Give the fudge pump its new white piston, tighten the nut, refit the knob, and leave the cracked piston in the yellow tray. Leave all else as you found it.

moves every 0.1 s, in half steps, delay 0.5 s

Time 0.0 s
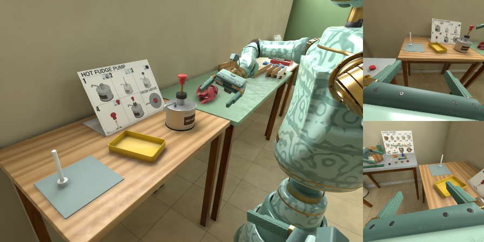C528 R529568431433540437427479565110e595537531 L523586313433526569573510568110e627580301

hold
B502499495
B507498481
R500500502 B514495463
B519493450
B521492442
B522492441
B520493445
B515494458
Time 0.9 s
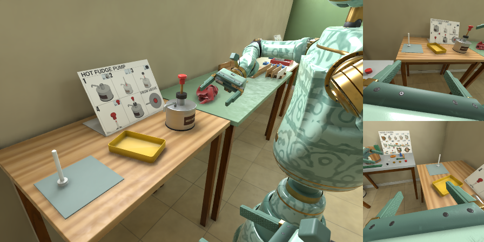C528 R529568438429540441431479569110e600537535 L515586320437526573577510563110e618580304

B510496473
hold
hold
hold
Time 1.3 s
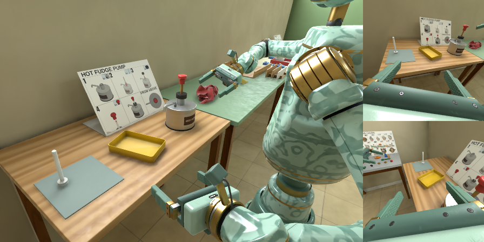C528 R528568462421540454444479580110e616537544 L495586348450527583587510549110e594580313

hold
hold
hold
hold
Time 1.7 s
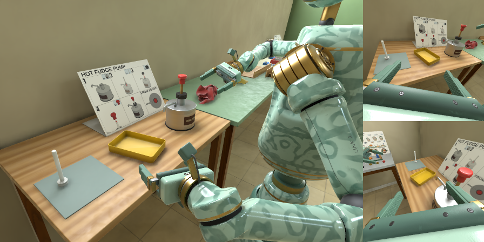C528 R530568468418540458448479583110e621537546 L491586356454526585589510545110e588580317

R508498502500496500500 L499496512
R517500504500492500500 L497492528498502500500
R529500509500488500500 L497486553497504497500
R534500511500482500500 L495480575495506495500
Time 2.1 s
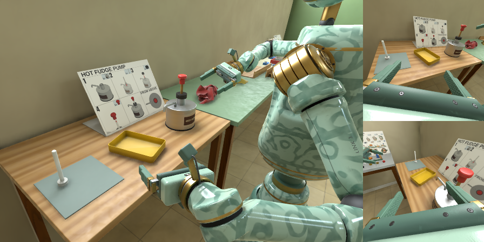C528 R529568468418540458448479583110e620537546 L491586356454526585589510545110e588580317

R542500513500478500500 L495476592495508495500
R546500514500476500500 L495476600493510494460
R550498515500474500500 L497480602491510494460
R552498515500474500500 L499482601491510494475e432500493
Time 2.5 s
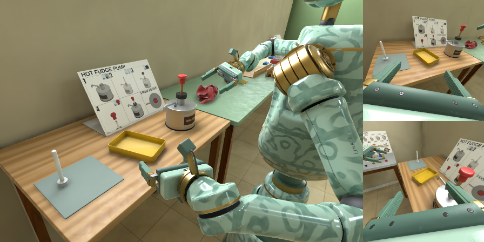C528 R533568469421540454443479579110e625535548 L490584363456528585590510543110e586580317

R552498515500476500500 L502482604491512496500e422500497
R547500516500476498500e516428487 L505482602491512496500
R544500515500478498500e510442486 L507484601491510494500
R540500512500480498500e509458488 L509484603491510494500
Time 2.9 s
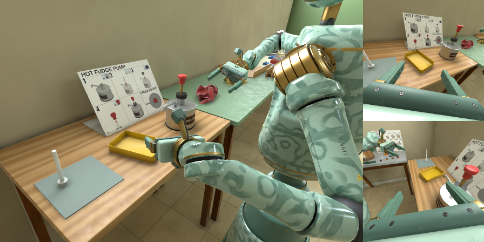C528 R543568472430540440430479568110e634523549 L489580384463534586593508537070e576580314

R531500508500484498500e512480495 L510482606491512496500
R521502505500488498500e509494498 L511480604491512496500
R511502505e506502500 L514478600491510496500e384476549
R504500501500498500500 L514478599489510495500e390480567
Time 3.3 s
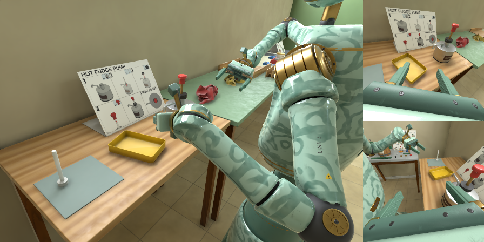C528 R554568475441540429419479555110e638508547 L490576406472542587596506528069e557579315

L514474599489510495500e396484585
L513470596491512496500e408490601
L514466599491512496500e419492614
L515466597489512495500e431488619
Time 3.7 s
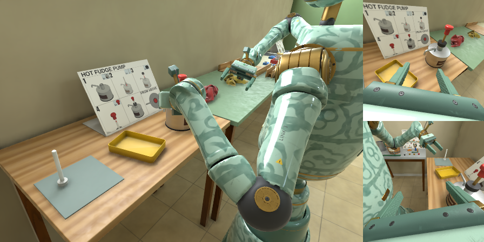C528 R558568477448540425415479548110e641506546 L493572429481549585598504520069e531574322

L515464595488512497500
L515460595490510498500
L514460590490510498500
L513464586490510498500
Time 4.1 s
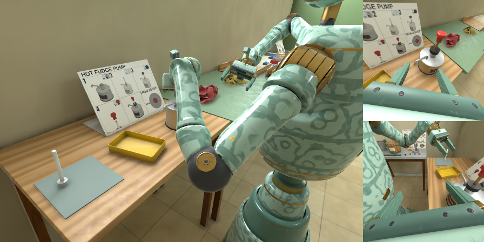C528 R558568476448540425415479548110e641506546 L496566451489556582599502511069e511571343

L509474570494508499500
L507482555496504499500
L503494538498502500500
L502504523
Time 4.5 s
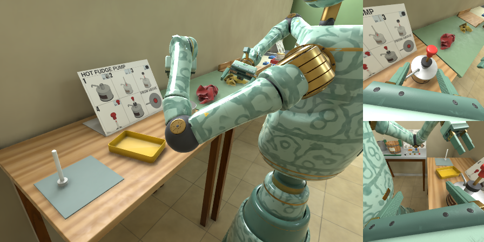C528 R558568477448540425415479548110e641506546 L499559471497563578600501503069e500565369

L502508515
L500504508
hold
hold
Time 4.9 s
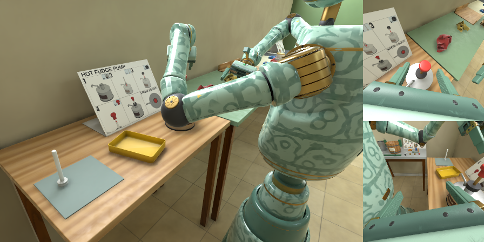C528 R559568477448540424415479548110e641506546 L500555484501566575600500499069e498559383

hold
hold
hold
L504510499
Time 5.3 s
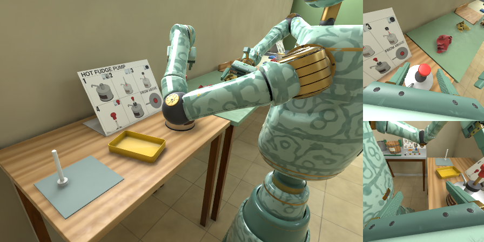C528 R559568477448540424415479548110e641506546 L500556486501566575600500499069e498560385

L508524500
L509540506e515528500
L509550513500502502500e517534504
L509544523
L503534528
L502522523
L500514515
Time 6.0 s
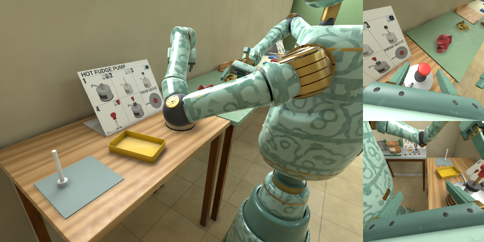C528 R559568477448540424415479548110e641506546 L501560486501566575600500499069e500563384

L500506508
L501504504
hold
hold
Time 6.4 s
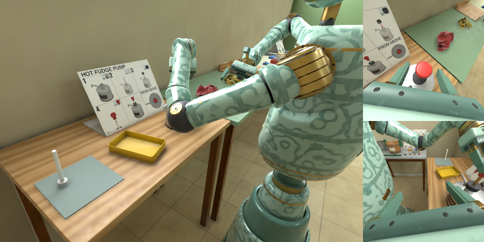C528 R558568477448540424415479548110e641506546 L502569492501566575600500498069e503568387

L500498500500500500460
L500498500500500500460
L500498498500500500460
L500500498500500500460
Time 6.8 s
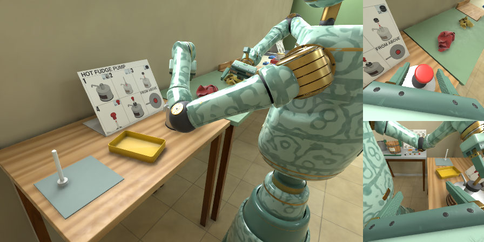C528 R558568477448540424415479548110e641506546 L502571494501566575600500498069e503568388

hold
hold
hold
hold
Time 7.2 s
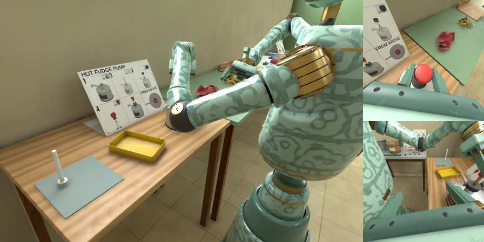C528 R559568477448540424415479548110e641506546 L502570494501566575600500498041e503568388

L502486500
L502472499
L501460496
L501454490
L505470466500498500500
L507494440
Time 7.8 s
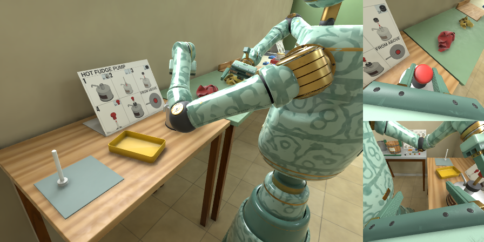C528 R559568477448540424415479548110e641506546 L502569494501566575600500498040e503568389

L507524423500498500500
L506548419
L507566423500498500500e527546412
L506576429500496500500e537546412
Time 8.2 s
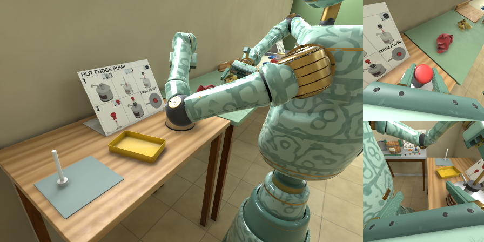C528 R559568477448540424415479548110e641506546 L503562490500566575600501499040e500563387

L504580437e540538417
L505586439498498500500
L506590446498496500500
L504592452
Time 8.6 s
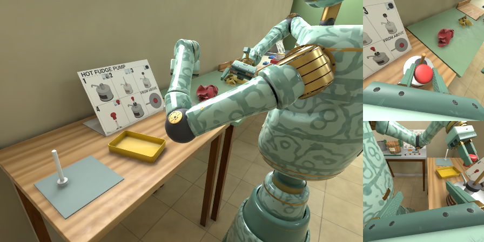C528 R558568477448540424415479548110e641506546 L504571473499566575600501501040e503570369

L505592456500498500500
L506594458500496500500
L505590464
L505588470500496502500
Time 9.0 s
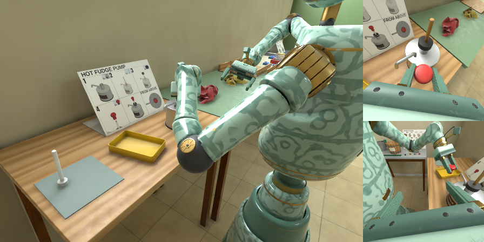C528 R559568477448540424415479548110e641506546 L505589460497566575600500503040e512578351

L505576481
L504556491
L503540497
L500526498
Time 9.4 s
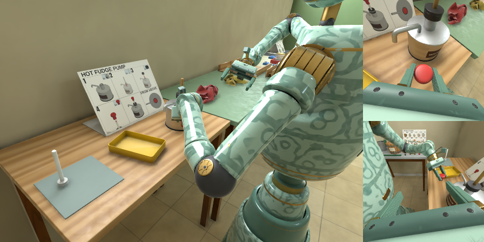C528 R559568477448540424415479548110e641506546 L506610452496566575600500505040e522582340

L500514498
L500510498
hold
hold
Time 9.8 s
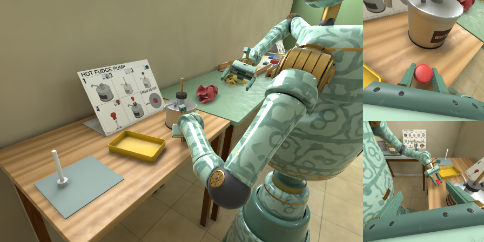C528 R559568477448540424415479548110e641506546 L507623449495566575600501506040e528585338

L500510498499500498520
hold
hold
hold
hold
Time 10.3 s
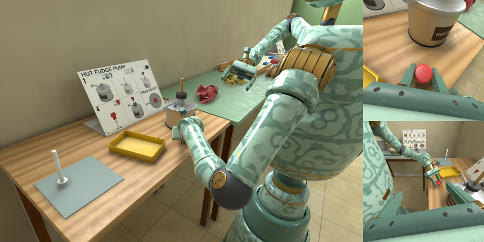C528 R559568476448540424415479548110e641506546 L507624449495565576600501506040e528585338

L500504502
L500492498
L502478492
L501458488498500501500
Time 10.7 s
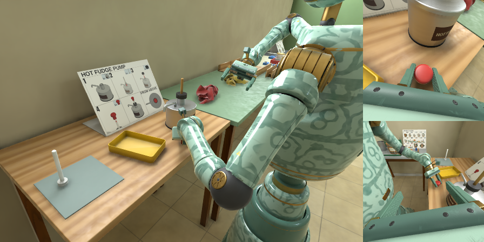C528 R559568477448540424415479548110e641506546 L507624449495565576600500506041e528585337

L502434486493500504500
L502418492485502509500
R502500500 L500412508476504513500
L497414526468506512516
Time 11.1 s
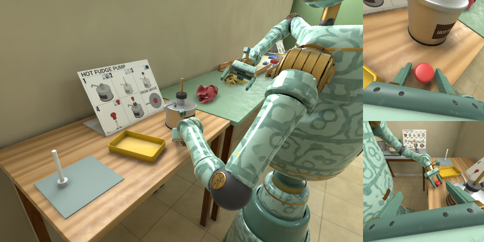C528 R559568477448540424415479548110e641506546 L507624448495566575600500506060e528585337

L494418540466506512500
L492422549466508510500
L492426556465510508500e418420626
L491430560464510505500e427392624
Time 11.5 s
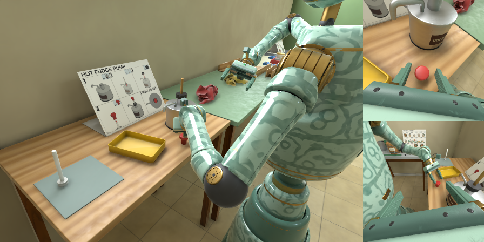C528 R559568476448540424415479548110e641506546 L507610446492571570600505505060e519578339

L488436563464510503500e447382621
L485440568465512501500e471390623
L486446573468514498500
L489448576468514494500
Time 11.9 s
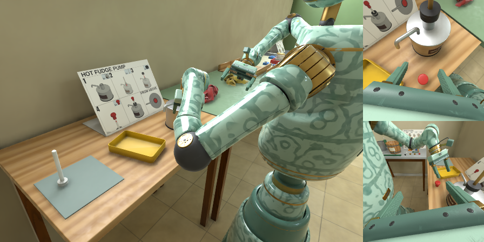C528 R559568477448540424415479548110e641506546 L505593456489586550599515498076e501566363

L494452573469512492500
L502454565473512491500
L507462553482510491500
L509476539489506495500
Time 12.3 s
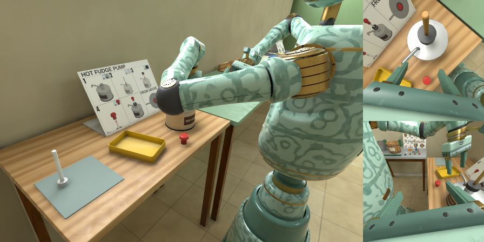C528 R559568477448540424415479548110e641506546 L502580470490596526598514485076e494543390

L507496522494502499500
L504508509
L500510502
L500506500
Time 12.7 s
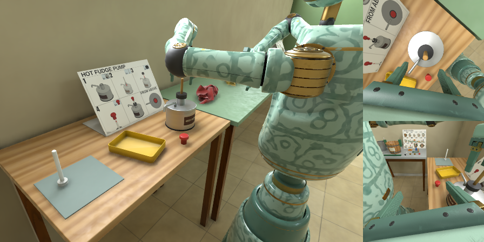C528 R559568477448540424415479548110e641506546 L501570485498600504597503474076e502527414

hold
hold
hold
hold
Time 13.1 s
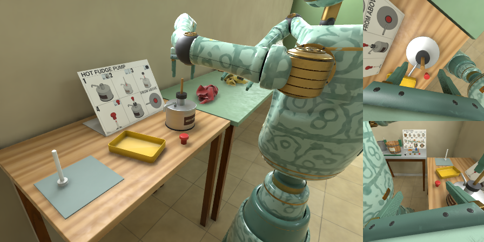C528 R559568477448540424415479548110e641506546 L502569489500600499596500472076e505526418

hold
L500512500500500498500
L498528500
L496548499
L496564499
L498564500
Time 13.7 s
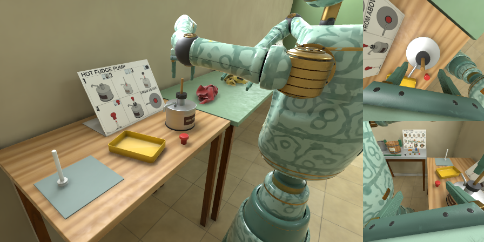C528 R559568477448540424415479548110e641506546 L502570489499600500596501472076e505526418

L500552500
L500536498e501530496
L500524498
L500514498
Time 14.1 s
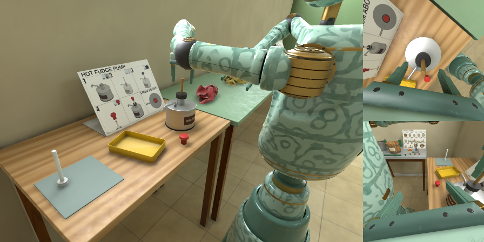C528 R559568477448540424415479548110e641506546 L502578490500600500596500472076e505532418

L500508500
hold
hold
L502498499500500500460
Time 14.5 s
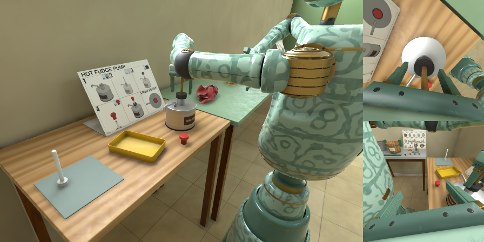C528 R559568477448540424415479548110e641506546 L501588489501600500596500472076e505539417

L502498499500500500460
L500500500500500500460
L498500500500500500460
L498500500500500500490
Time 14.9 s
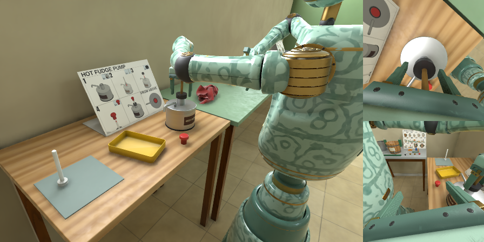C528 R559568477448540424415479548110e641506546 L501590490500600500596500472076e505539417

L498500500500500500490
L498500500500500500490
hold
hold
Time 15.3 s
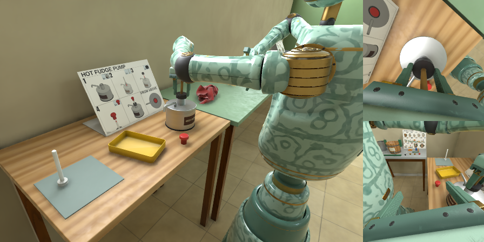C528 R559568477448540424415479548110e641506546 L502590489501600500596499472053e505539417

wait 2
L498500500500458500500
L498498500500416500500
L498498501498402500500e503502505
L498498501498400500500e501494502
L498498501500400500500
L498498501500398502500e500502500
L498498501500400502500e498492500
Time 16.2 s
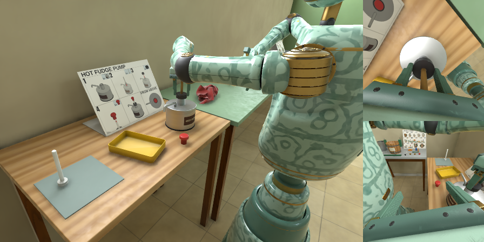C528 R559568477448540424415479548110e641506546 L502590489501600500600499502052e505540417

L498498501498402500500
L498498501498400500500e501496502
L498498501498400501500
L498498501498400501500e501496504
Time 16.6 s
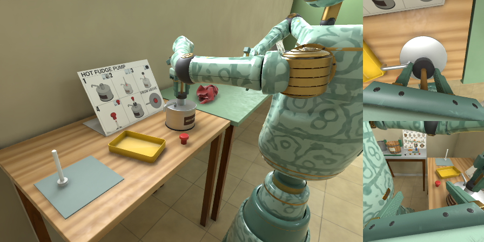C528 R559568477448540424415479548110e641506546 L502589489501600500571499571052e505540417

L498500501498400501500
L498500501496400499500e503494505
L498498501496402499500
L498498501498402500500e501496504
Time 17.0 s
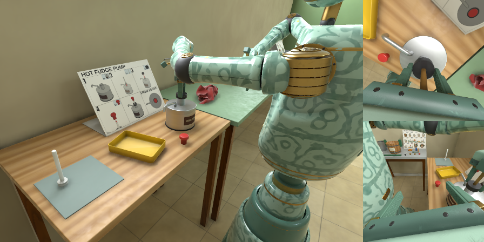C528 R559568476448540424415479548110e641506546 L502589489501600501503499600053e505540417

L496498501498402500500
L496498501499400498500e501498502
L496498501499400498500
L496498501500402498500
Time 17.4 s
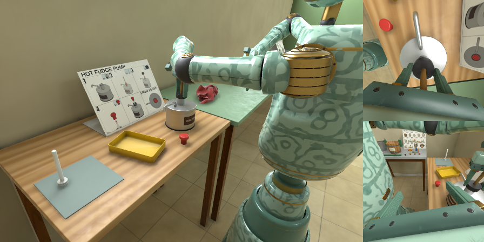C528 R559568476448540424415479548110e641506546 L502589490500600500434500575052e506540418

L496498501500408498515
L496498501500440500500
hold
hold
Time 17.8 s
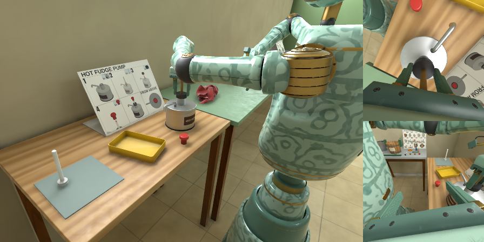C528 R559568477448540424415479548110e641506546 L502589490500600500400500509052e506540418

L500500498500508498500
L500500498500546498500
L500498500502586500500
L502498500502602500500
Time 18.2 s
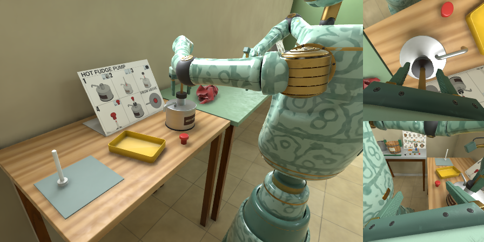C528 R559568477448540424415479548110e641506546 L501589490500600500406500465067e506542418

L502498499502606500500
L500498498502606500500
L500500500502608500500
L502498500502606500500
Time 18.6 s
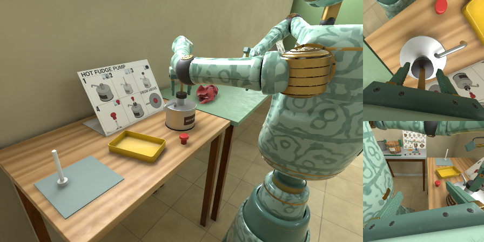C528 R559568477448540424415479548110e641506546 L501589490500600500400500498067e506540418

L502498500502604500500
L500498498502604500500
L500500498502606500500
L500498500501606502500
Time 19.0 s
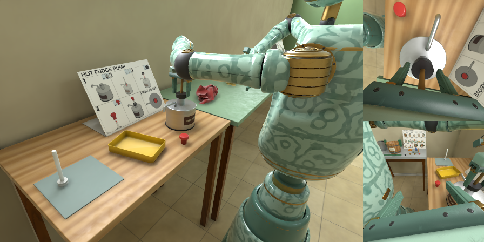C528 R559568477448540424415479548110e641506546 L501589490501600500431500572067e505536417

L502498500501606502500
L502498500502604500500e500492502
L502500499500608500500
L500498498500606500500
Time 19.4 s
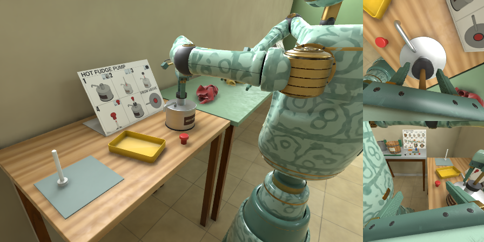C528 R559568477448540424415479548110e641506546 L501589490501600500504500600067e504532417

L500498500502606500500
L502500500502606500500
L502498499502604500500
L500498498502604500500
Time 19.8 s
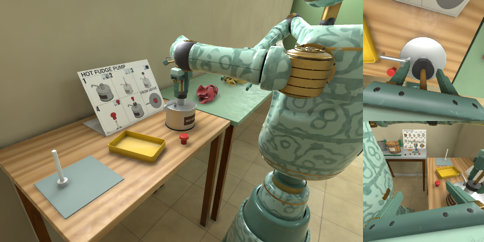C528 R559568477448540424415479548110e641506546 L502589490500600500575500566067e505530418

L500500498500606500500
L500500500500606500500
L502498500502606500500
L502498499502606500500
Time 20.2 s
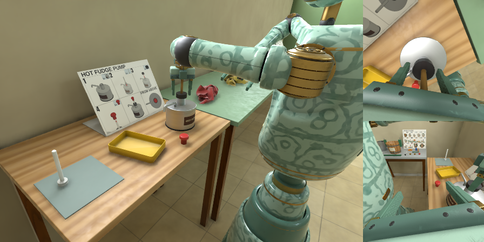C528 R559568477448540424415479548110e641506546 L502589490500600500600500491067e505527418

L500498498502606500500
L500498500502606500500e500498500
L500500498500606500500
L500500498500606500500
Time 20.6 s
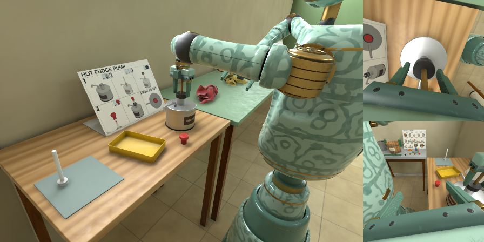C528 R559568477448540424415479548110e641506546 L502589490500600500562500421067e505524418

L502498500502598500500
L502498500502560500500
L500500498500520502500
L500500498
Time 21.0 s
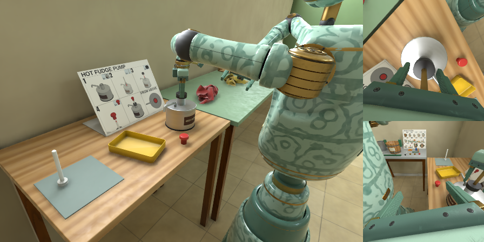C528 R559568477448540424415479548110e641506546 L502589489501600500485500401067e505523418

L500498500500498500460
L500498500500498500460
L500500498500500500460
L502500500500500500490
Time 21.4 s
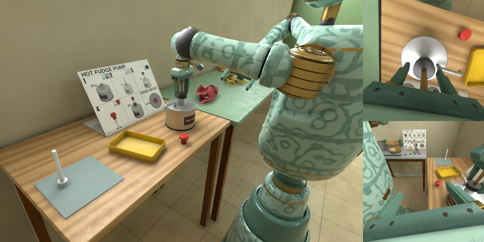C528 R559568477448540424415479548110e641506546 L502589489500600500441500419067e505522418

L502500500500492500490
L502498500500456500490
L502498500500416498500
L502498500500396498500
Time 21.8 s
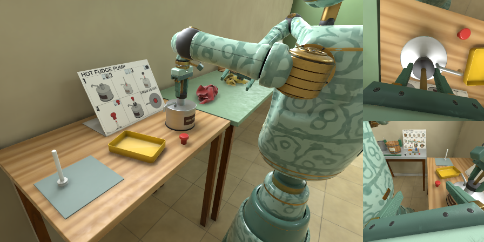C528 R559568477448540424415479548110e641506546 L501589489500600500442500419053e505522418

L502498500498394500500
L502498500498394500500
L502498500498392500500e499514498
L502498500499394498500
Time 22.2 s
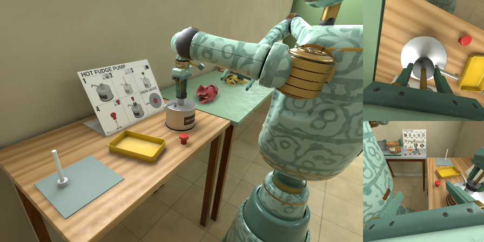C528 R559568477448540424415479548110e641506546 L501589489500600500472500404053e505522418

L502498500499396498500
L501498502499394498500
L501498502499392498500
L501498502499394498500
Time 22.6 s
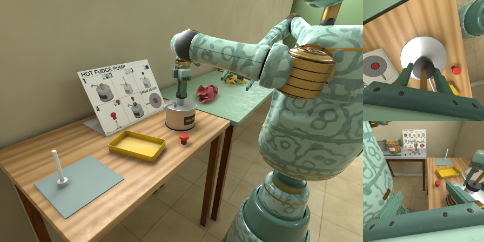C528 R559568476448540424415479548110e641506546 L501589489500600500551500414053e505524418

L501500502499396498500
L501500502500392498500
L500500502500394498500
L500500502500394498500e499520498
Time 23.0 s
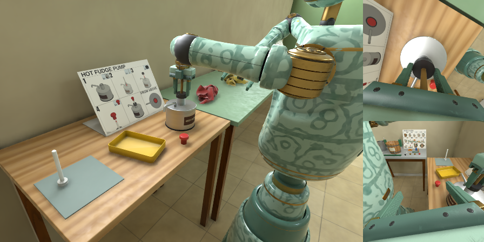C528 R559568476448540425415479548110e641506546 L502589489500600500597500477053e504526417

L500500502500392498500
L500500502500394498500
L500500502500396498500
L498500501500392500500
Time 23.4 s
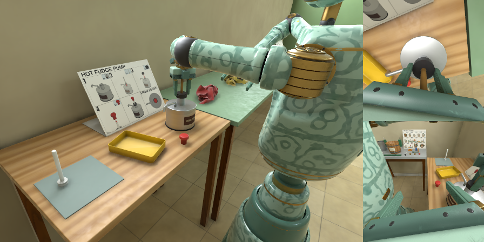C528 R559568477448540425415479548110e641506546 L502589489500600499584501554053e504528417

L498500500500394500500
L498500500500394500500
L498500500498394500500
L498500500498392500500e504524501
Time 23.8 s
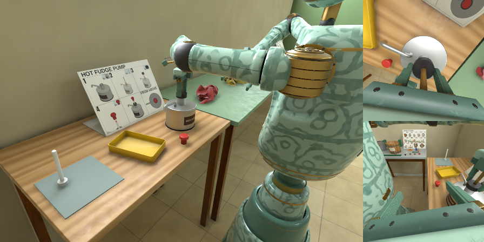C528 R559568477448540424415479548110e641506546 L502589489501600499518501598053e504532417

L498500500498392500500
L499500498498394500500
L499500498499394498500
L499500498499394498500
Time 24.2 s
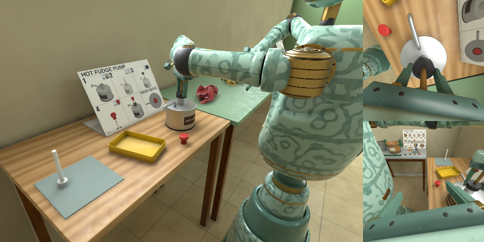C528 R559568477448540424415479548110e641506546 L502589490500600500441500581053e504535417

L500500498499400498500
L500500498499440498500
L500500498500480498500
hold
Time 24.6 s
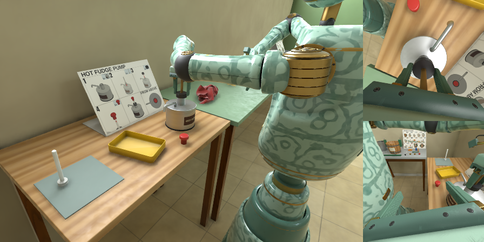C528 R559568477448540424415479548110e641506546 L502589490500600500401500513053e505539417

hold
L500500498499500498514
hold
hold
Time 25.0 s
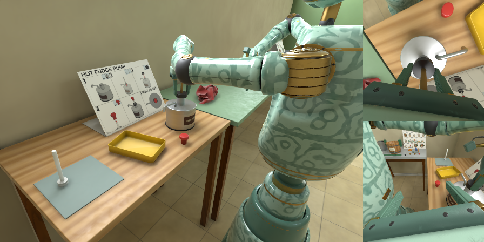C528 R559568477448540424415479548110e641506546 L502589490499600500406499465053e506541418

L500500498
L500500498502508500500
L502498500502546500500
L502498500500586500500
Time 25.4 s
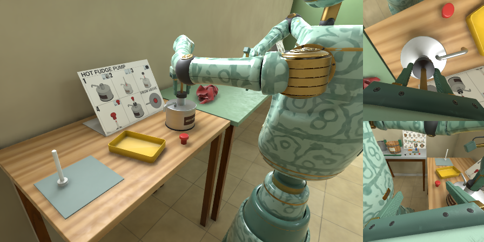C528 R559568477448540424415479548110e641506546 L502589490500600499406500465067e506541418

L500498500500602500500
L500498498502608500500
L500498498502608500500
L502500499502606500500
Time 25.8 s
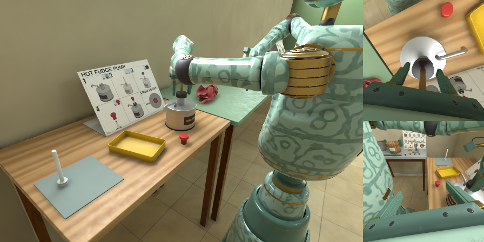C528 R559568477448540424415479548110e641506546 L502589489500600500402500480067e505541417

L502500500502606500500
L500498500500608500500e501490502
L500498500500606500500
L500498500502606500500
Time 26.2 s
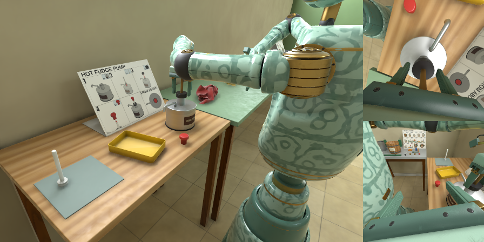C528 R559568477448540424415479548110e641506546 L502589489500600500418500557067e505536417

L500498500502608500500
L500500498502606500500
L502500499502606500500
L500498498502606500500
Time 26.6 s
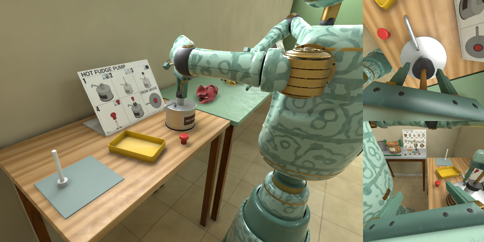C528 R559568477448540424415479548110e641506546 L502589489501600499485501599067e505533417

L500498500502606500500
L500498500502606500500
L502498500502608500500
L502498500502608500500
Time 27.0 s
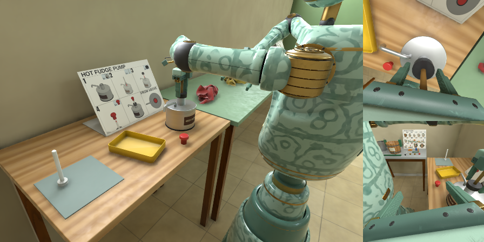C528 R559568477448540424415479548110e641506546 L502589489501600500562500579067e504530417

L502500499502606500500
L500500498502606500500
L500498500500606500500
L500498500500608500500
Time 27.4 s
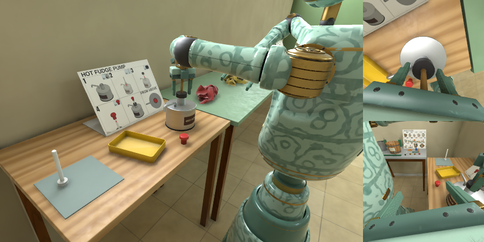C528 R559568477448540424415479548110e641506546 L502589489500600500600500508067e504527417

L502498500502608500500
L500500498502606500500
L500500498502604500500e500500502
L500500498502606500500
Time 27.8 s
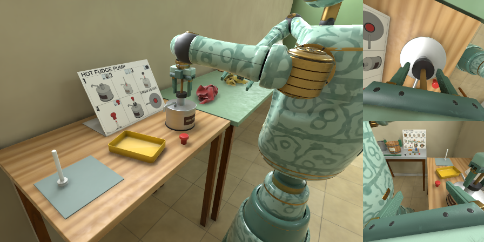C528 R559568477448540424415479548110e641506546 L502589489501600500575499433067e505524418

L500500498502608500500
L502498500500600502500
L502498500500560502500
L500498500500520500500
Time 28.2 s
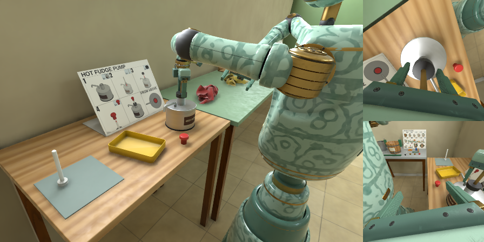C528 R559568477448540424415479548110e641506546 L502589489501600500502500400067e505523418

hold
L500500498500500500460
L500500498500500500460
L502498500500500500460
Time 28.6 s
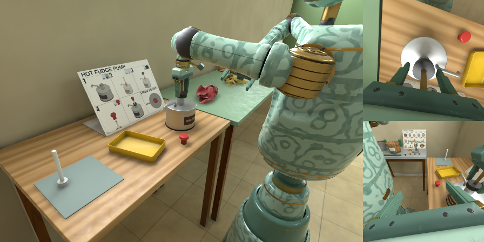C528 R559568477448540424415479548110e641506546 L502589489500600500439500420067e506521418

L502498500500500500490
L502498500500492500490
L502498500500454500490
L502498500500414500500
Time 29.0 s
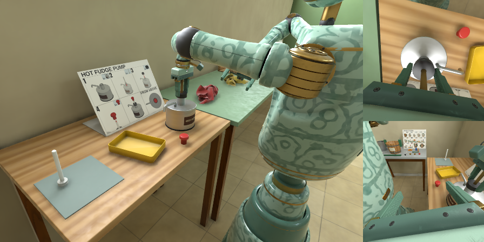C528 R559568477448540424415479548110e641506546 L502589489500600500438500421053e505521418

L502498500500398500500
L502498500500394500500
L502498500499394498500
L502498500499392498500
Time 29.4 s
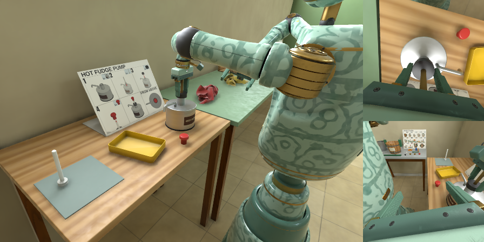C528 R559568477448540424415479548110e641506546 L502589489500600500451500413053e505521418

L502498499498394500500e498514500
L502498499498394500500
L502498499499392498500
L502498499499392498500
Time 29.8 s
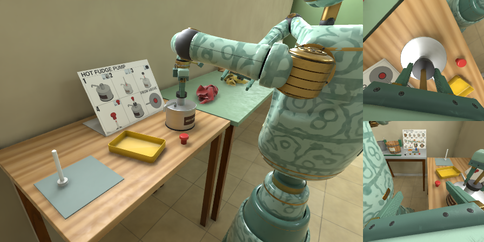C528 R559568477448540424415479548110e641506546 L502589489500600500528500404053e505523418

L502498499499394498500
L502498499499396496500
L502498499499394496500
L502498499499394496500
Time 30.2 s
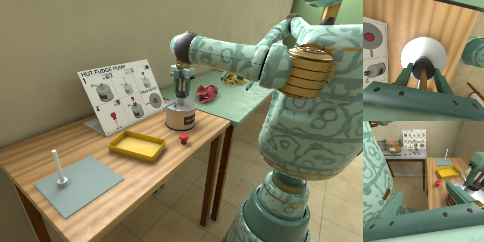C528 R559568477448540424415479548110e641506546 L502589489499600501589501454053e504525417

L502498499499392496500
L502500499499394496500e500520500
L502500499501394496500
L502500499500394498500
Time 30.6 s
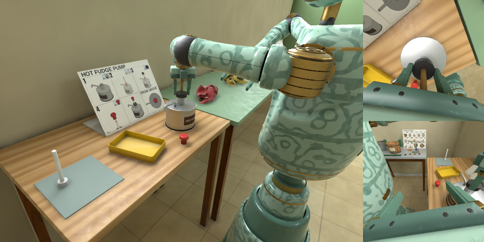C528 R559568477448540424415479548110e641506546 L502589489499600500594501533053e504527417

L502500499500396498500
L502500499500394498500
L502500499500394498500
L502500499500394498500
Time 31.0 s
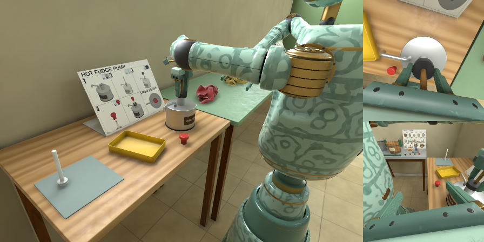C528 R559568477448540424415479548110e641506546 L502589489500600500540501592053e504530417

L502500499499396498500e502524500
L502500499499394498500
L502500499498392500500
L502500499499396498500
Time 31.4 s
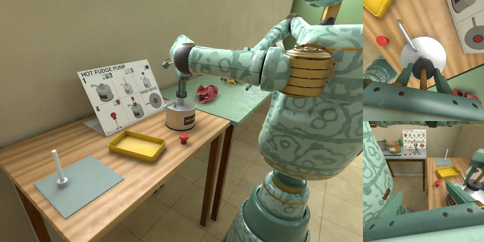C528 R559568477448540424415479548110e641506546 L502589489500600500461500592053e504533417

L502500499499396498500
L502500499499402498500
L502500499499438498500
hold
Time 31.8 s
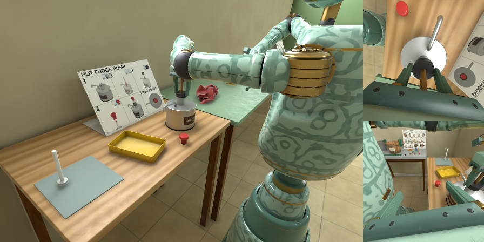C528 R559568477448540424415479548110e641506546 L502588489500600500406500535053e505538417

L502500499500498498500
hold
hold
L500500498500500498514
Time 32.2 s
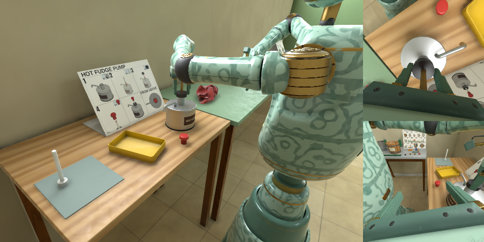C528 R559568477448540424415479548110e641506546 L502588489499600500405499470053e505540417

hold
hold
hold
L502500500500508500500
L502500500500544500500
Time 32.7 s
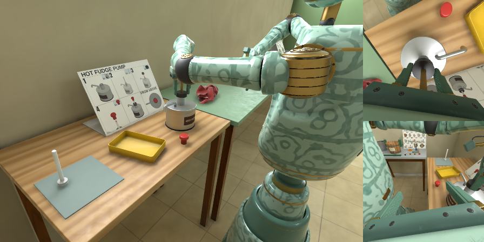C528 R559568477448540424415479548110e641506546 L502588489500600500405500469060e505540417

L500498500500582500500
L500498498502600500500
L500498498502604500500
L500498500502604500500
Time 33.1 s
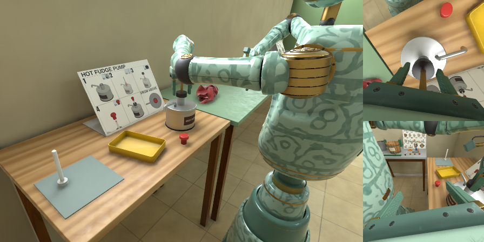C528 R559568477448540424415479548110e641506546 L502589489500600500404500471067e505541417

L500498500502602500500
L500498500502604500500
L500500498500604500500
L500498498500602500500e501492504
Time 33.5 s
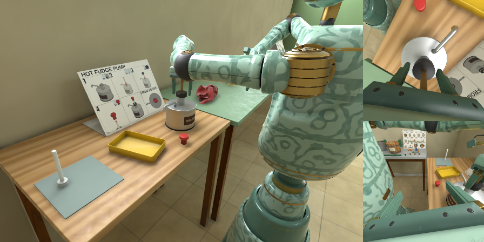C528 R559568477448540424415479548110e641506546 L502589489500600500408500540067e505537417

L502498500502602500500
L502500500502604500500
L500500500502604500500
L500498500502602500500
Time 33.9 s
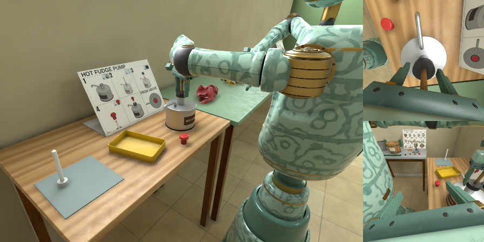C528 R559568477448540424415479548110e641506546 L502589489501600500464500593067e504533417

L500498498502602500500
L500498500502604500500
L500500498502604500500
L502498500502604500500
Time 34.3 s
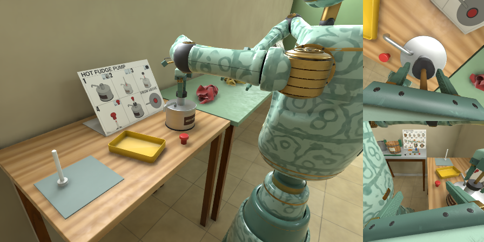C528 R559568477448540424415479548110e641506546 L502589489501600500541500591067e504530417

L502498500502602500500
L500500498502602500500
L500500498502604500500
L500498500502604500500
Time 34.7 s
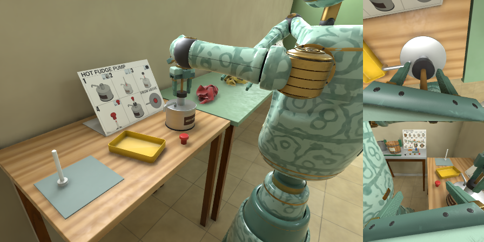C528 R559568477448540424415479548110e641506546 L502589489501600500594499535067e504527417

L500498500502604500500
L500498500501602502500
L502500499500596502500
L502500500500560500500
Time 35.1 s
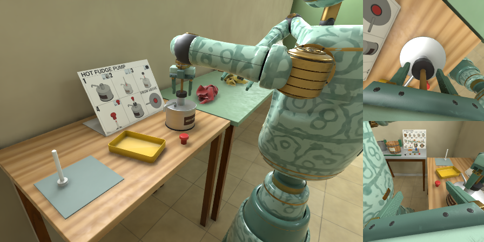C528 R559568477448540424415479548110e641506546 L502589489501600500591499458067e504525417

hold
L500498498500502500500
L500498498500500500460
L500498498500500500460
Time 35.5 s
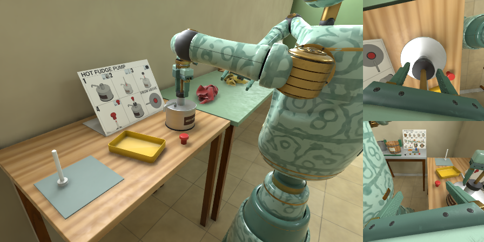C528 R559568477448540424415479548110e641506546 L502589489500600500536500407067e505522418

L500500498500500500460
L500500498500500500490
L500500498500492500490
L500500500500458500490
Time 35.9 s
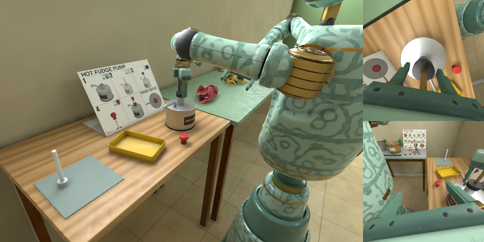C528 R559568477448540424415479548110e641506546 L502589489500600500527500404054e505522418

L500500498498422500500e499512498
L500500498498406500500
L500500498498400500500
L500500498499400498500
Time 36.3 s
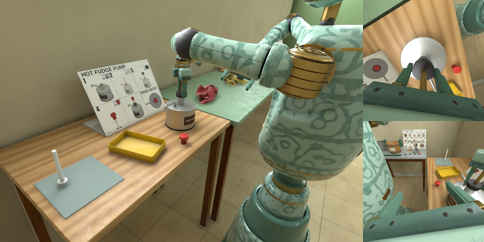C528 R559568477448540424415479548110e641506546 L502589489500600500530500404053e505522418

L500500498499402498500
L501500496499400498500
L503500497499400498500
L503500497499402498500
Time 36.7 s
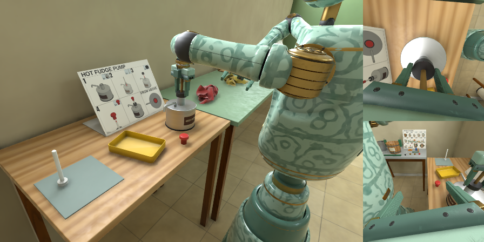C528 R559568477448540424415479548110e641506546 L502589489500600500583500444053e505524417

L503500497499402496500e499518498
L503500497499400496500
L503500497499400496500
L505500497499402496500
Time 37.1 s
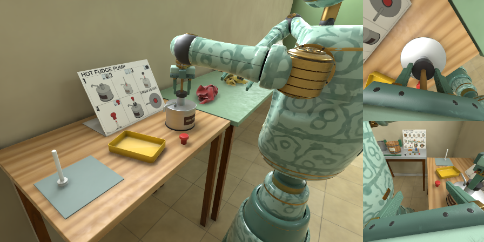C528 R559568477448540424415479548110e641506546 L502588490499600501599501516053e504526417

L505500497501400496500
L504500499501402496500
L504500499500402498500
L504500499500400498500
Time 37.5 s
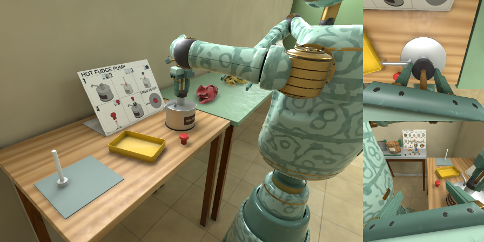C528 R559568477448540424415479548110e641506546 L502588489499600500561501579053e504529417

L504500499500400498500e500524498
L504500499500402498500
L504500499499402498500
L504500499499402498500
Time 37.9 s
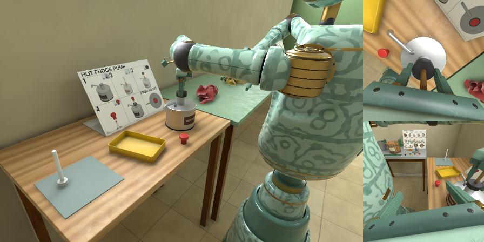C528 R559568477448540424415479548110e641506546 L502588489500600500490500600053e504531417

L502500499499408498500
L502498500500442498500
L502496500
L502494500500498500500
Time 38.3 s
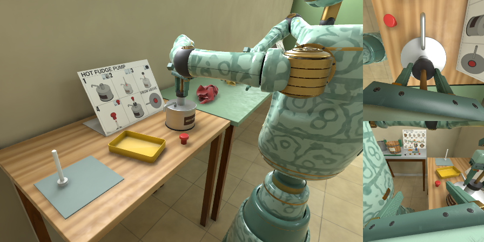C528 R559568477448540424415479548110e641506546 L502588489500600500425500566053e505535417

hold
hold
hold
L502484499500502500500
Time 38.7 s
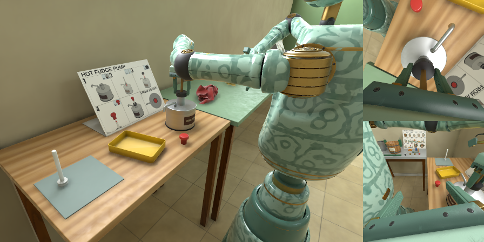C528 R559568477448540424415479548110e641506546 L502588489500600500404500526053e505537417

L502466499500504500500
L500440500500508500500
L500420500500512500500
L500408498500518500500
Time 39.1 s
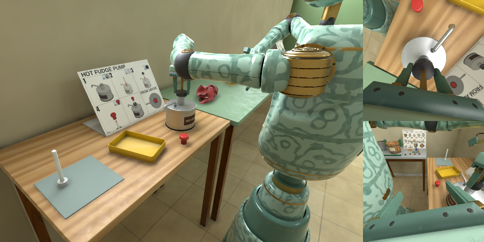C528 R559568477448540424415479548110e641506546 L502587489500600500404500526053e505537417

L498410493500520500500
L484430473500520500500
L468454448500520500500
L453480426500520498500
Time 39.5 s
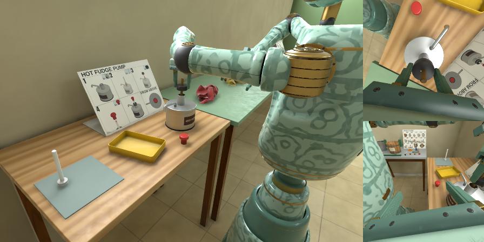C528 R559568477448540424415479548110e641506546 L502575489500600500405500532053e505529418

L443502415500520500500
L442520413500522500500
L445530416498520500500
L445536416498520500500e477526422
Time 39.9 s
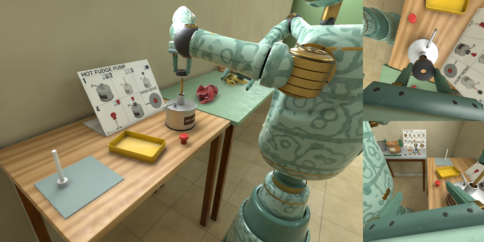C528 R559568477448540424415479548110e641506546 L498560484500600500411500546053e502518412

L445542416500520500500
L446546418500520502500
L449546423500520502500
L451548424500520500500
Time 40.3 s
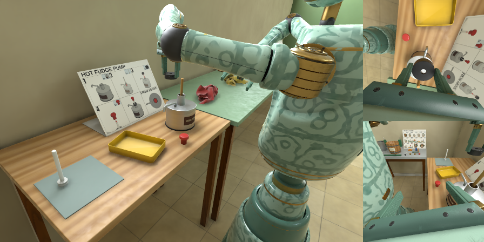C528 R559568477448540424415479548110e641506546 L486563465501600500420500560053e494520394

L451550424500520500500
L449554423500520502500
L449556423500518502500
L451554424500518500500
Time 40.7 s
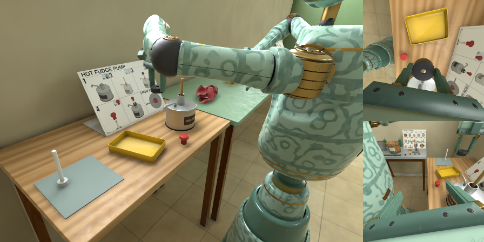C528 R559568477448540424415479548110e641506546 L474573447500600500431500572053e491526377

L451552424500518500500
L452554422500518502500
L454554422500518502500
L454554422500518502500
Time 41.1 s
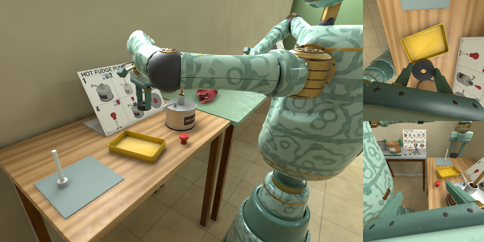C528 R559568477448540424415479548110e641506546 L463585431500600500442500582053e492531364

L456554423500518502500
L456556421500518500500
L456554423500516500500
L459556426500516502500
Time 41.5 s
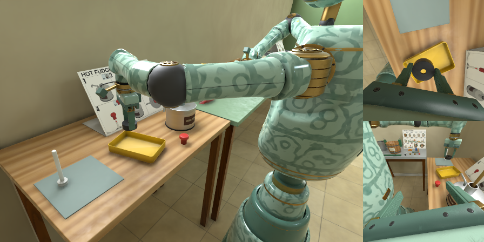C528 R559568477448540424415479548110e641506546 L452598414501600500455500589053e494535355

L465556433501512502500
L475556452500508502500
L487550476500504502500
L496540493
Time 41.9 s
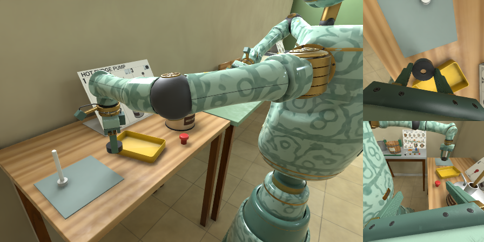C528 R559568477448540425415479548110e641506546 L442610396502600500467501595053e495540351

L500526498
L500514500
L501508502
L501506502
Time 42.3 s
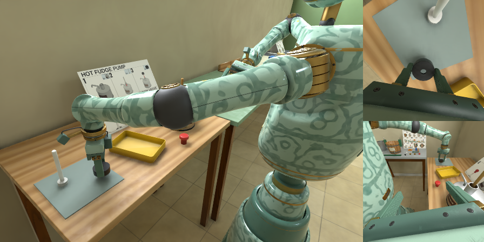C528 R559568477448540425415479548110e641506546 L437622386501600500474500597053e496545352

hold
hold
L502506500500500500517
hold
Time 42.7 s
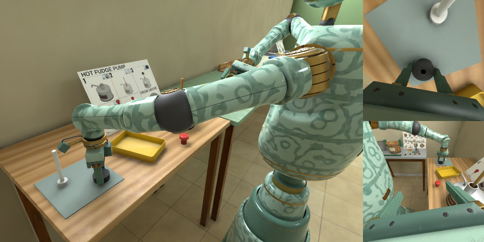C528 R559568477448540424415479548110e641506546 L436626385500600500474500597053e496547353

L500504502
hold
L502490500
L500478500
L503460505501502502500
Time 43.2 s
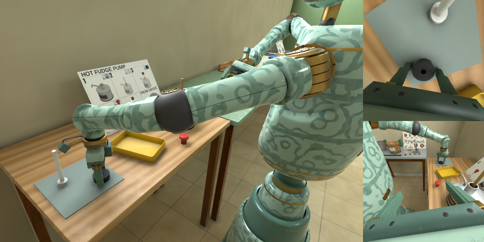C528 R559568477448540424415479548110e641506546 L437627385500600499474501597070e496547353

L511440513501508504500
L520432526500516506500
L532438543501524511500
L540450555502530515482
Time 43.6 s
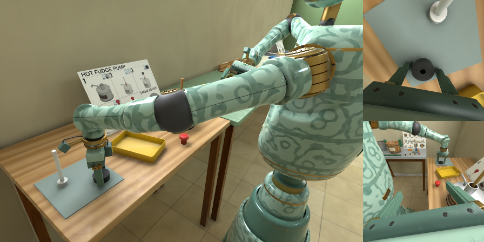C528 R559568477448540424415479548110e641506546 L436625386500600500474500597070e496546352

L543458558504532516500
L544464561504530516500
L544466563504530516500
L543468567504532516500
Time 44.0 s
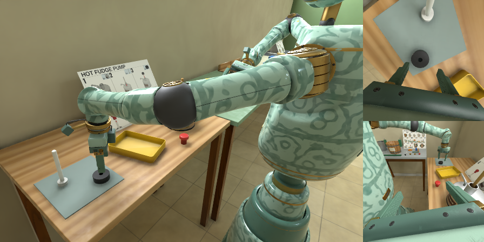C528 R559568477448540424415479548110e641506546 L441612392494600501486498599070e497540345

L545468567505532514500
L547470566507532514500
L545470565507532514500
L547470568509532515500
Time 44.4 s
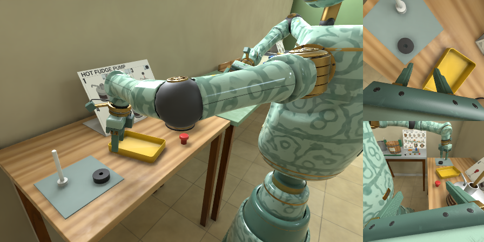C528 R559568477448540424415479548110e641506546 L450603405482598506510495599052e499537341

L547470568509530515500e492488516
L547470566509530515500e492488516
L549468568509532515500e492498523
L549468566509532513500e492500525
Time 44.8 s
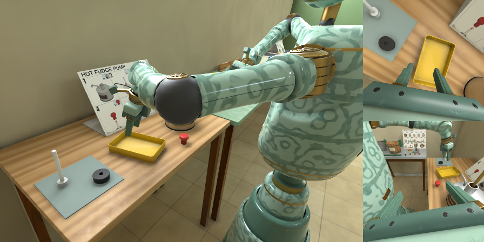C528 R559568477448540424415479548110e641506546 L460597420474595516534494594052e498536343

L549468566511530513500
L549464566511530513500
L551462567511532513500
L552462565511532513500
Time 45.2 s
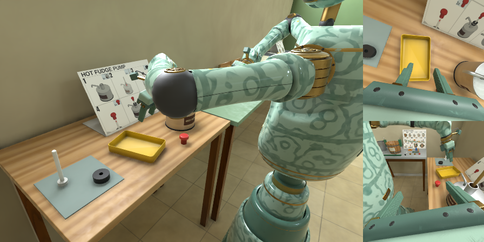C528 R559568477448540424415479548110e641506546 L471590435468590529557494582052e496535347

L552462565513532514500
L552462563514530512500
L552458563514530512500
L552458563514530510500
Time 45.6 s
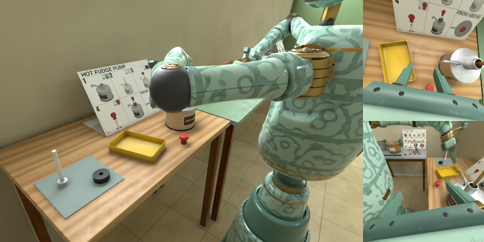C528 R559568477448540424415479548110e641506546 L481582449468584543575494566052e494534353

L552460563514530510500e495492538
L545466557513524507500
L535476548509518506500
L524488537505510503500
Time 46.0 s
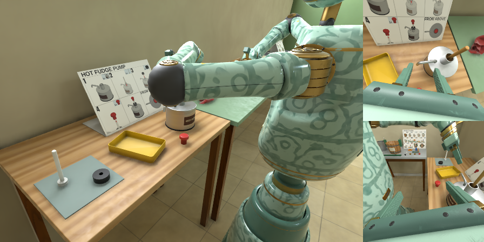C528 R559568477448540424415479548110e641506546 L493574464472577558589497546052e492534361

L510500527504506501500
L502508517
L500508508
L499504504
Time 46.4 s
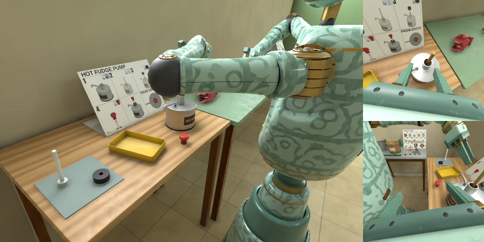C528 R559568477448540424415479548110e641506546 L503567476480570568596500529052e491533370

hold
hold
hold
hold
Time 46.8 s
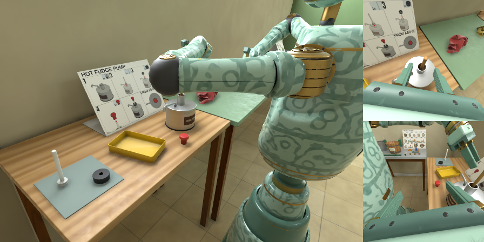C528 R559568477448540424415479548110e641506546 L504568481481569570596500526052e491534374

hold
L500506506
L498516516
L495528530501498502500
L492538539
L495538538
L495532530
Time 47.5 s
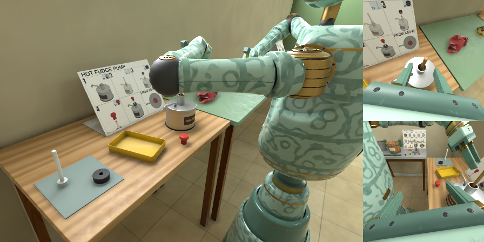C528 R559568477448540424415479548110e641506546 L504568481481569570596500526052e491535374

L495520519
L497512512
L498506508
L499504504
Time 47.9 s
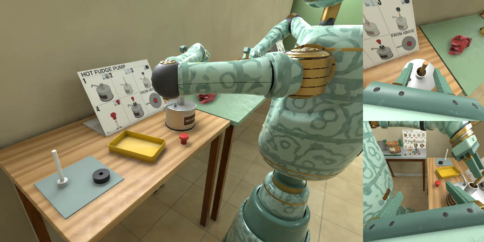C528 R559568477448540425415479548110e641506546 L502576489480568570596500527052e492540381

hold
L500500500
L500498500500500500460
L500498500500500500460
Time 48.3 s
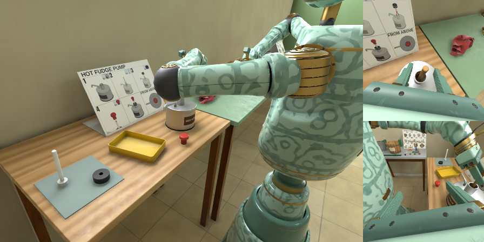C528 R559568477448540424415479548110e641506546 L501579492480568570596500527052e493542384

L500498498500500500460
L500498498500500500486
hold
hold
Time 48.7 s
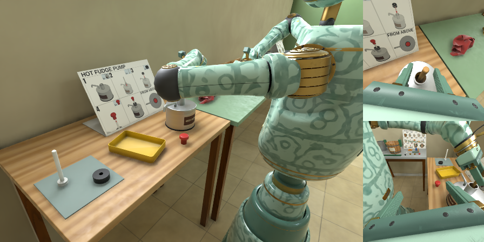C528 R559568477448540424415479548110e641506546 L501580493480568570596500527045e493542384

hold
hold
L502488500
L502472500
L502448499
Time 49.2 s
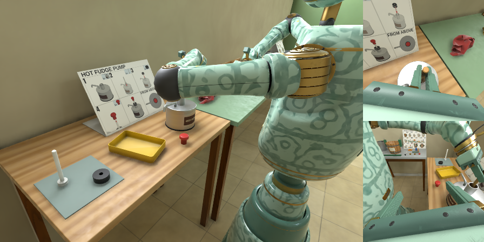C528 R559568477448540424415479548110e641506546 L501580493480568570596500527011e493542384

L499430496e495454497
L493426488500498500500e496450493
L482434475500496500500
L463450451500492500500
L445466432500488500500
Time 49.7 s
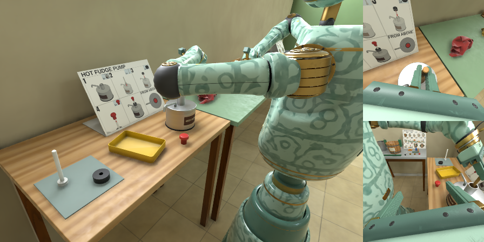C528 R559568477448540424415479548110e641506546 L501573493480568570596500527011e492539384

L437480422500486500500
L435494422500484500500
L433508421500484500500
L435518424500484500500
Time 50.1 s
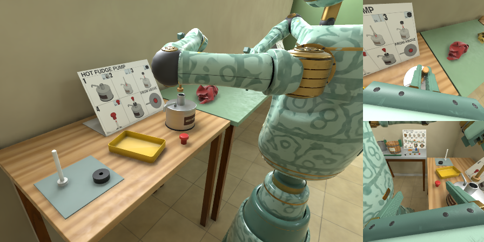C528 R559568477448540424415479548110e641506546 L497560487477568570595500531011e491530379

L439528425500484500500
L441538425500486500500e519510435
L445546426500486500500e520510437
L448554427500484500500e522516446
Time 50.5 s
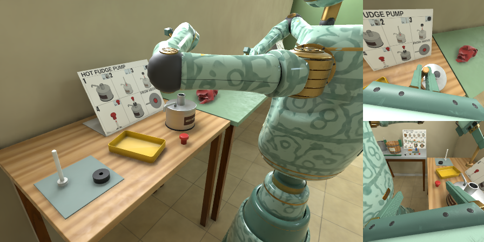C528 R559568477448540424415479548110e641506546 L482558470470568567591500541011e492530361

L454560430498482500500e523520452
L457562433500484502500e522512456
L464566437500486502500e521514460
L471562443500486500500
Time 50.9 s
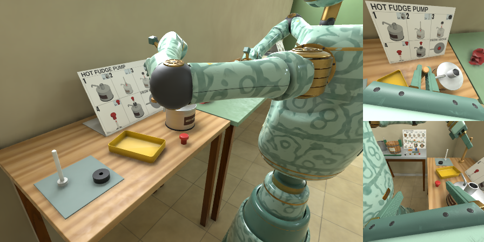C528 R559568477448540424415479548110e641506546 L469566453462568563586500551011e496533346

L478554457500488500500
L487542472500492500500
L494530484
L498520493
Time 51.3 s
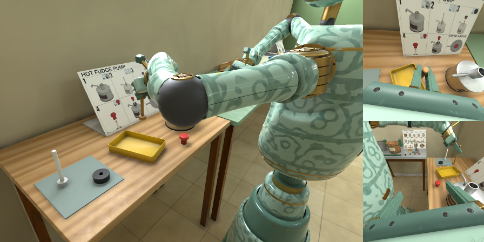C528 R559568477448540424415479548110e641506546 L460580439455568558579500561011e501536337

L500514498
L500508500
L500504500
hold
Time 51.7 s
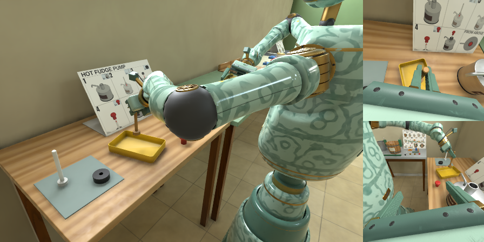C528 R559568477448540424415479548110e641506546 L456590432452568555575500566011e503539333

hold
hold
hold
hold
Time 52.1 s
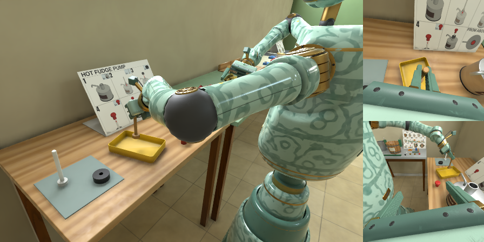C528 R559568477448540424415479548110e641506546 L456592432452568555575500566011e503540333

L500508500
L500520500
L502536500
L502546499
L500544498
L500536500
L502526500498500500500
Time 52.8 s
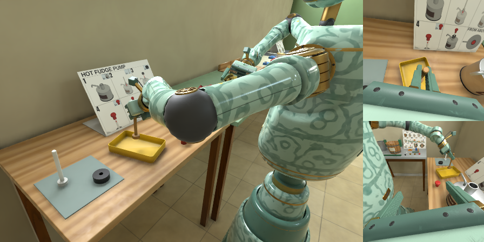C528 R559568477448540424415479548110e641506546 L456594432452568555575500566011e503541334

L500516498
L500510498
hold
L502504500
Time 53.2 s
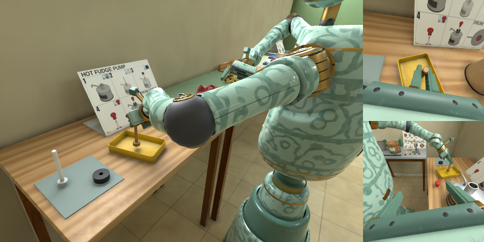C528 R559568477448540424415479548110e641506546 L456603432452568556575500566011e503545335

hold
hold
L500504500500500500533
hold
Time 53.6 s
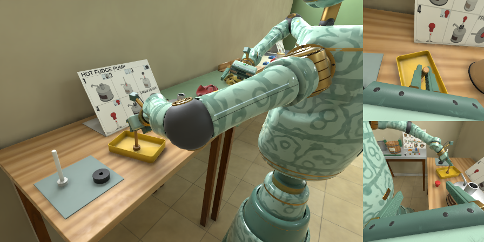C528 R559568477448540424415479548110e641506546 L456606432452568555575500566011e503546336

hold
hold
L505492495
L511484488
L519472476
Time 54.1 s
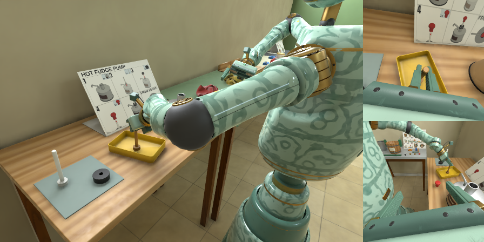C528 R559568477448540424415479548110e641506546 L456607432452568555575501566043e503546336

L526458461500498500500
L515458442500492500500
L489468421502484500500
L458484415502480500508
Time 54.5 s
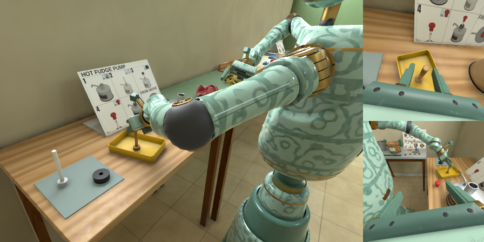C528 R559568477448540424415479548110e641506546 L457605431452568555575500566044e503545335

L432494419502478500500
L418500424501476502500
L413500426501474502500
L415494427501472502500
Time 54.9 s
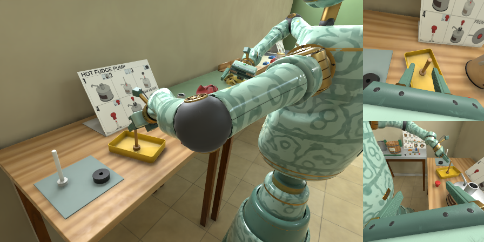C528 R559568477448540424415479548110e641506546 L459597418448568552571500571044e510539324

L419490422501472502500
L426486419501470502500
L432482417500470502500
L443484424500474502500
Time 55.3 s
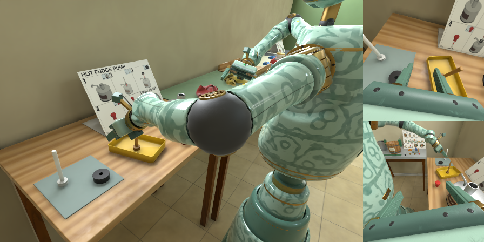C528 R559568477448540424415479548110e641506546 L442597401439566543557500582052e513536320

L456488439501480502500
L467496461500486502500e495496505
L476504481
L483506494500498502500
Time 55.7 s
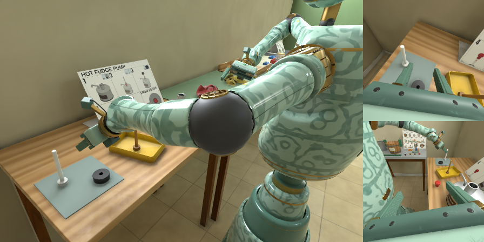C528 R559568477448540424415479548110e641506546 L425594384430565529538500593052e513536320

L492506498
L496502501
hold
hold
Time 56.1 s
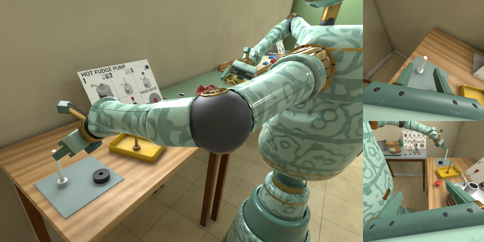C528 R559568477448540424415479548110e641506546 L417593374427565522528500596052e512535321

hold
hold
hold
L495506503
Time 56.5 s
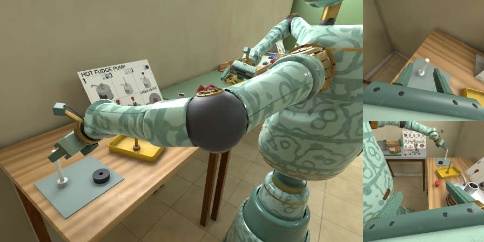C528 R559568477448540424415479548110e641506546 L415594374426564521528500596052e511536322

L488516507
L478530513
L470540519
L469536517500498500500
L473526510
L480516505
L487510503
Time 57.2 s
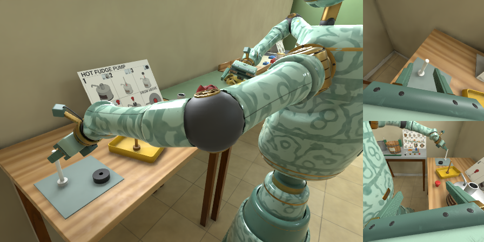C528 R559568477448540424415479548110e641506546 L414597375426564521528500596052e509538325

L493506502
L496504501
hold
hold
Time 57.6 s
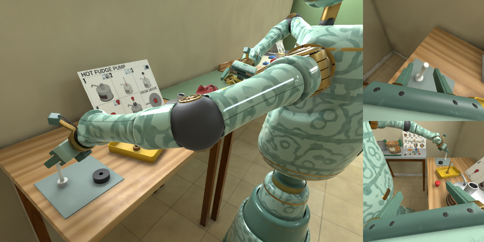C528 R559568477448540425415479548110e641506546 L407604378426565521527500596052e505543332

L502498500500500500460
L500498500500500500460
L500498500500500500460
L500500500500500500488
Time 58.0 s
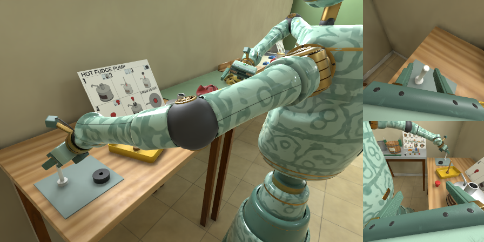C528 R559568477448540424415479548110e641506546 L405606379426564521527500596052e504544333

hold
hold
L502486500
L504468501500502500500
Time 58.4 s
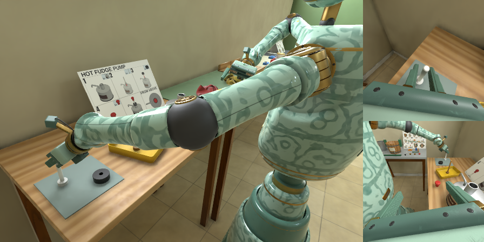C528 R559568477448540424415479548110e641506546 L405606379426564521527500596012e504544333

L510442511500504500500
L521422524500508500500
L537416540500514500500
L550422554500518500500
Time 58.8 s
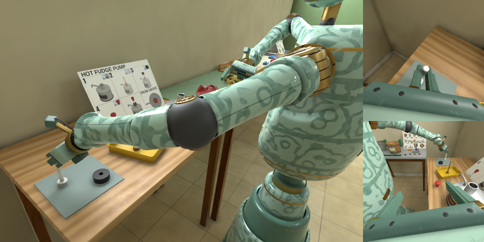C528 R559568477448540424415479548110e641506546 L405605379426564521527500596011e504543333

L558428562500522500500
L564434566500522500500
L569442569502522500500
L573448570502524499500
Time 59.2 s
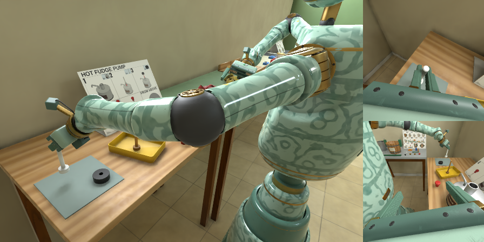C528 R559568477448540424415479548110e641506546 L410590384428564525533500594011e506538328

L575456571500524498500e501482496
L577460571500522500500e497486503
L580464574500522500500
L584470575500524498500
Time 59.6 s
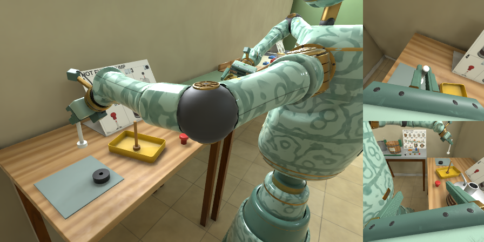C528 R559568477448540424415479548110e641506546 L424576398432564536547500588011e509534324

L584472575500524500500
L584476575500524500500
L586480576500524500500
L585482573500524498500
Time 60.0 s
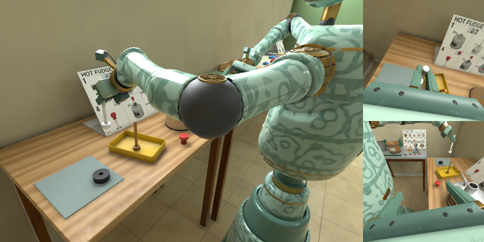C528 R559568477448540424415479548110e641506546 L440567413439564547561500579011e509531324

L586486576500524498500
L584488575500524500500e473494541
L584488575500524500500
L584488577500526500500
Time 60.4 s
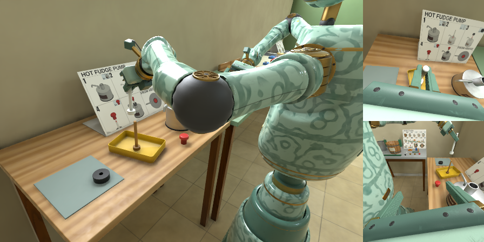C528 R559568477448540424415479548110e641506546 L459561429448564557574501567011e506531328

L584490577502526500500
L582492576502524499500
L578494576500522498500
L574496575500522500500e480496579
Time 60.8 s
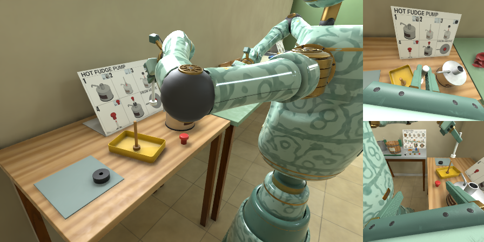C528 R559568477448540424415479548110e641506546 L477558446459564565585500553011e500531338

L558498562502518500500e488494565
L542502546502512500500
L528508528500506500500
L514512516500502500500
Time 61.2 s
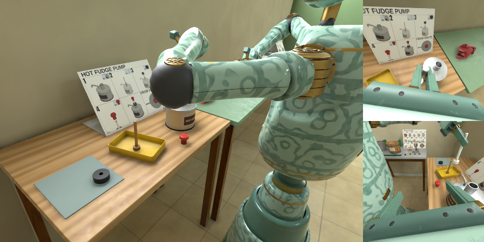C528 R559568476448540425415479548110e641506546 L495557463472564571593500536011e494531354

L506510508
L502508500
hold
hold
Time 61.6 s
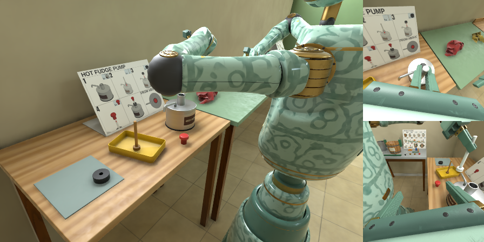C528 R559568477448540424415479548110e641506546 L505558474479564574596500527011e492531366

hold
hold
hold
L498500508
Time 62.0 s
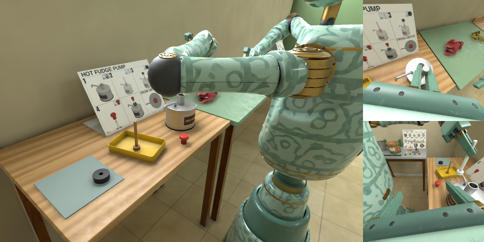C528 R559568477448540424415479548110e641506546 L506560475479564574596500527011e492532367

L496504517
L492508531
L491512545
L488514555
L487514559
L490516549
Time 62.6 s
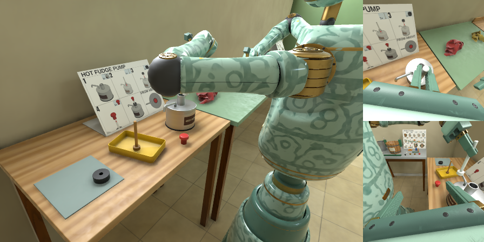C528 R559568477448540425415479548110e641506546 L505560477479564574596500527011e491533369

L491520535
L496520517
L499522504
L500532498
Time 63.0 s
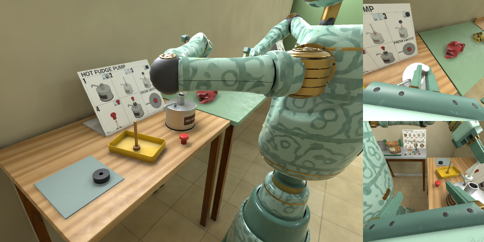C528 R559568477448540425415479548110e641506546 L503563488479564574596500527011e492535379

L500542498
L500542500
L500538498
L500530498
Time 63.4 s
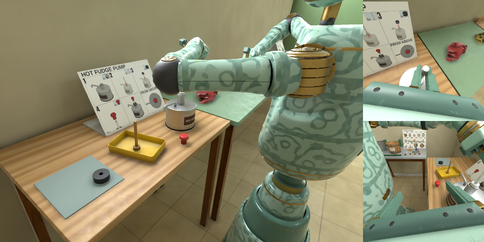C528 R559568477448540424415479548110e641506546 L501568493479564574596500527011e492538383

L500520498
L500512500
L502510500
L500512500
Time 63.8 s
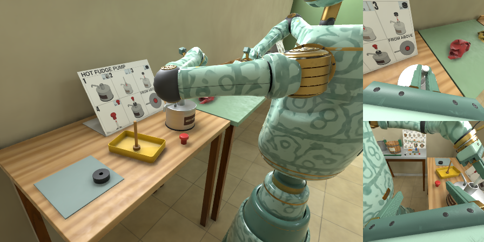C528 R559568477448540424415479548110e641506546 L501577493479564574596500527011e493543382

hold
hold
L500512500497500497533
hold
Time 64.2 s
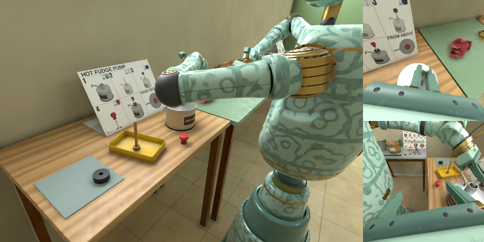C528 R559568476448540424415479548110e641506546 L501579493479563575596501527011e493545382

L500502502500500500500
hold
L503496497
L505490489
L506480477e494480482
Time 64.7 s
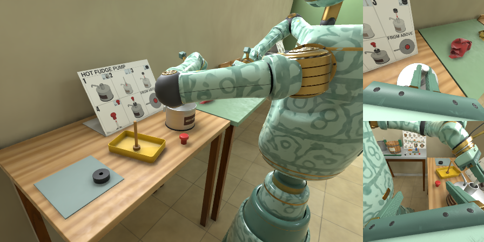C528 R559568477448540424415479548110e641506546 L501581493480564574596500527040e493546382

L509466457498498500500
L510462436496496499500
L499476415490490499500
L481500402482482498532
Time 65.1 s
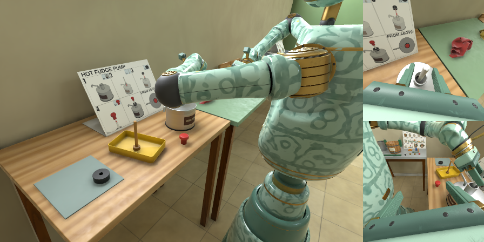C528 R559568477448540424415479548110e641506546 L502580492479564574596500527044e493545381

L468524399479476495500
L462536399477472494500
L455544400475472494500
L452546403475474492500e511488449
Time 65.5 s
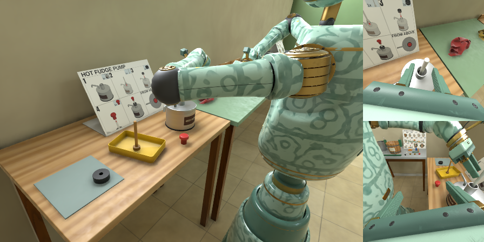C528 R559568477448540424415479548110e641506546 L503574481478565572596500529044e492539371

L450548405476474488500e513490450
L449544409479474486500e514494452
L447542410481474487500
L444540411481474487500
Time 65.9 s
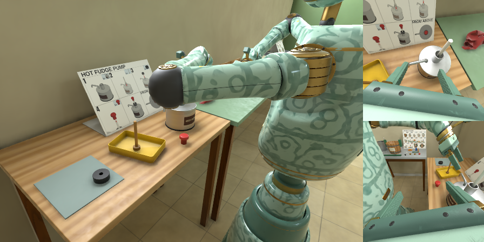C528 R559568477448540424415479548110e641506546 L496579460468576557589503546076e493537358

L442538413481474485500
L439534416484474483500
L436530418486476484500
L436526420486476484500
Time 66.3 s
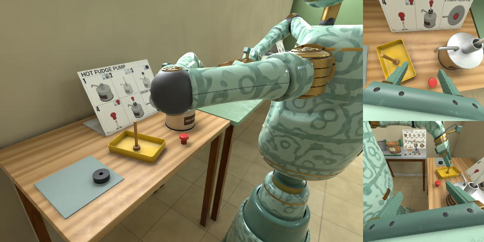C528 R559568477448540424415479548110e641506546 L484589439466587537579504562076e496535346

L434524419488476482500
L433524423490476481500
L430522426490476481500
L429522428493476480500
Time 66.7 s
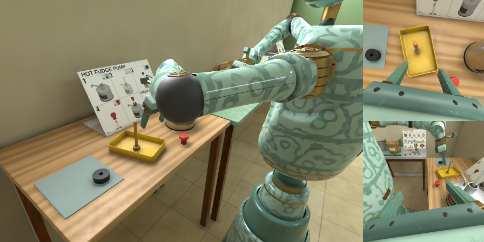C528 R559568477448540424415479548110e641506546 L471597420472594519566505575076e500535339

L430522433495478480500
L435522438494480484500
L446524451497486489500
L461524467498492493500
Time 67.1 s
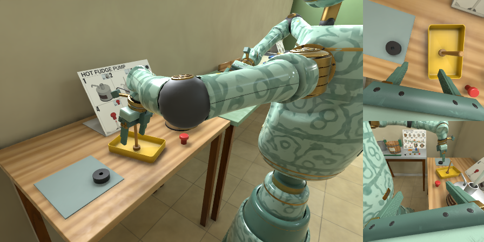C528 R559568477448540425415479548110e641506546 L456603403483598506551503586076e500536338

L476522481499494498500
L490520491
L497514497
L500508500
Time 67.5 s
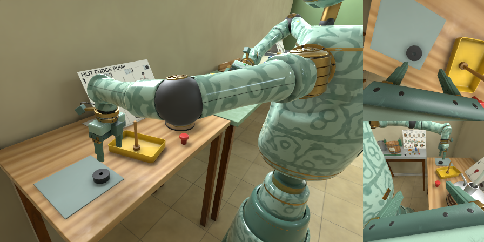C528 R559568477448540425415479548110e641506546 L441608389498600501537500593076e497538345

L500504500500500500500
hold
hold
hold
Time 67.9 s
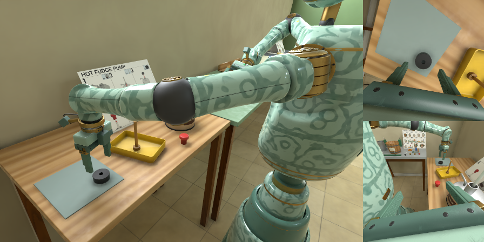C528 R559568477448540425415479548110e641506546 L437613385500600500534500594076e496540348

L502498500
hold
hold
hold
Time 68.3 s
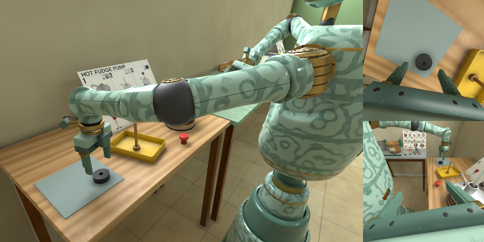C528 R559568477448540424415479548110e641506546 L436614385500600500534500594076e496540348

L500512500
L500528500498500500500
L502540500
L502548500
L500538500
L500526500
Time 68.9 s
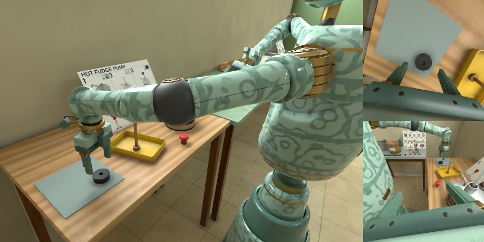C528 R559568477448540424415479548110e641506546 L436614385500600500534500594076e496541349

L500514498
L502508499
hold
L500500500
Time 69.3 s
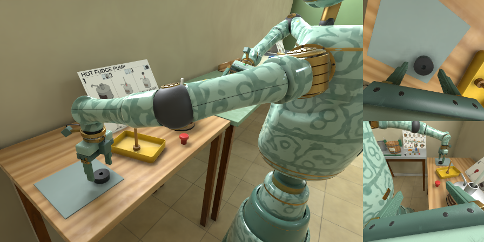C528 R559568477448540425415479548110e641506546 L437623385501600499534501594076e496545352

hold
L500500500500500500460
L500498500500500500460
L502498500500500500460
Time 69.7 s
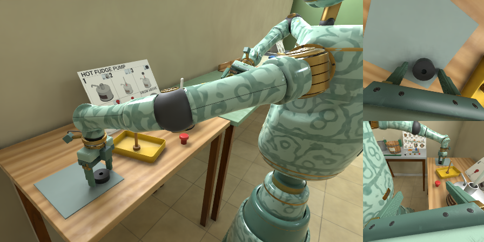C528 R559568477448540424415479548110e641506546 L437626385500600499534501594076e496546352

L502500500500500500490
L500500500500500500490
L500498500500500500490
hold
hold
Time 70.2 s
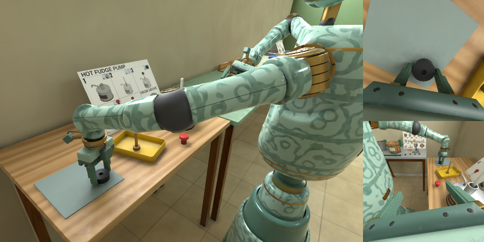C528 R559568477448540424415479548110e641506546 L436626385500600499534501594053e496547353

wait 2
L500486500
L504470501500498500500e499478489
L515448512500494500500
L529430524500488500500
L540422537500482498500
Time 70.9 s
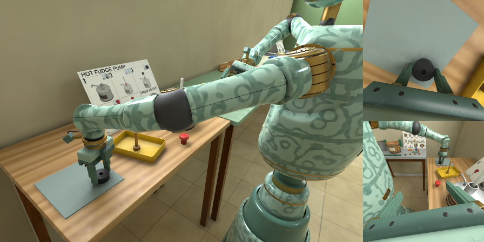C528 R559568477448540424415479548110e641506546 L437626385500600499534501594053e496547353

L550422548500480498500
L555426553500480498500
L556430556500478498500
L559434560500478498500
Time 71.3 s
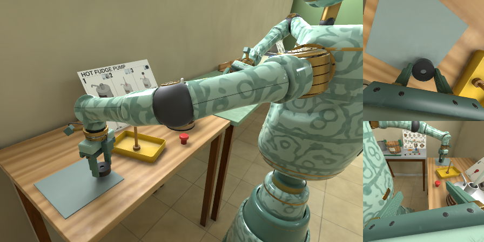C528 R559568477448540424415479548110e641506546 L440616388499600499529501596053e496540348

L560434563500478498500
L560436565500476498500
L559438567500476498500
L559442569499476498500
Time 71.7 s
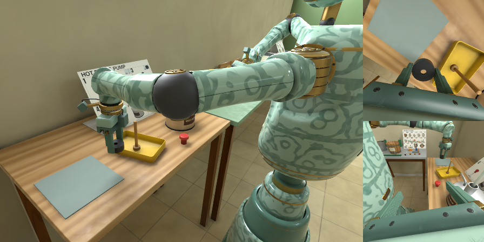C528 R559568477448540424415479548110e641506546 L451600399499600500514500599053e497534344

L560444571499476498500
L558446573500478498500
L557448574500478498500
L558450579500476498500
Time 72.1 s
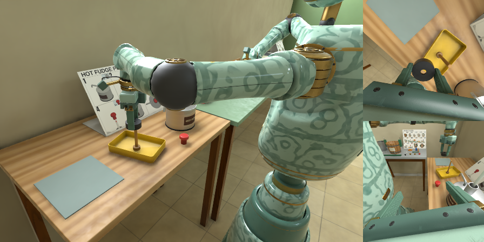C528 R559568477448540424415479548110e641506546 L464586413499600500496500600053e496530348

L556454578500476500500
L554458580500476500500
L554462582500476498500
L553466586500476498500
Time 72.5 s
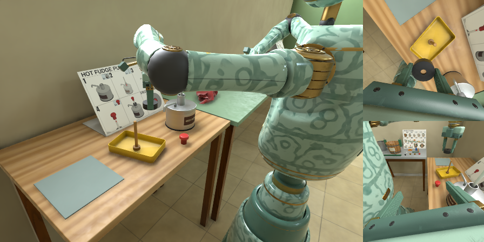C528 R559568477448540424415479548110e641506546 L476574429500600499478501598053e493526359

L550470589500476500500
L547474590502474500500
L547478592502474500500
L542484595502474500500
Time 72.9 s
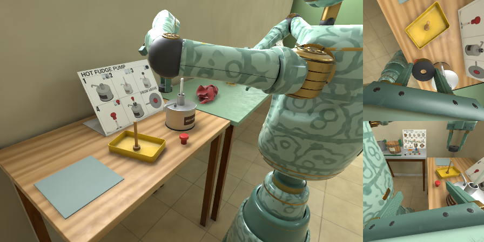C528 R559568477448540424415479548110e641506546 L488565447500600499460501592053e492522376

L537490596502474500500
L532498595500476500500
L527506589500478500500
L519514573502484500500
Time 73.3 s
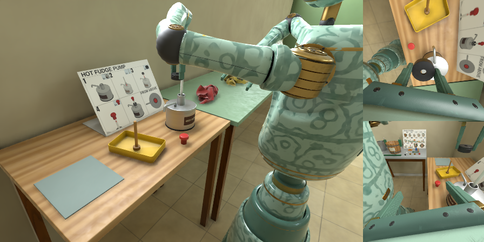C528 R559568477448540425415479548110e641506546 L499559467500600499443501582053e495519396

L509520552504490501500
L503522530
L501520513502498500500
L499514504
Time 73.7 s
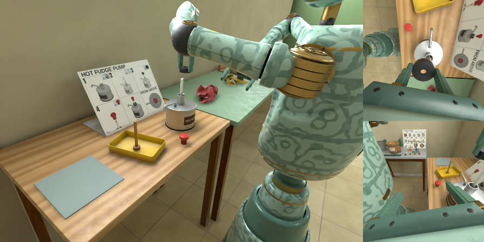C528 R559568477448540425415479548110e641506546 L506558488501600498429502570053e506517417

L500508502
L500504500
hold
hold
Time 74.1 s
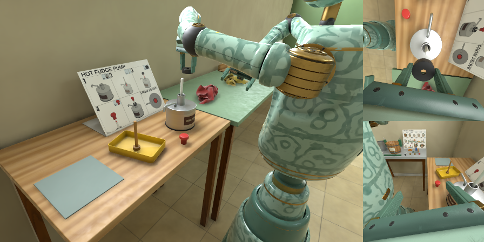C528 R559568477448540424415479548110e641506546 L508563496501600500425501566053e510520424

hold
hold
L494498492500500502500
L486498482
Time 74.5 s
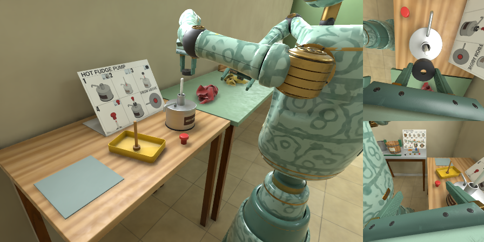C528 R559568477448540424415479548110e641506546 L508564496501600500425501566053e510521425

L476502471
L472506466
L479512476
L490522489
L497532495
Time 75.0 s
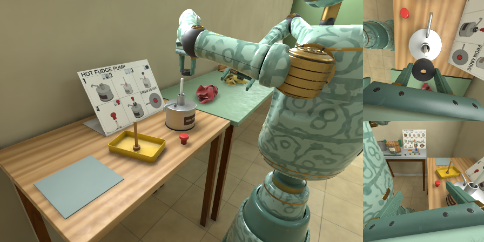C528 R559568477448540424415479548110e641506546 L506564494500600500425500566053e509521423

L500540498
L500552500
L499564498
L500564498
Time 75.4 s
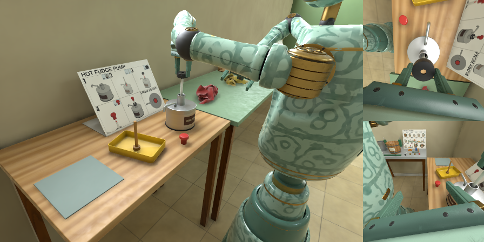C528 R559568477448540424415479548110e641506546 L501567489500600500425500566053e505523418

L500554500
L500538500
L500524498
L500514498
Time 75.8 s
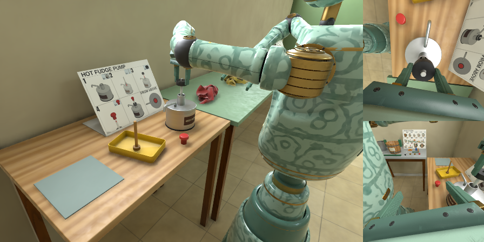C528 R559568477448540424415479548110e641506546 L501579489500600499425500566053e504530417

L500512498
L500510500
hold
hold
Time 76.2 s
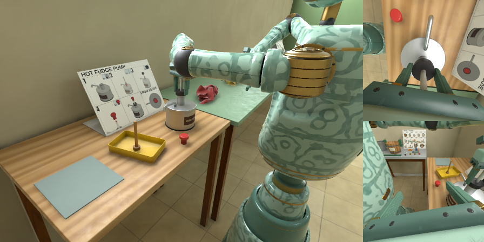C528 R559568477448540424415479548110e641506546 L501588489500600500425500566053e504535417

L498502500500542500500
L498504500500586500500
L498504500500602500500
L498502500500604500500
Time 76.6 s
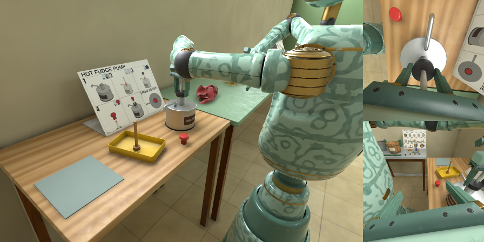C528 R559568477448540424415479548110e641506546 L502589489500600500425500566053e505536417

L499502498500604500500
L499502498502604500500
L500502498502604500500e499494498
L500502498502604500500
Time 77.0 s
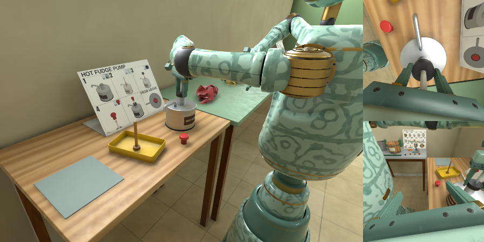C528 R559568477448540424415479548110e641506546 L501589489500600499467501594053e504534417

L501502496502604500500
L499502496500604500500
L499502496500602500500
L499502496500604500500
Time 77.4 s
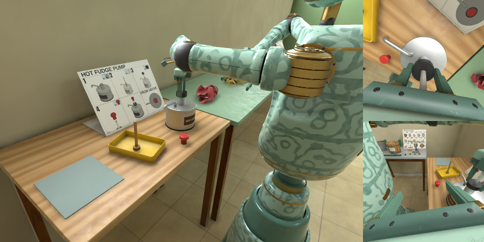C528 R559568477448540424415479548110e641506546 L501589489500600499544501590053e505531417

L499502496500604500500
L497502495500604500500
L498502493498604500500
L497502495498604500500
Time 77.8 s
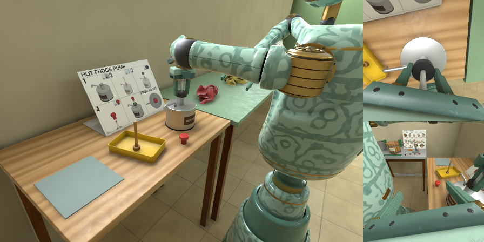C528 R559568477448540424415479548110e641506546 L502589490499600500594501533053e505528418

L495502495500604500500
L495502495500602500500
L495502495500602502500
L495502495500602502500e500498500
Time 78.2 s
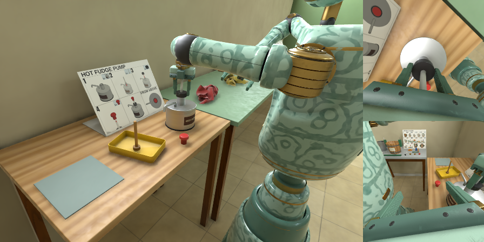C528 R559568477448540424415479548110e641506546 L502589490500600500590500456053e505525418

L495502497500604502500
L493502496500602502500
L493502496501602502500
L492502498502596500514
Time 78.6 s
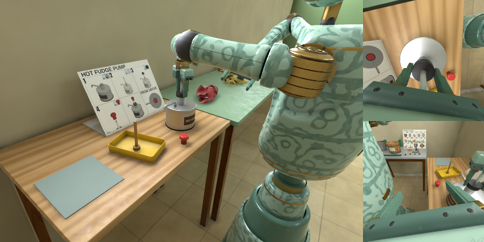C528 R559568477448540424415479548110e641506546 L502589489500600500533500406053e505523418

L494502499500562500500
hold
hold
L502498500502492500500
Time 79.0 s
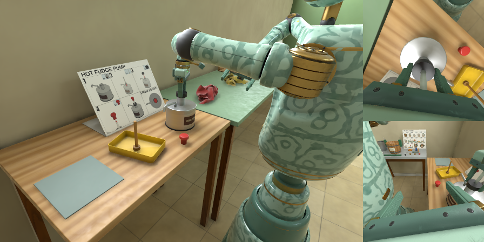C528 R559568477448540424415479548110e641506546 L502590489500600499457499410053e505522418

L500498500500454500500
L499498498500416500500
L500498498500396500500
L500498498500394500500
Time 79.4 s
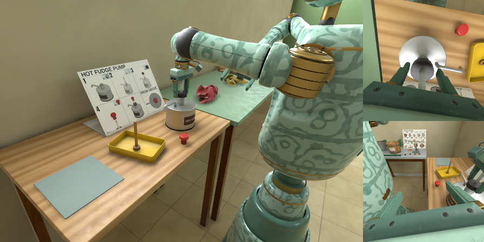C528 R559568477448540424415479548110e641506546 L501590489500600499435499424067e506522418

L502498500500394500500
L502500500498394500500e500514502
L502500499498394500500
L500498498500394502500
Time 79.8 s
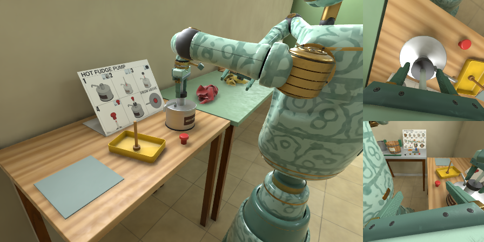C528 R559568477448540424415479548110e641506546 L501590489500600499483500401067e505522418

L500498498500394502500
L502498499500394500500
L500500500500394500500
L500498500500396500500
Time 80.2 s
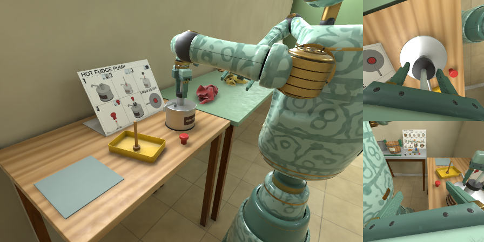C528 R559568477448540424415479548110e641506546 L501590489500600499560499420067e505525418

L500498500500394500500
L500498498500394500500e497518495
L500500498500394500500
L500500498498394500500
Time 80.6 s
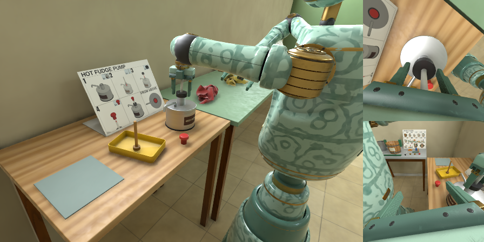C528 R559568477448540424415479548110e641506546 L501590489500600499599500488067e505526417

L502498499498394500500
L502498500500394502500
L500498498500394502500
L500498498498394500500
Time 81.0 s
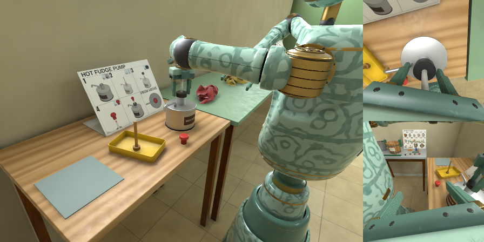C528 R559568477448540424415479548110e641506546 L501589489500600500577500564067e504529417

L500498500498396500500
L500500500500394500500e501522502
L502500499500394500500
L500500498500394500500
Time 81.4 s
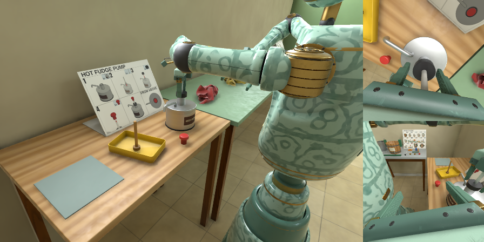C528 R559568477448540424415479548110e641506546 L501589489500600500506500600067e504532417

L500498498498396500500
L500498498498396500500
L502500500500394502500
L502500500500400502500
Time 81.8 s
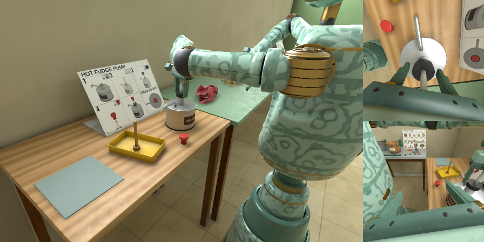C528 R559568477448540424415479548110e641506546 L501589489500600500432500573067e504536417

L500498498500440500500
L500498498500480500500
hold
L502500500500500500460
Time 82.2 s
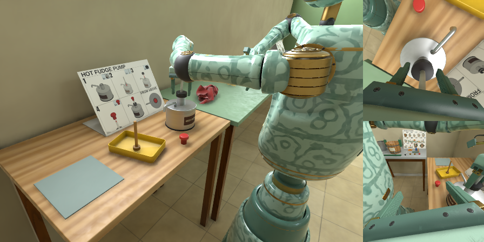C528 R559568477448540424415479548110e641506546 L501589489500600499400500501067e505539417

L500500500500500500460
L498498500500500500460
L496498499500500500490
L496498499500500500490
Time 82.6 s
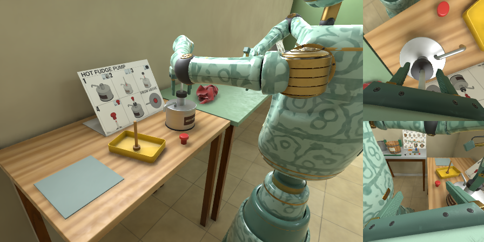C528 R559568477448540424415479548110e641506546 L501589489500600499404499474067e505540417

L496498499500500500490
hold
hold
hold
hold
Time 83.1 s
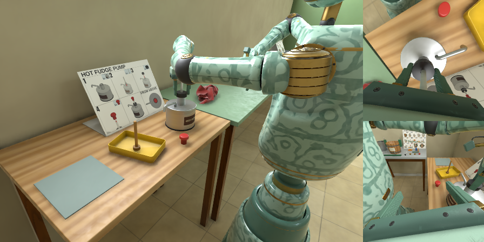C528 R559568477448540424415479548110e641506546 L502589489500600499404500473052e505540417

L496498499502546500500
L496498499502590500500
L496498499502606500500
L496498499502608500500e496486499
L496498499500606500500
L496498499500606500500
L498498501502608500500
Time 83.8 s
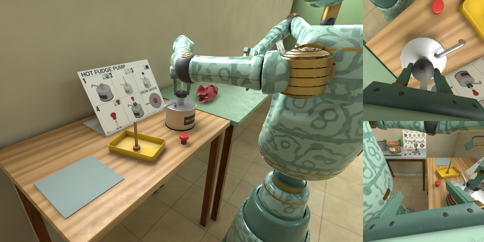C528 R559568477448540424415479548110e641506546 L502589489500600499400500506052e505539417

L498498501502606500500
L498498500502606500500
L498498500501606502500
L500498500501604502500
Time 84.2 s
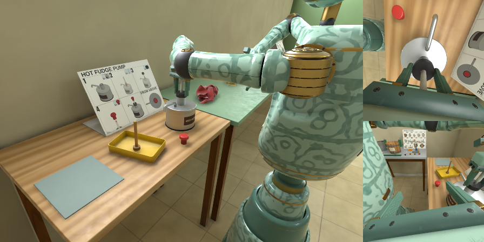C528 R559568477448540424415479548110e641506546 L501589489500600499436501576052e505535417

L500498500502606500500
L500498500502606500500
L500498500502604500500
L500498500502606499500
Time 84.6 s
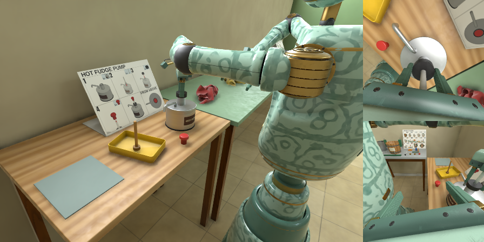C528 R559568477448540424415479548110e641506546 L501589489500600499511501599052e505531418

L500498498502606499500e498494500
L500498498502606499500
L500498498502604499500
L500498498500606498500
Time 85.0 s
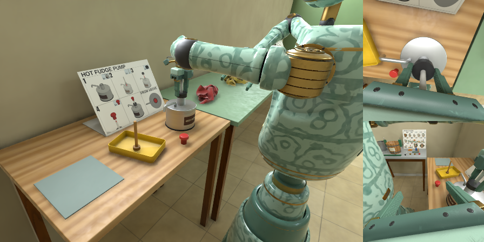C528 R559568477448540424415479548110e641506546 L501589490499600499579501561052e505528418

L500498498500606500500
L499498498500604500500
L499498496500606498500
L499498498500606500500
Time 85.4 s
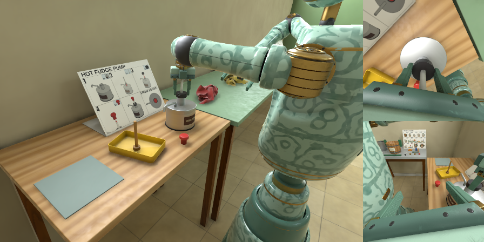C528 R559568477448540424415479548110e641506546 L502589490499600499599500485052e505526418

L499498498500606500500
L499498498500604500500
L497498497500606500500
L497498497500606500500
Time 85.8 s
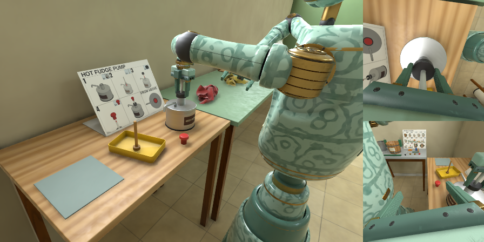C528 R559568477448540424415479548110e641506546 L502589489500600500558500418052e505524418

L497498497501598502515
L496498499501560502500
L498498500500522500500
hold
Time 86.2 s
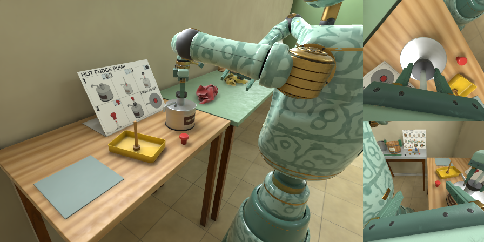C528 R559568477448540424415479548110e641506546 L502590489500600499481499402052e505522418

L502500499500492500500
L502500499500454500500e497510497
L500498498500414500500
L500498500500398500500
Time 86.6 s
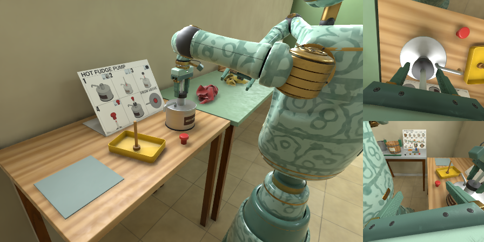C528 R559568477448540424415479548110e641506546 L501589489500600499438500422067e506521418

L500498500500394500500
L502498499500392500500
L500498498500394500500
L500500500500394500500
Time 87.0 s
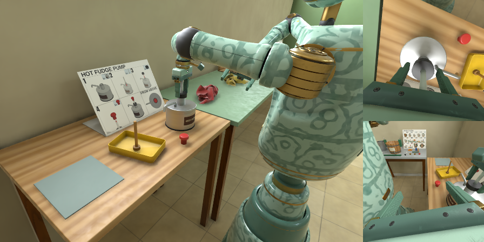C528 R559568477448540424415479548110e641506546 L502589489500600499468499405067e505522418

L500500500500394500500
L502498500498394500500e500516500
L502498499498396500500
L500500498500396500500
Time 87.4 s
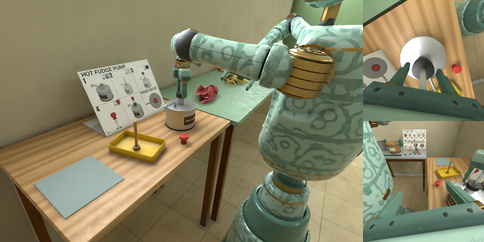C528 R559568477448540424415479548110e641506546 L502589489500600500547500412067e505523418

L500498500500394502500
L500498500500394500500
L500500498500394500500
L500500498500394500500
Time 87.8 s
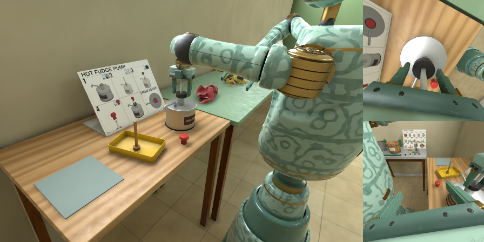C528 R559568477448540424415479548110e641506546 L502589489500600499596499473067e505526418

L500498500500394500500
L502498500498396500500
L502500499498394500500
L500500498500394502500e500520500
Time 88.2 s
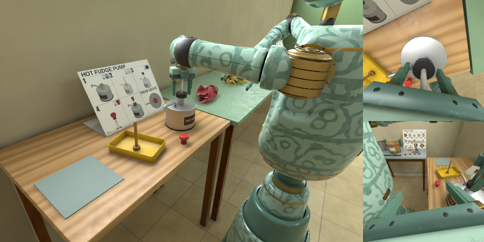C528 R559568477448540424415479548110e641506546 L502589489500600500586500551067e504528417

L500498498500394502500
L500498498500392500500
L500500500498392500500
L500500500498394500500
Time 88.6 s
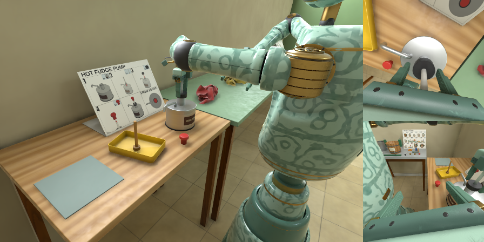C528 R559568477448540424415479548110e641506546 L502589489500600499522500597067e504531417

L502500499500394500500
L500498498500394500500
L500498498500394500500
L502500500498392500500
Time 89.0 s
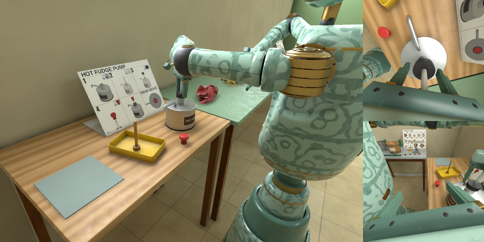C528 R559568477448540424415479548110e641506546 L502589489500600499444500583067e505535417

L502500500498402500500e506520501
L500500498500440500500
L500498498500480500500
hold
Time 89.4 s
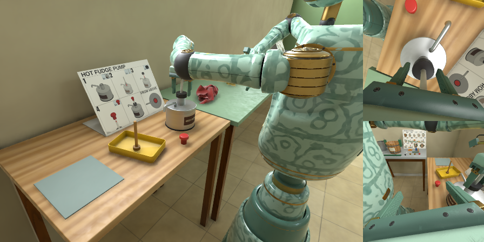C528 R559568477448540424415479548110e641506546 L502589489500600500401500516067e505538417

L502500500500500500460
L500500500500500500460
L500500500500500500460
L498500500500500502490
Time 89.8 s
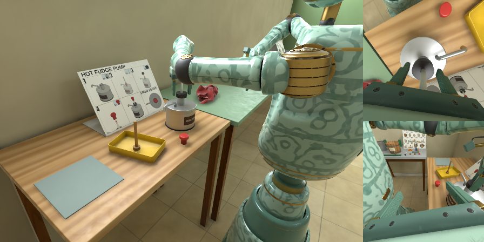C528 R559568477448540424415479548110e641506546 L502589489500600499405500469067e505541417

L498500500500502500490
L498500500500502500490
hold
hold
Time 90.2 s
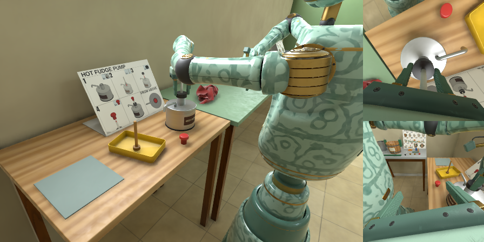C528 R559568477448540424415479548110e641506546 L502589489500600499405500469053e506541418

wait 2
L498500500502544500500
L498500500502590500500
L498500500502606500500
L498500500500606500500
L498500500500606502500
L500498500501606502500
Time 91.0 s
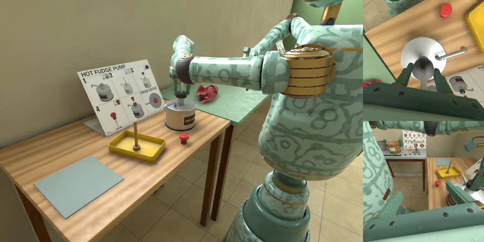C528 R559568477448540424415479548110e641506546 L502589489500600499403500474053e505540417

L500498500502606500500
L500498500502606500500
L500498500502606500500e500492502
L500498500502606500500
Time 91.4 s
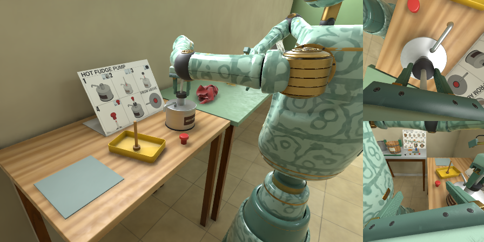C528 R559568477448540424415479548110e641506546 L502589489500600499414501550053e505536417

L502498500502604500500
L502498500502606500500
L502498500502606499500
L502498500502608499500
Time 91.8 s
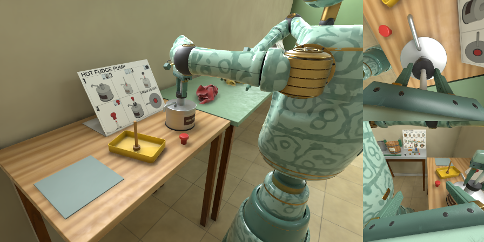C528 R559568477448540424415479548110e641506546 L501589489500600499478501597053e505532418

L502498500502606499500
L502498500502606499500
L502498499502606499500
L502498499500608498500
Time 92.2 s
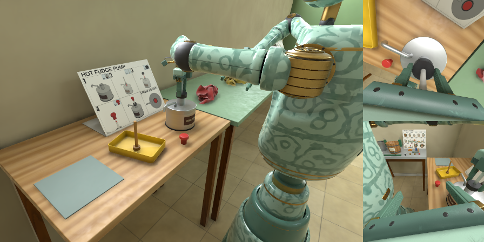C528 R559568477448540424415479548110e641506546 L501589489499600498555502583053e505529418

L502498499500604498500
L502498499500604498500
L502498499499606498500
L500498498498606500500
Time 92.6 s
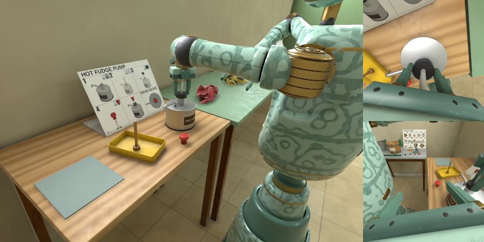C528 R559568477448540424415479548110e641506546 L502589490499600499598501517053e505526418

L500498498500606500500
L500498498500604500500
L500498498500606500500e501498504
L500498500500606500500
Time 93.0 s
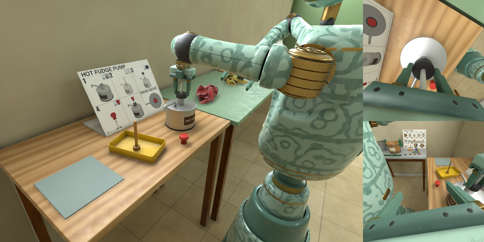C528 R559568477448540424415479548110e641506546 L502589489499600500581500441053e505524418

L500498500500606500500
L500498500500598500514
L500498500500562500500
L500498500502522500500
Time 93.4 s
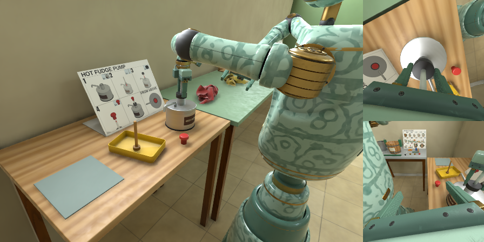C528 R559568477448540424415479548110e641506546 L502590489500600500513500401053e505523418

hold
L500498498500492500500
L500498498498456500500
L500500500498420500500
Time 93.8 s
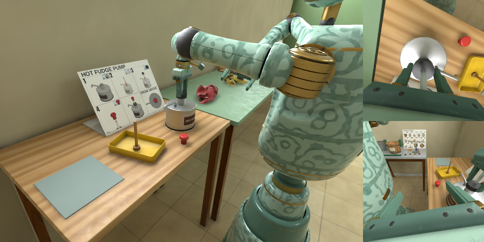C528 R559568477448540424415479548110e641506546 L502590489500600499442499418065e506521419

L500500500500402502500
L500498498500400502500
L500498498500400500500
L500500500500400500500
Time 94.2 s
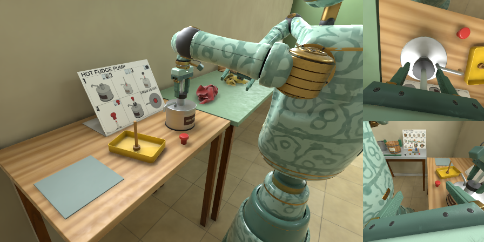C528 R559568477448540424415479548110e641506546 L502589489500600500444500417067e506521418

L500500500500398500500e497516497
L502500499500400500500
L500498498500400500500
L500498500500400500500
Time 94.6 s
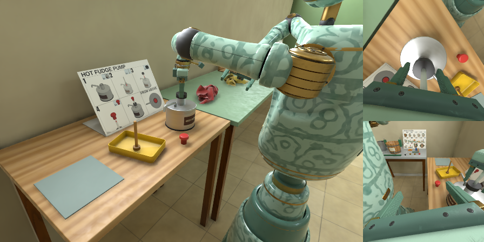C528 R559568477448540424415479548110e641506546 L502589489500600499514499401067e505522418

L500500498500400500500
L500500498500400500500
L500498500500402500500
L500498500498400500500
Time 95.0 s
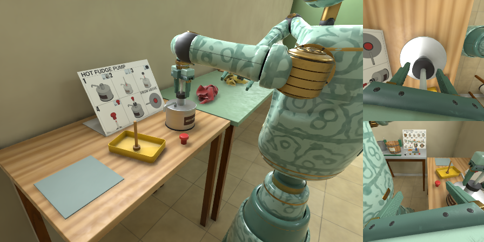C528 R559568477448540424415479548110e641506546 L502589489500600499579500439067e505525418

L502498499498398500500
L502500499500400502500
L500500500500402502500e500518500
L500500500500400500500
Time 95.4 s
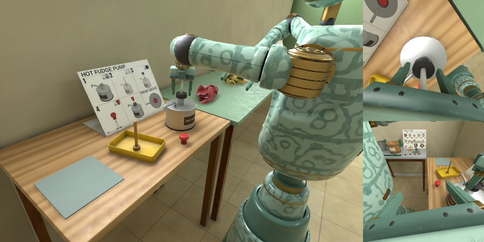C528 R559568477448540424415479548110e641506546 L502589489500600500599500510067e504527417

L500500498500398500500
L500498498498400500500
L500498498498400500500
L500498500500400500500
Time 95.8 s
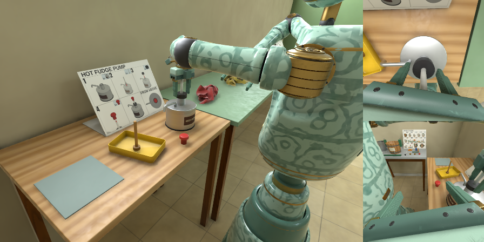C528 R559568477448540424415479548110e641506546 L502589489500600499564501576067e504530417

L500500500500402500500
L500500498498402500500
L500498498500400502500
L502500499500406502500e502520500
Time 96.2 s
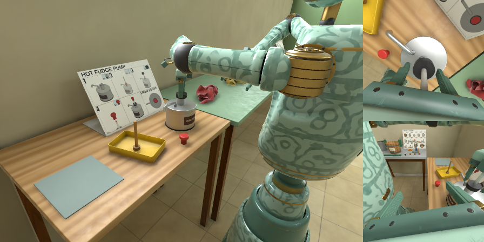C528 R559568477448540424415479548110e641506546 L502589489500600499492501600067e504532417

L502500499500442500500
L500498500500480500500
hold
L500500500500502500460
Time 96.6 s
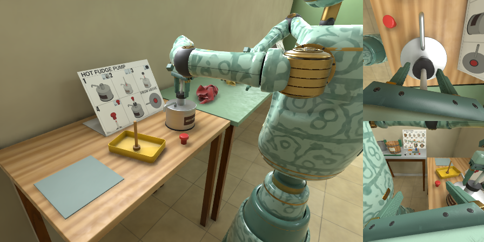C528 R559568477448540424415479548110e641506546 L502589489500600499426501567067e504535417

L500500498500502500460
L502500499500500500460
L500500500500500500490
L500500500500508500490
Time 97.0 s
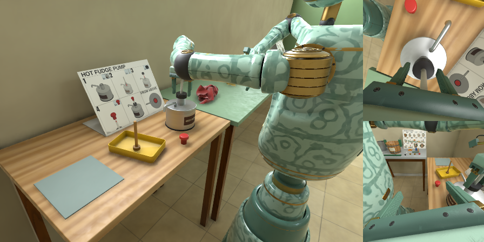C528 R559568477448540424415479548110e641506546 L502589489500600499407500536067e505537417

L500500500500542500490
L500500500500580500500
L500500500500596500500
L500500498500596500500
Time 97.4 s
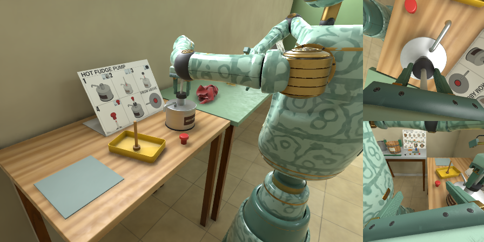C528 R559568477448540424415479548110e641506546 L502589489500600499407500537052e505537417

L500500498500598500500
L500500498500600500500
L502500499500598500500
L502500499500598500500
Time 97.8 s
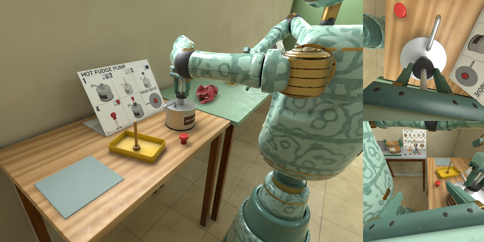C528 R559568477448540424415479548110e641506546 L502589489500600499430500571052e505535417

L502498499500600500500
L502498499500600500500
L502498499502600499500
L500498498502600499500e498496500
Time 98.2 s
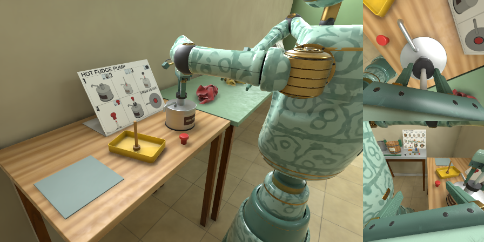C528 R559568477448540424415479548110e641506546 L502589489500600499497501600052e504531417

L500498498500598500500
L500498498500598500500
L500498498502600499500
L500498498500600498500
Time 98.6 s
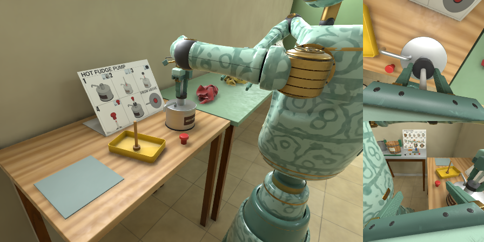C528 R559568477448540424415479548110e641506546 L502589489500600499567501574052e505528418

L500498498500598500500
L500500498500598500500
L500498498500600500500
L500498498500594500500
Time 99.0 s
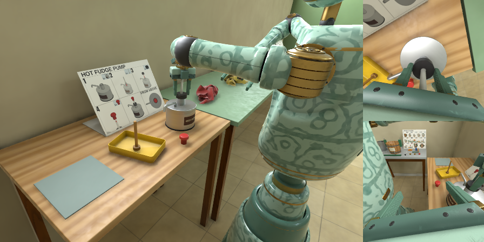C528 R559568477448540424415479548110e641506546 L502589489499600499600501508052e505526418

L499500498500562500500
hold
hold
hold
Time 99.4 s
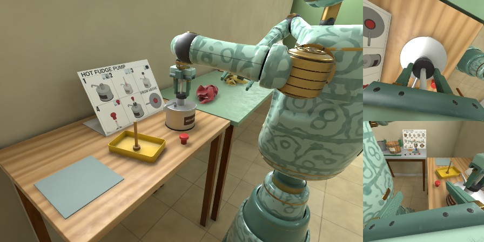C528 R559568477448540424415479548110e641506546 L502589489500600499579500439053e505524418

L500498500500504500517
hold
hold
L502500499
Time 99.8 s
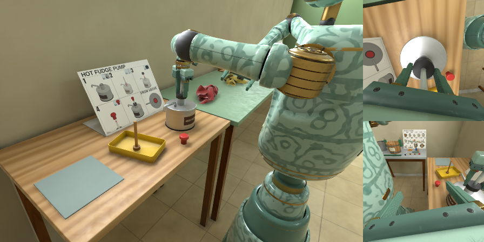C528 R559568477448540424415479548110e641506546 L502589489500600499554500416053e505523418

L502492499
L500478498
L495462497502498500500
L486448490507490504500
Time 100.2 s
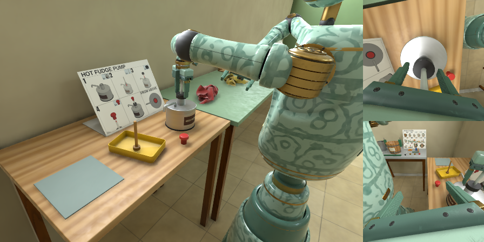C528 R559568477448540424415479548110e641506546 L501589489500600499552500415070e505523418

L477446478513482505500
L468460463517476506500
L469480451521472505497e459504417
L477494445524472504500e460518407
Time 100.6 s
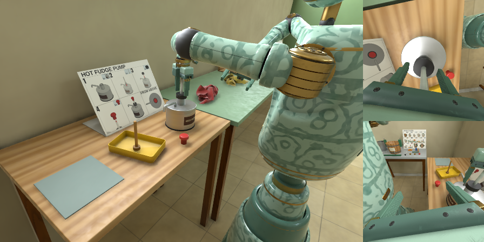C528 R559568477448540424415479548110e641506546 L501585489499600500553500415070e505521417

L491506440522472502500
L503516441523472500500
L512522443523472498500
L518528445524472496500
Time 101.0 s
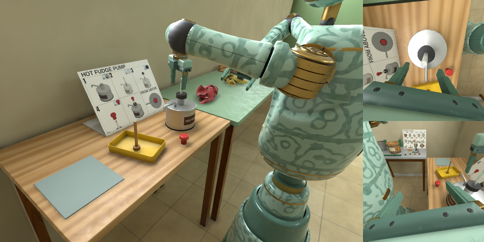C528 R559568477448540424415479548110e641506546 L495577482494599512566513426067e498517403

L520530445526474494500
L522532446527476492500
L523534448525476490500
L523536450524478486500
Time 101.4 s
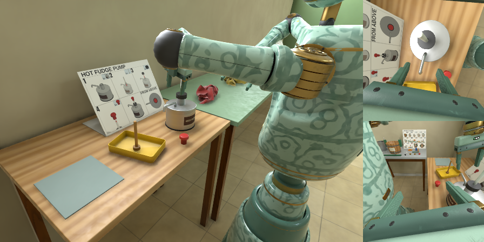C528 R559568477448540424415479548110e641506546 L495580469489595529580526446067e492523382

L523536448525478484500
L522538448525478484500
L519540449525480484500
L517542449525482482500
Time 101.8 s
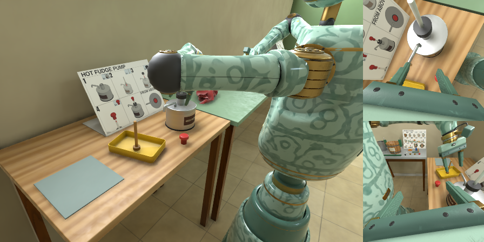C528 R559568477448540424415479548110e641506546 L500587457487588545590530468067e492533362

L515544450526484480500
L512546452524484477500
L508546459520486478500
L503542472517490484500
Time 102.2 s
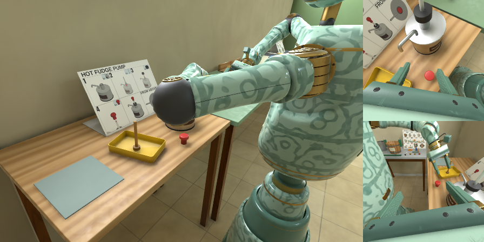C528 R559568477448540424415479548110e641506546 L505595446489580559597522489067e498541343

L500538485511494488500
L498528500
L498516510502498499500
L499510510
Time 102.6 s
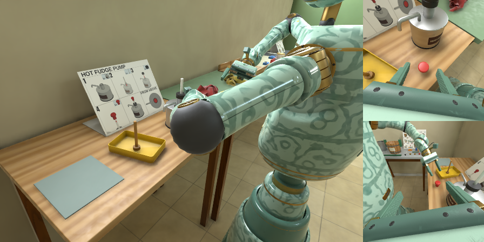C528 R559568476448540424415479548110e641506546 L507605436493570571600506504067e508544328

hold
L501502502
L502500500
hold
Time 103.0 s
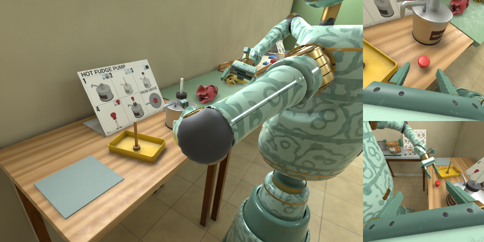C528 R559568477448540424415479548110e641506546 L507611435495566575600501507067e509547327

hold
L500500500
hold
hold
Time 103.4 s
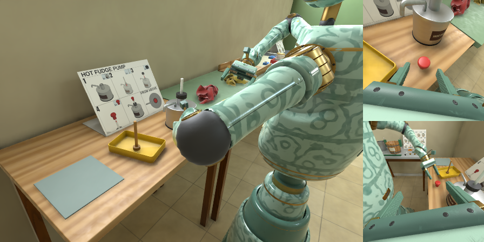C528 R559568477448540424415479548110e641506546 L507612436494566575600501507067e509548328

L500506506
L500516516
L500530531
L500540541500500498500
L498536541
L498528532
L498520522
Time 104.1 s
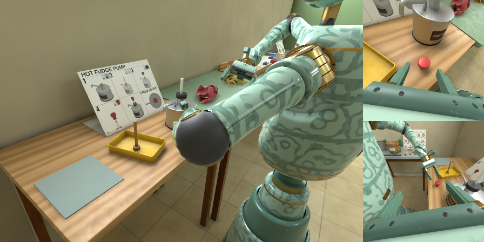C528 R559568477448540425415479548110e641506546 L507614438494566575600500507067e508549330

L498514514
L500508508
L501504504
hold
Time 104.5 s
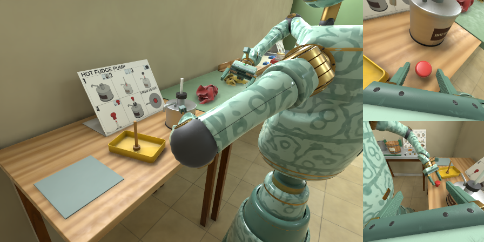C528 R559568477448540425415479548110e641506546 L507622446495566575600499507067e506558338

hold
L500498500500500500460
L500500500500500500460
L500500500500500500460
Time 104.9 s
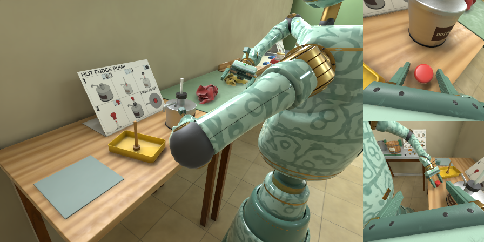C528 R559568477448540424415479548110e641506546 L507624449495566575600500507067e506560341

L500500500500500500490
L500500500500500500490
L502500500500500500490
hold
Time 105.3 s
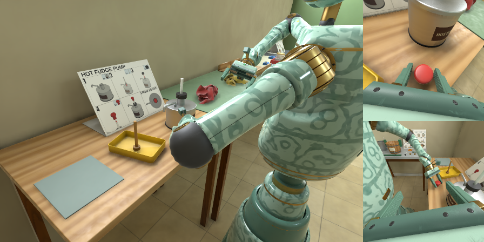C528 R559568477448540424415479548110e641506546 L507624449495566575600500507041e506560341

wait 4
L500488500
L500472500
L499446504
L498424510
L498412518500498500500
L497406528
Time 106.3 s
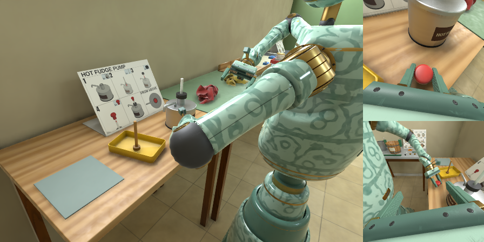C528 R559568477448540424415479548110e641506546 L507623449495566575600500507040e505560341

L497404536500498500500
L500406541500496500500
L499408545e474470545
L500410549500498500500e472466553
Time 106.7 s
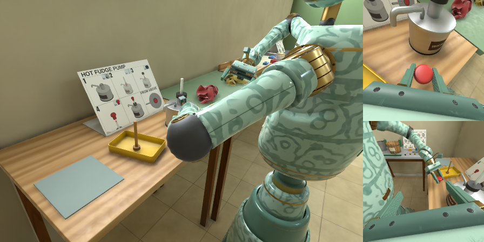C528 R559568477448540424415479548110e641506546 L506608451494566575600500508040e503554340

L499412551500496500500
L497412553
L495416552502498500500
L494422548502498500500
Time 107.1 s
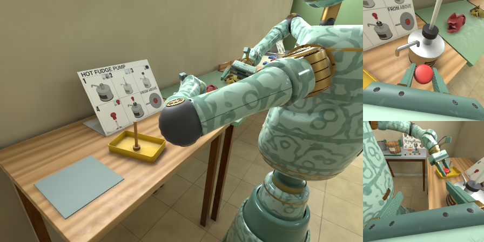C528 R559568477448540424415479548110e641506546 L505588460493566575599500510040e498548347

L492436539
L495454528500498500500
L495470519
L497484514
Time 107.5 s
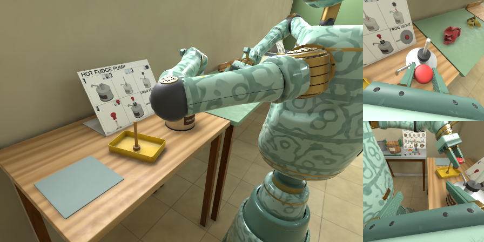C528 R559568477448540424415479548110e641506546 L505569471491566575599500512040e493541360

L498498508
L500504502
hold
hold
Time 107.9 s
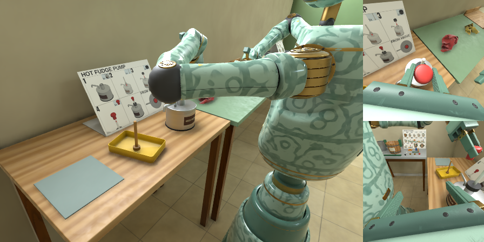C528 R559568477448540424415479548110e641506546 L503559478490566574599500513040e492536368

hold
hold
hold
L500502508
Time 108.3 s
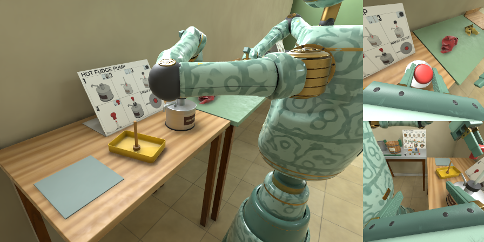C528 R559568477448540424415479548110e641506546 L503559479490566575599500513040e492536369

L499504518
L499506535
L498508547
L495512550
L494514546
L497518528
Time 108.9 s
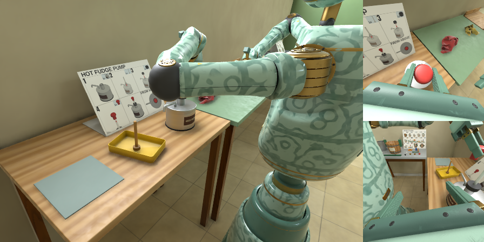C528 R559568477448540425415479548110e641506546 L503559481490566575599500514040e491536371

L499522510
L500526502
L500530500e501508496
L500528498e501508496
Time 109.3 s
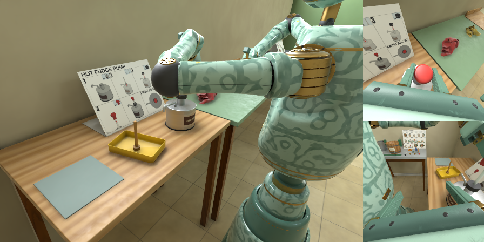C528 R559568477448540424415479548110e641506546 L502562492490566574599500513040e492538381

L500520498
L500512498
L500506498
hold
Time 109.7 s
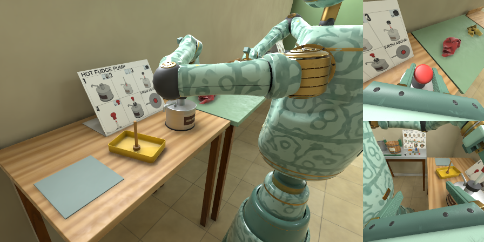C528 R559568477448540424415479548110e641506546 L502568493490566575599500513040e492540382

hold
hold
L500504500498498500520
hold
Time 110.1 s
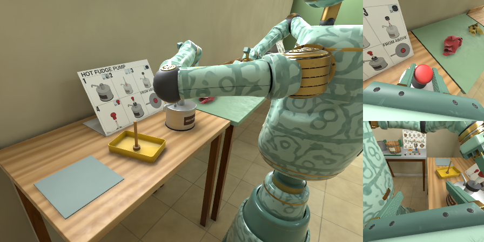C528 R559568477448540424415479548110e641506546 L502571493490565575599500513040e493542382

L500502500500500500500
hold
L501492496
L502480492
L504462484
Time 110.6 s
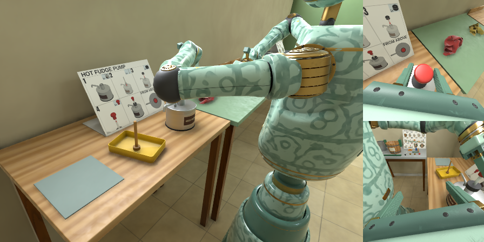C528 R559568477448540424415479548110e641506546 L501571493489566574599500514060e493542382

L505440472
L507428454500500500520
L511432433
L512442427
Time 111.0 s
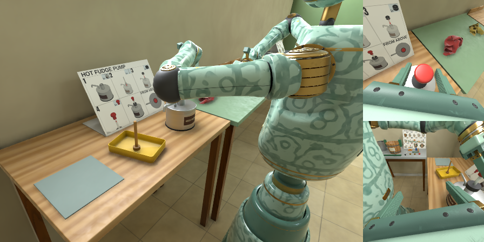C528 R559568477448540424415479548110e641506546 L501570493489566575599500514060e492541381

L510456435
L507466448
L507476465
L504482476
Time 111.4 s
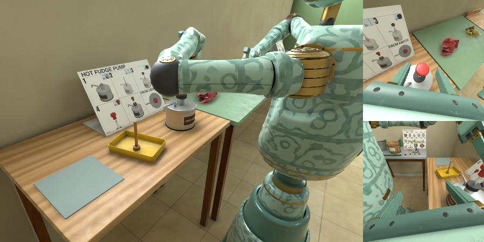C528 R559568477448540424415479548110e641506546 L503556483489566575599500514080e491534373

L502488484
L502494492
hold
hold
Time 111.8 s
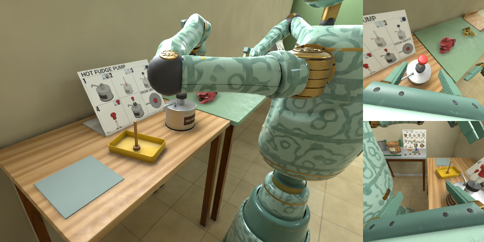C528 R559568477448540424415479548110e641506546 L505548471489566575599500514080e492530363

hold
L500498498
hold
hold
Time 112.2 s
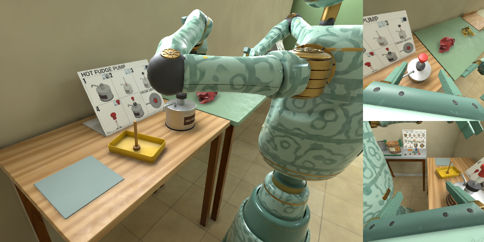C528 R559568477448540424415479548110e641506546 L505546469489566574599500514080e492529361

hold
hold
hold
hold
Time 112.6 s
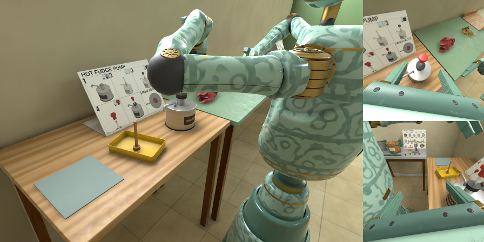C528 R559568477448540424415479548110e641506546 L505546469489566574599500514080e492529361

hold
hold
hold
hold
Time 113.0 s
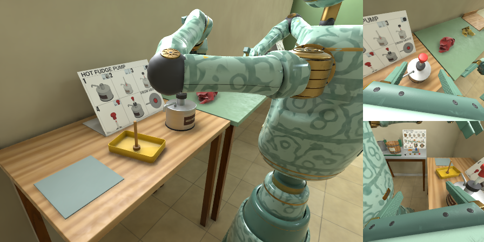C528 R559568477448540424415479548110e641506546 L505546469489566574599500514080e492529361

done
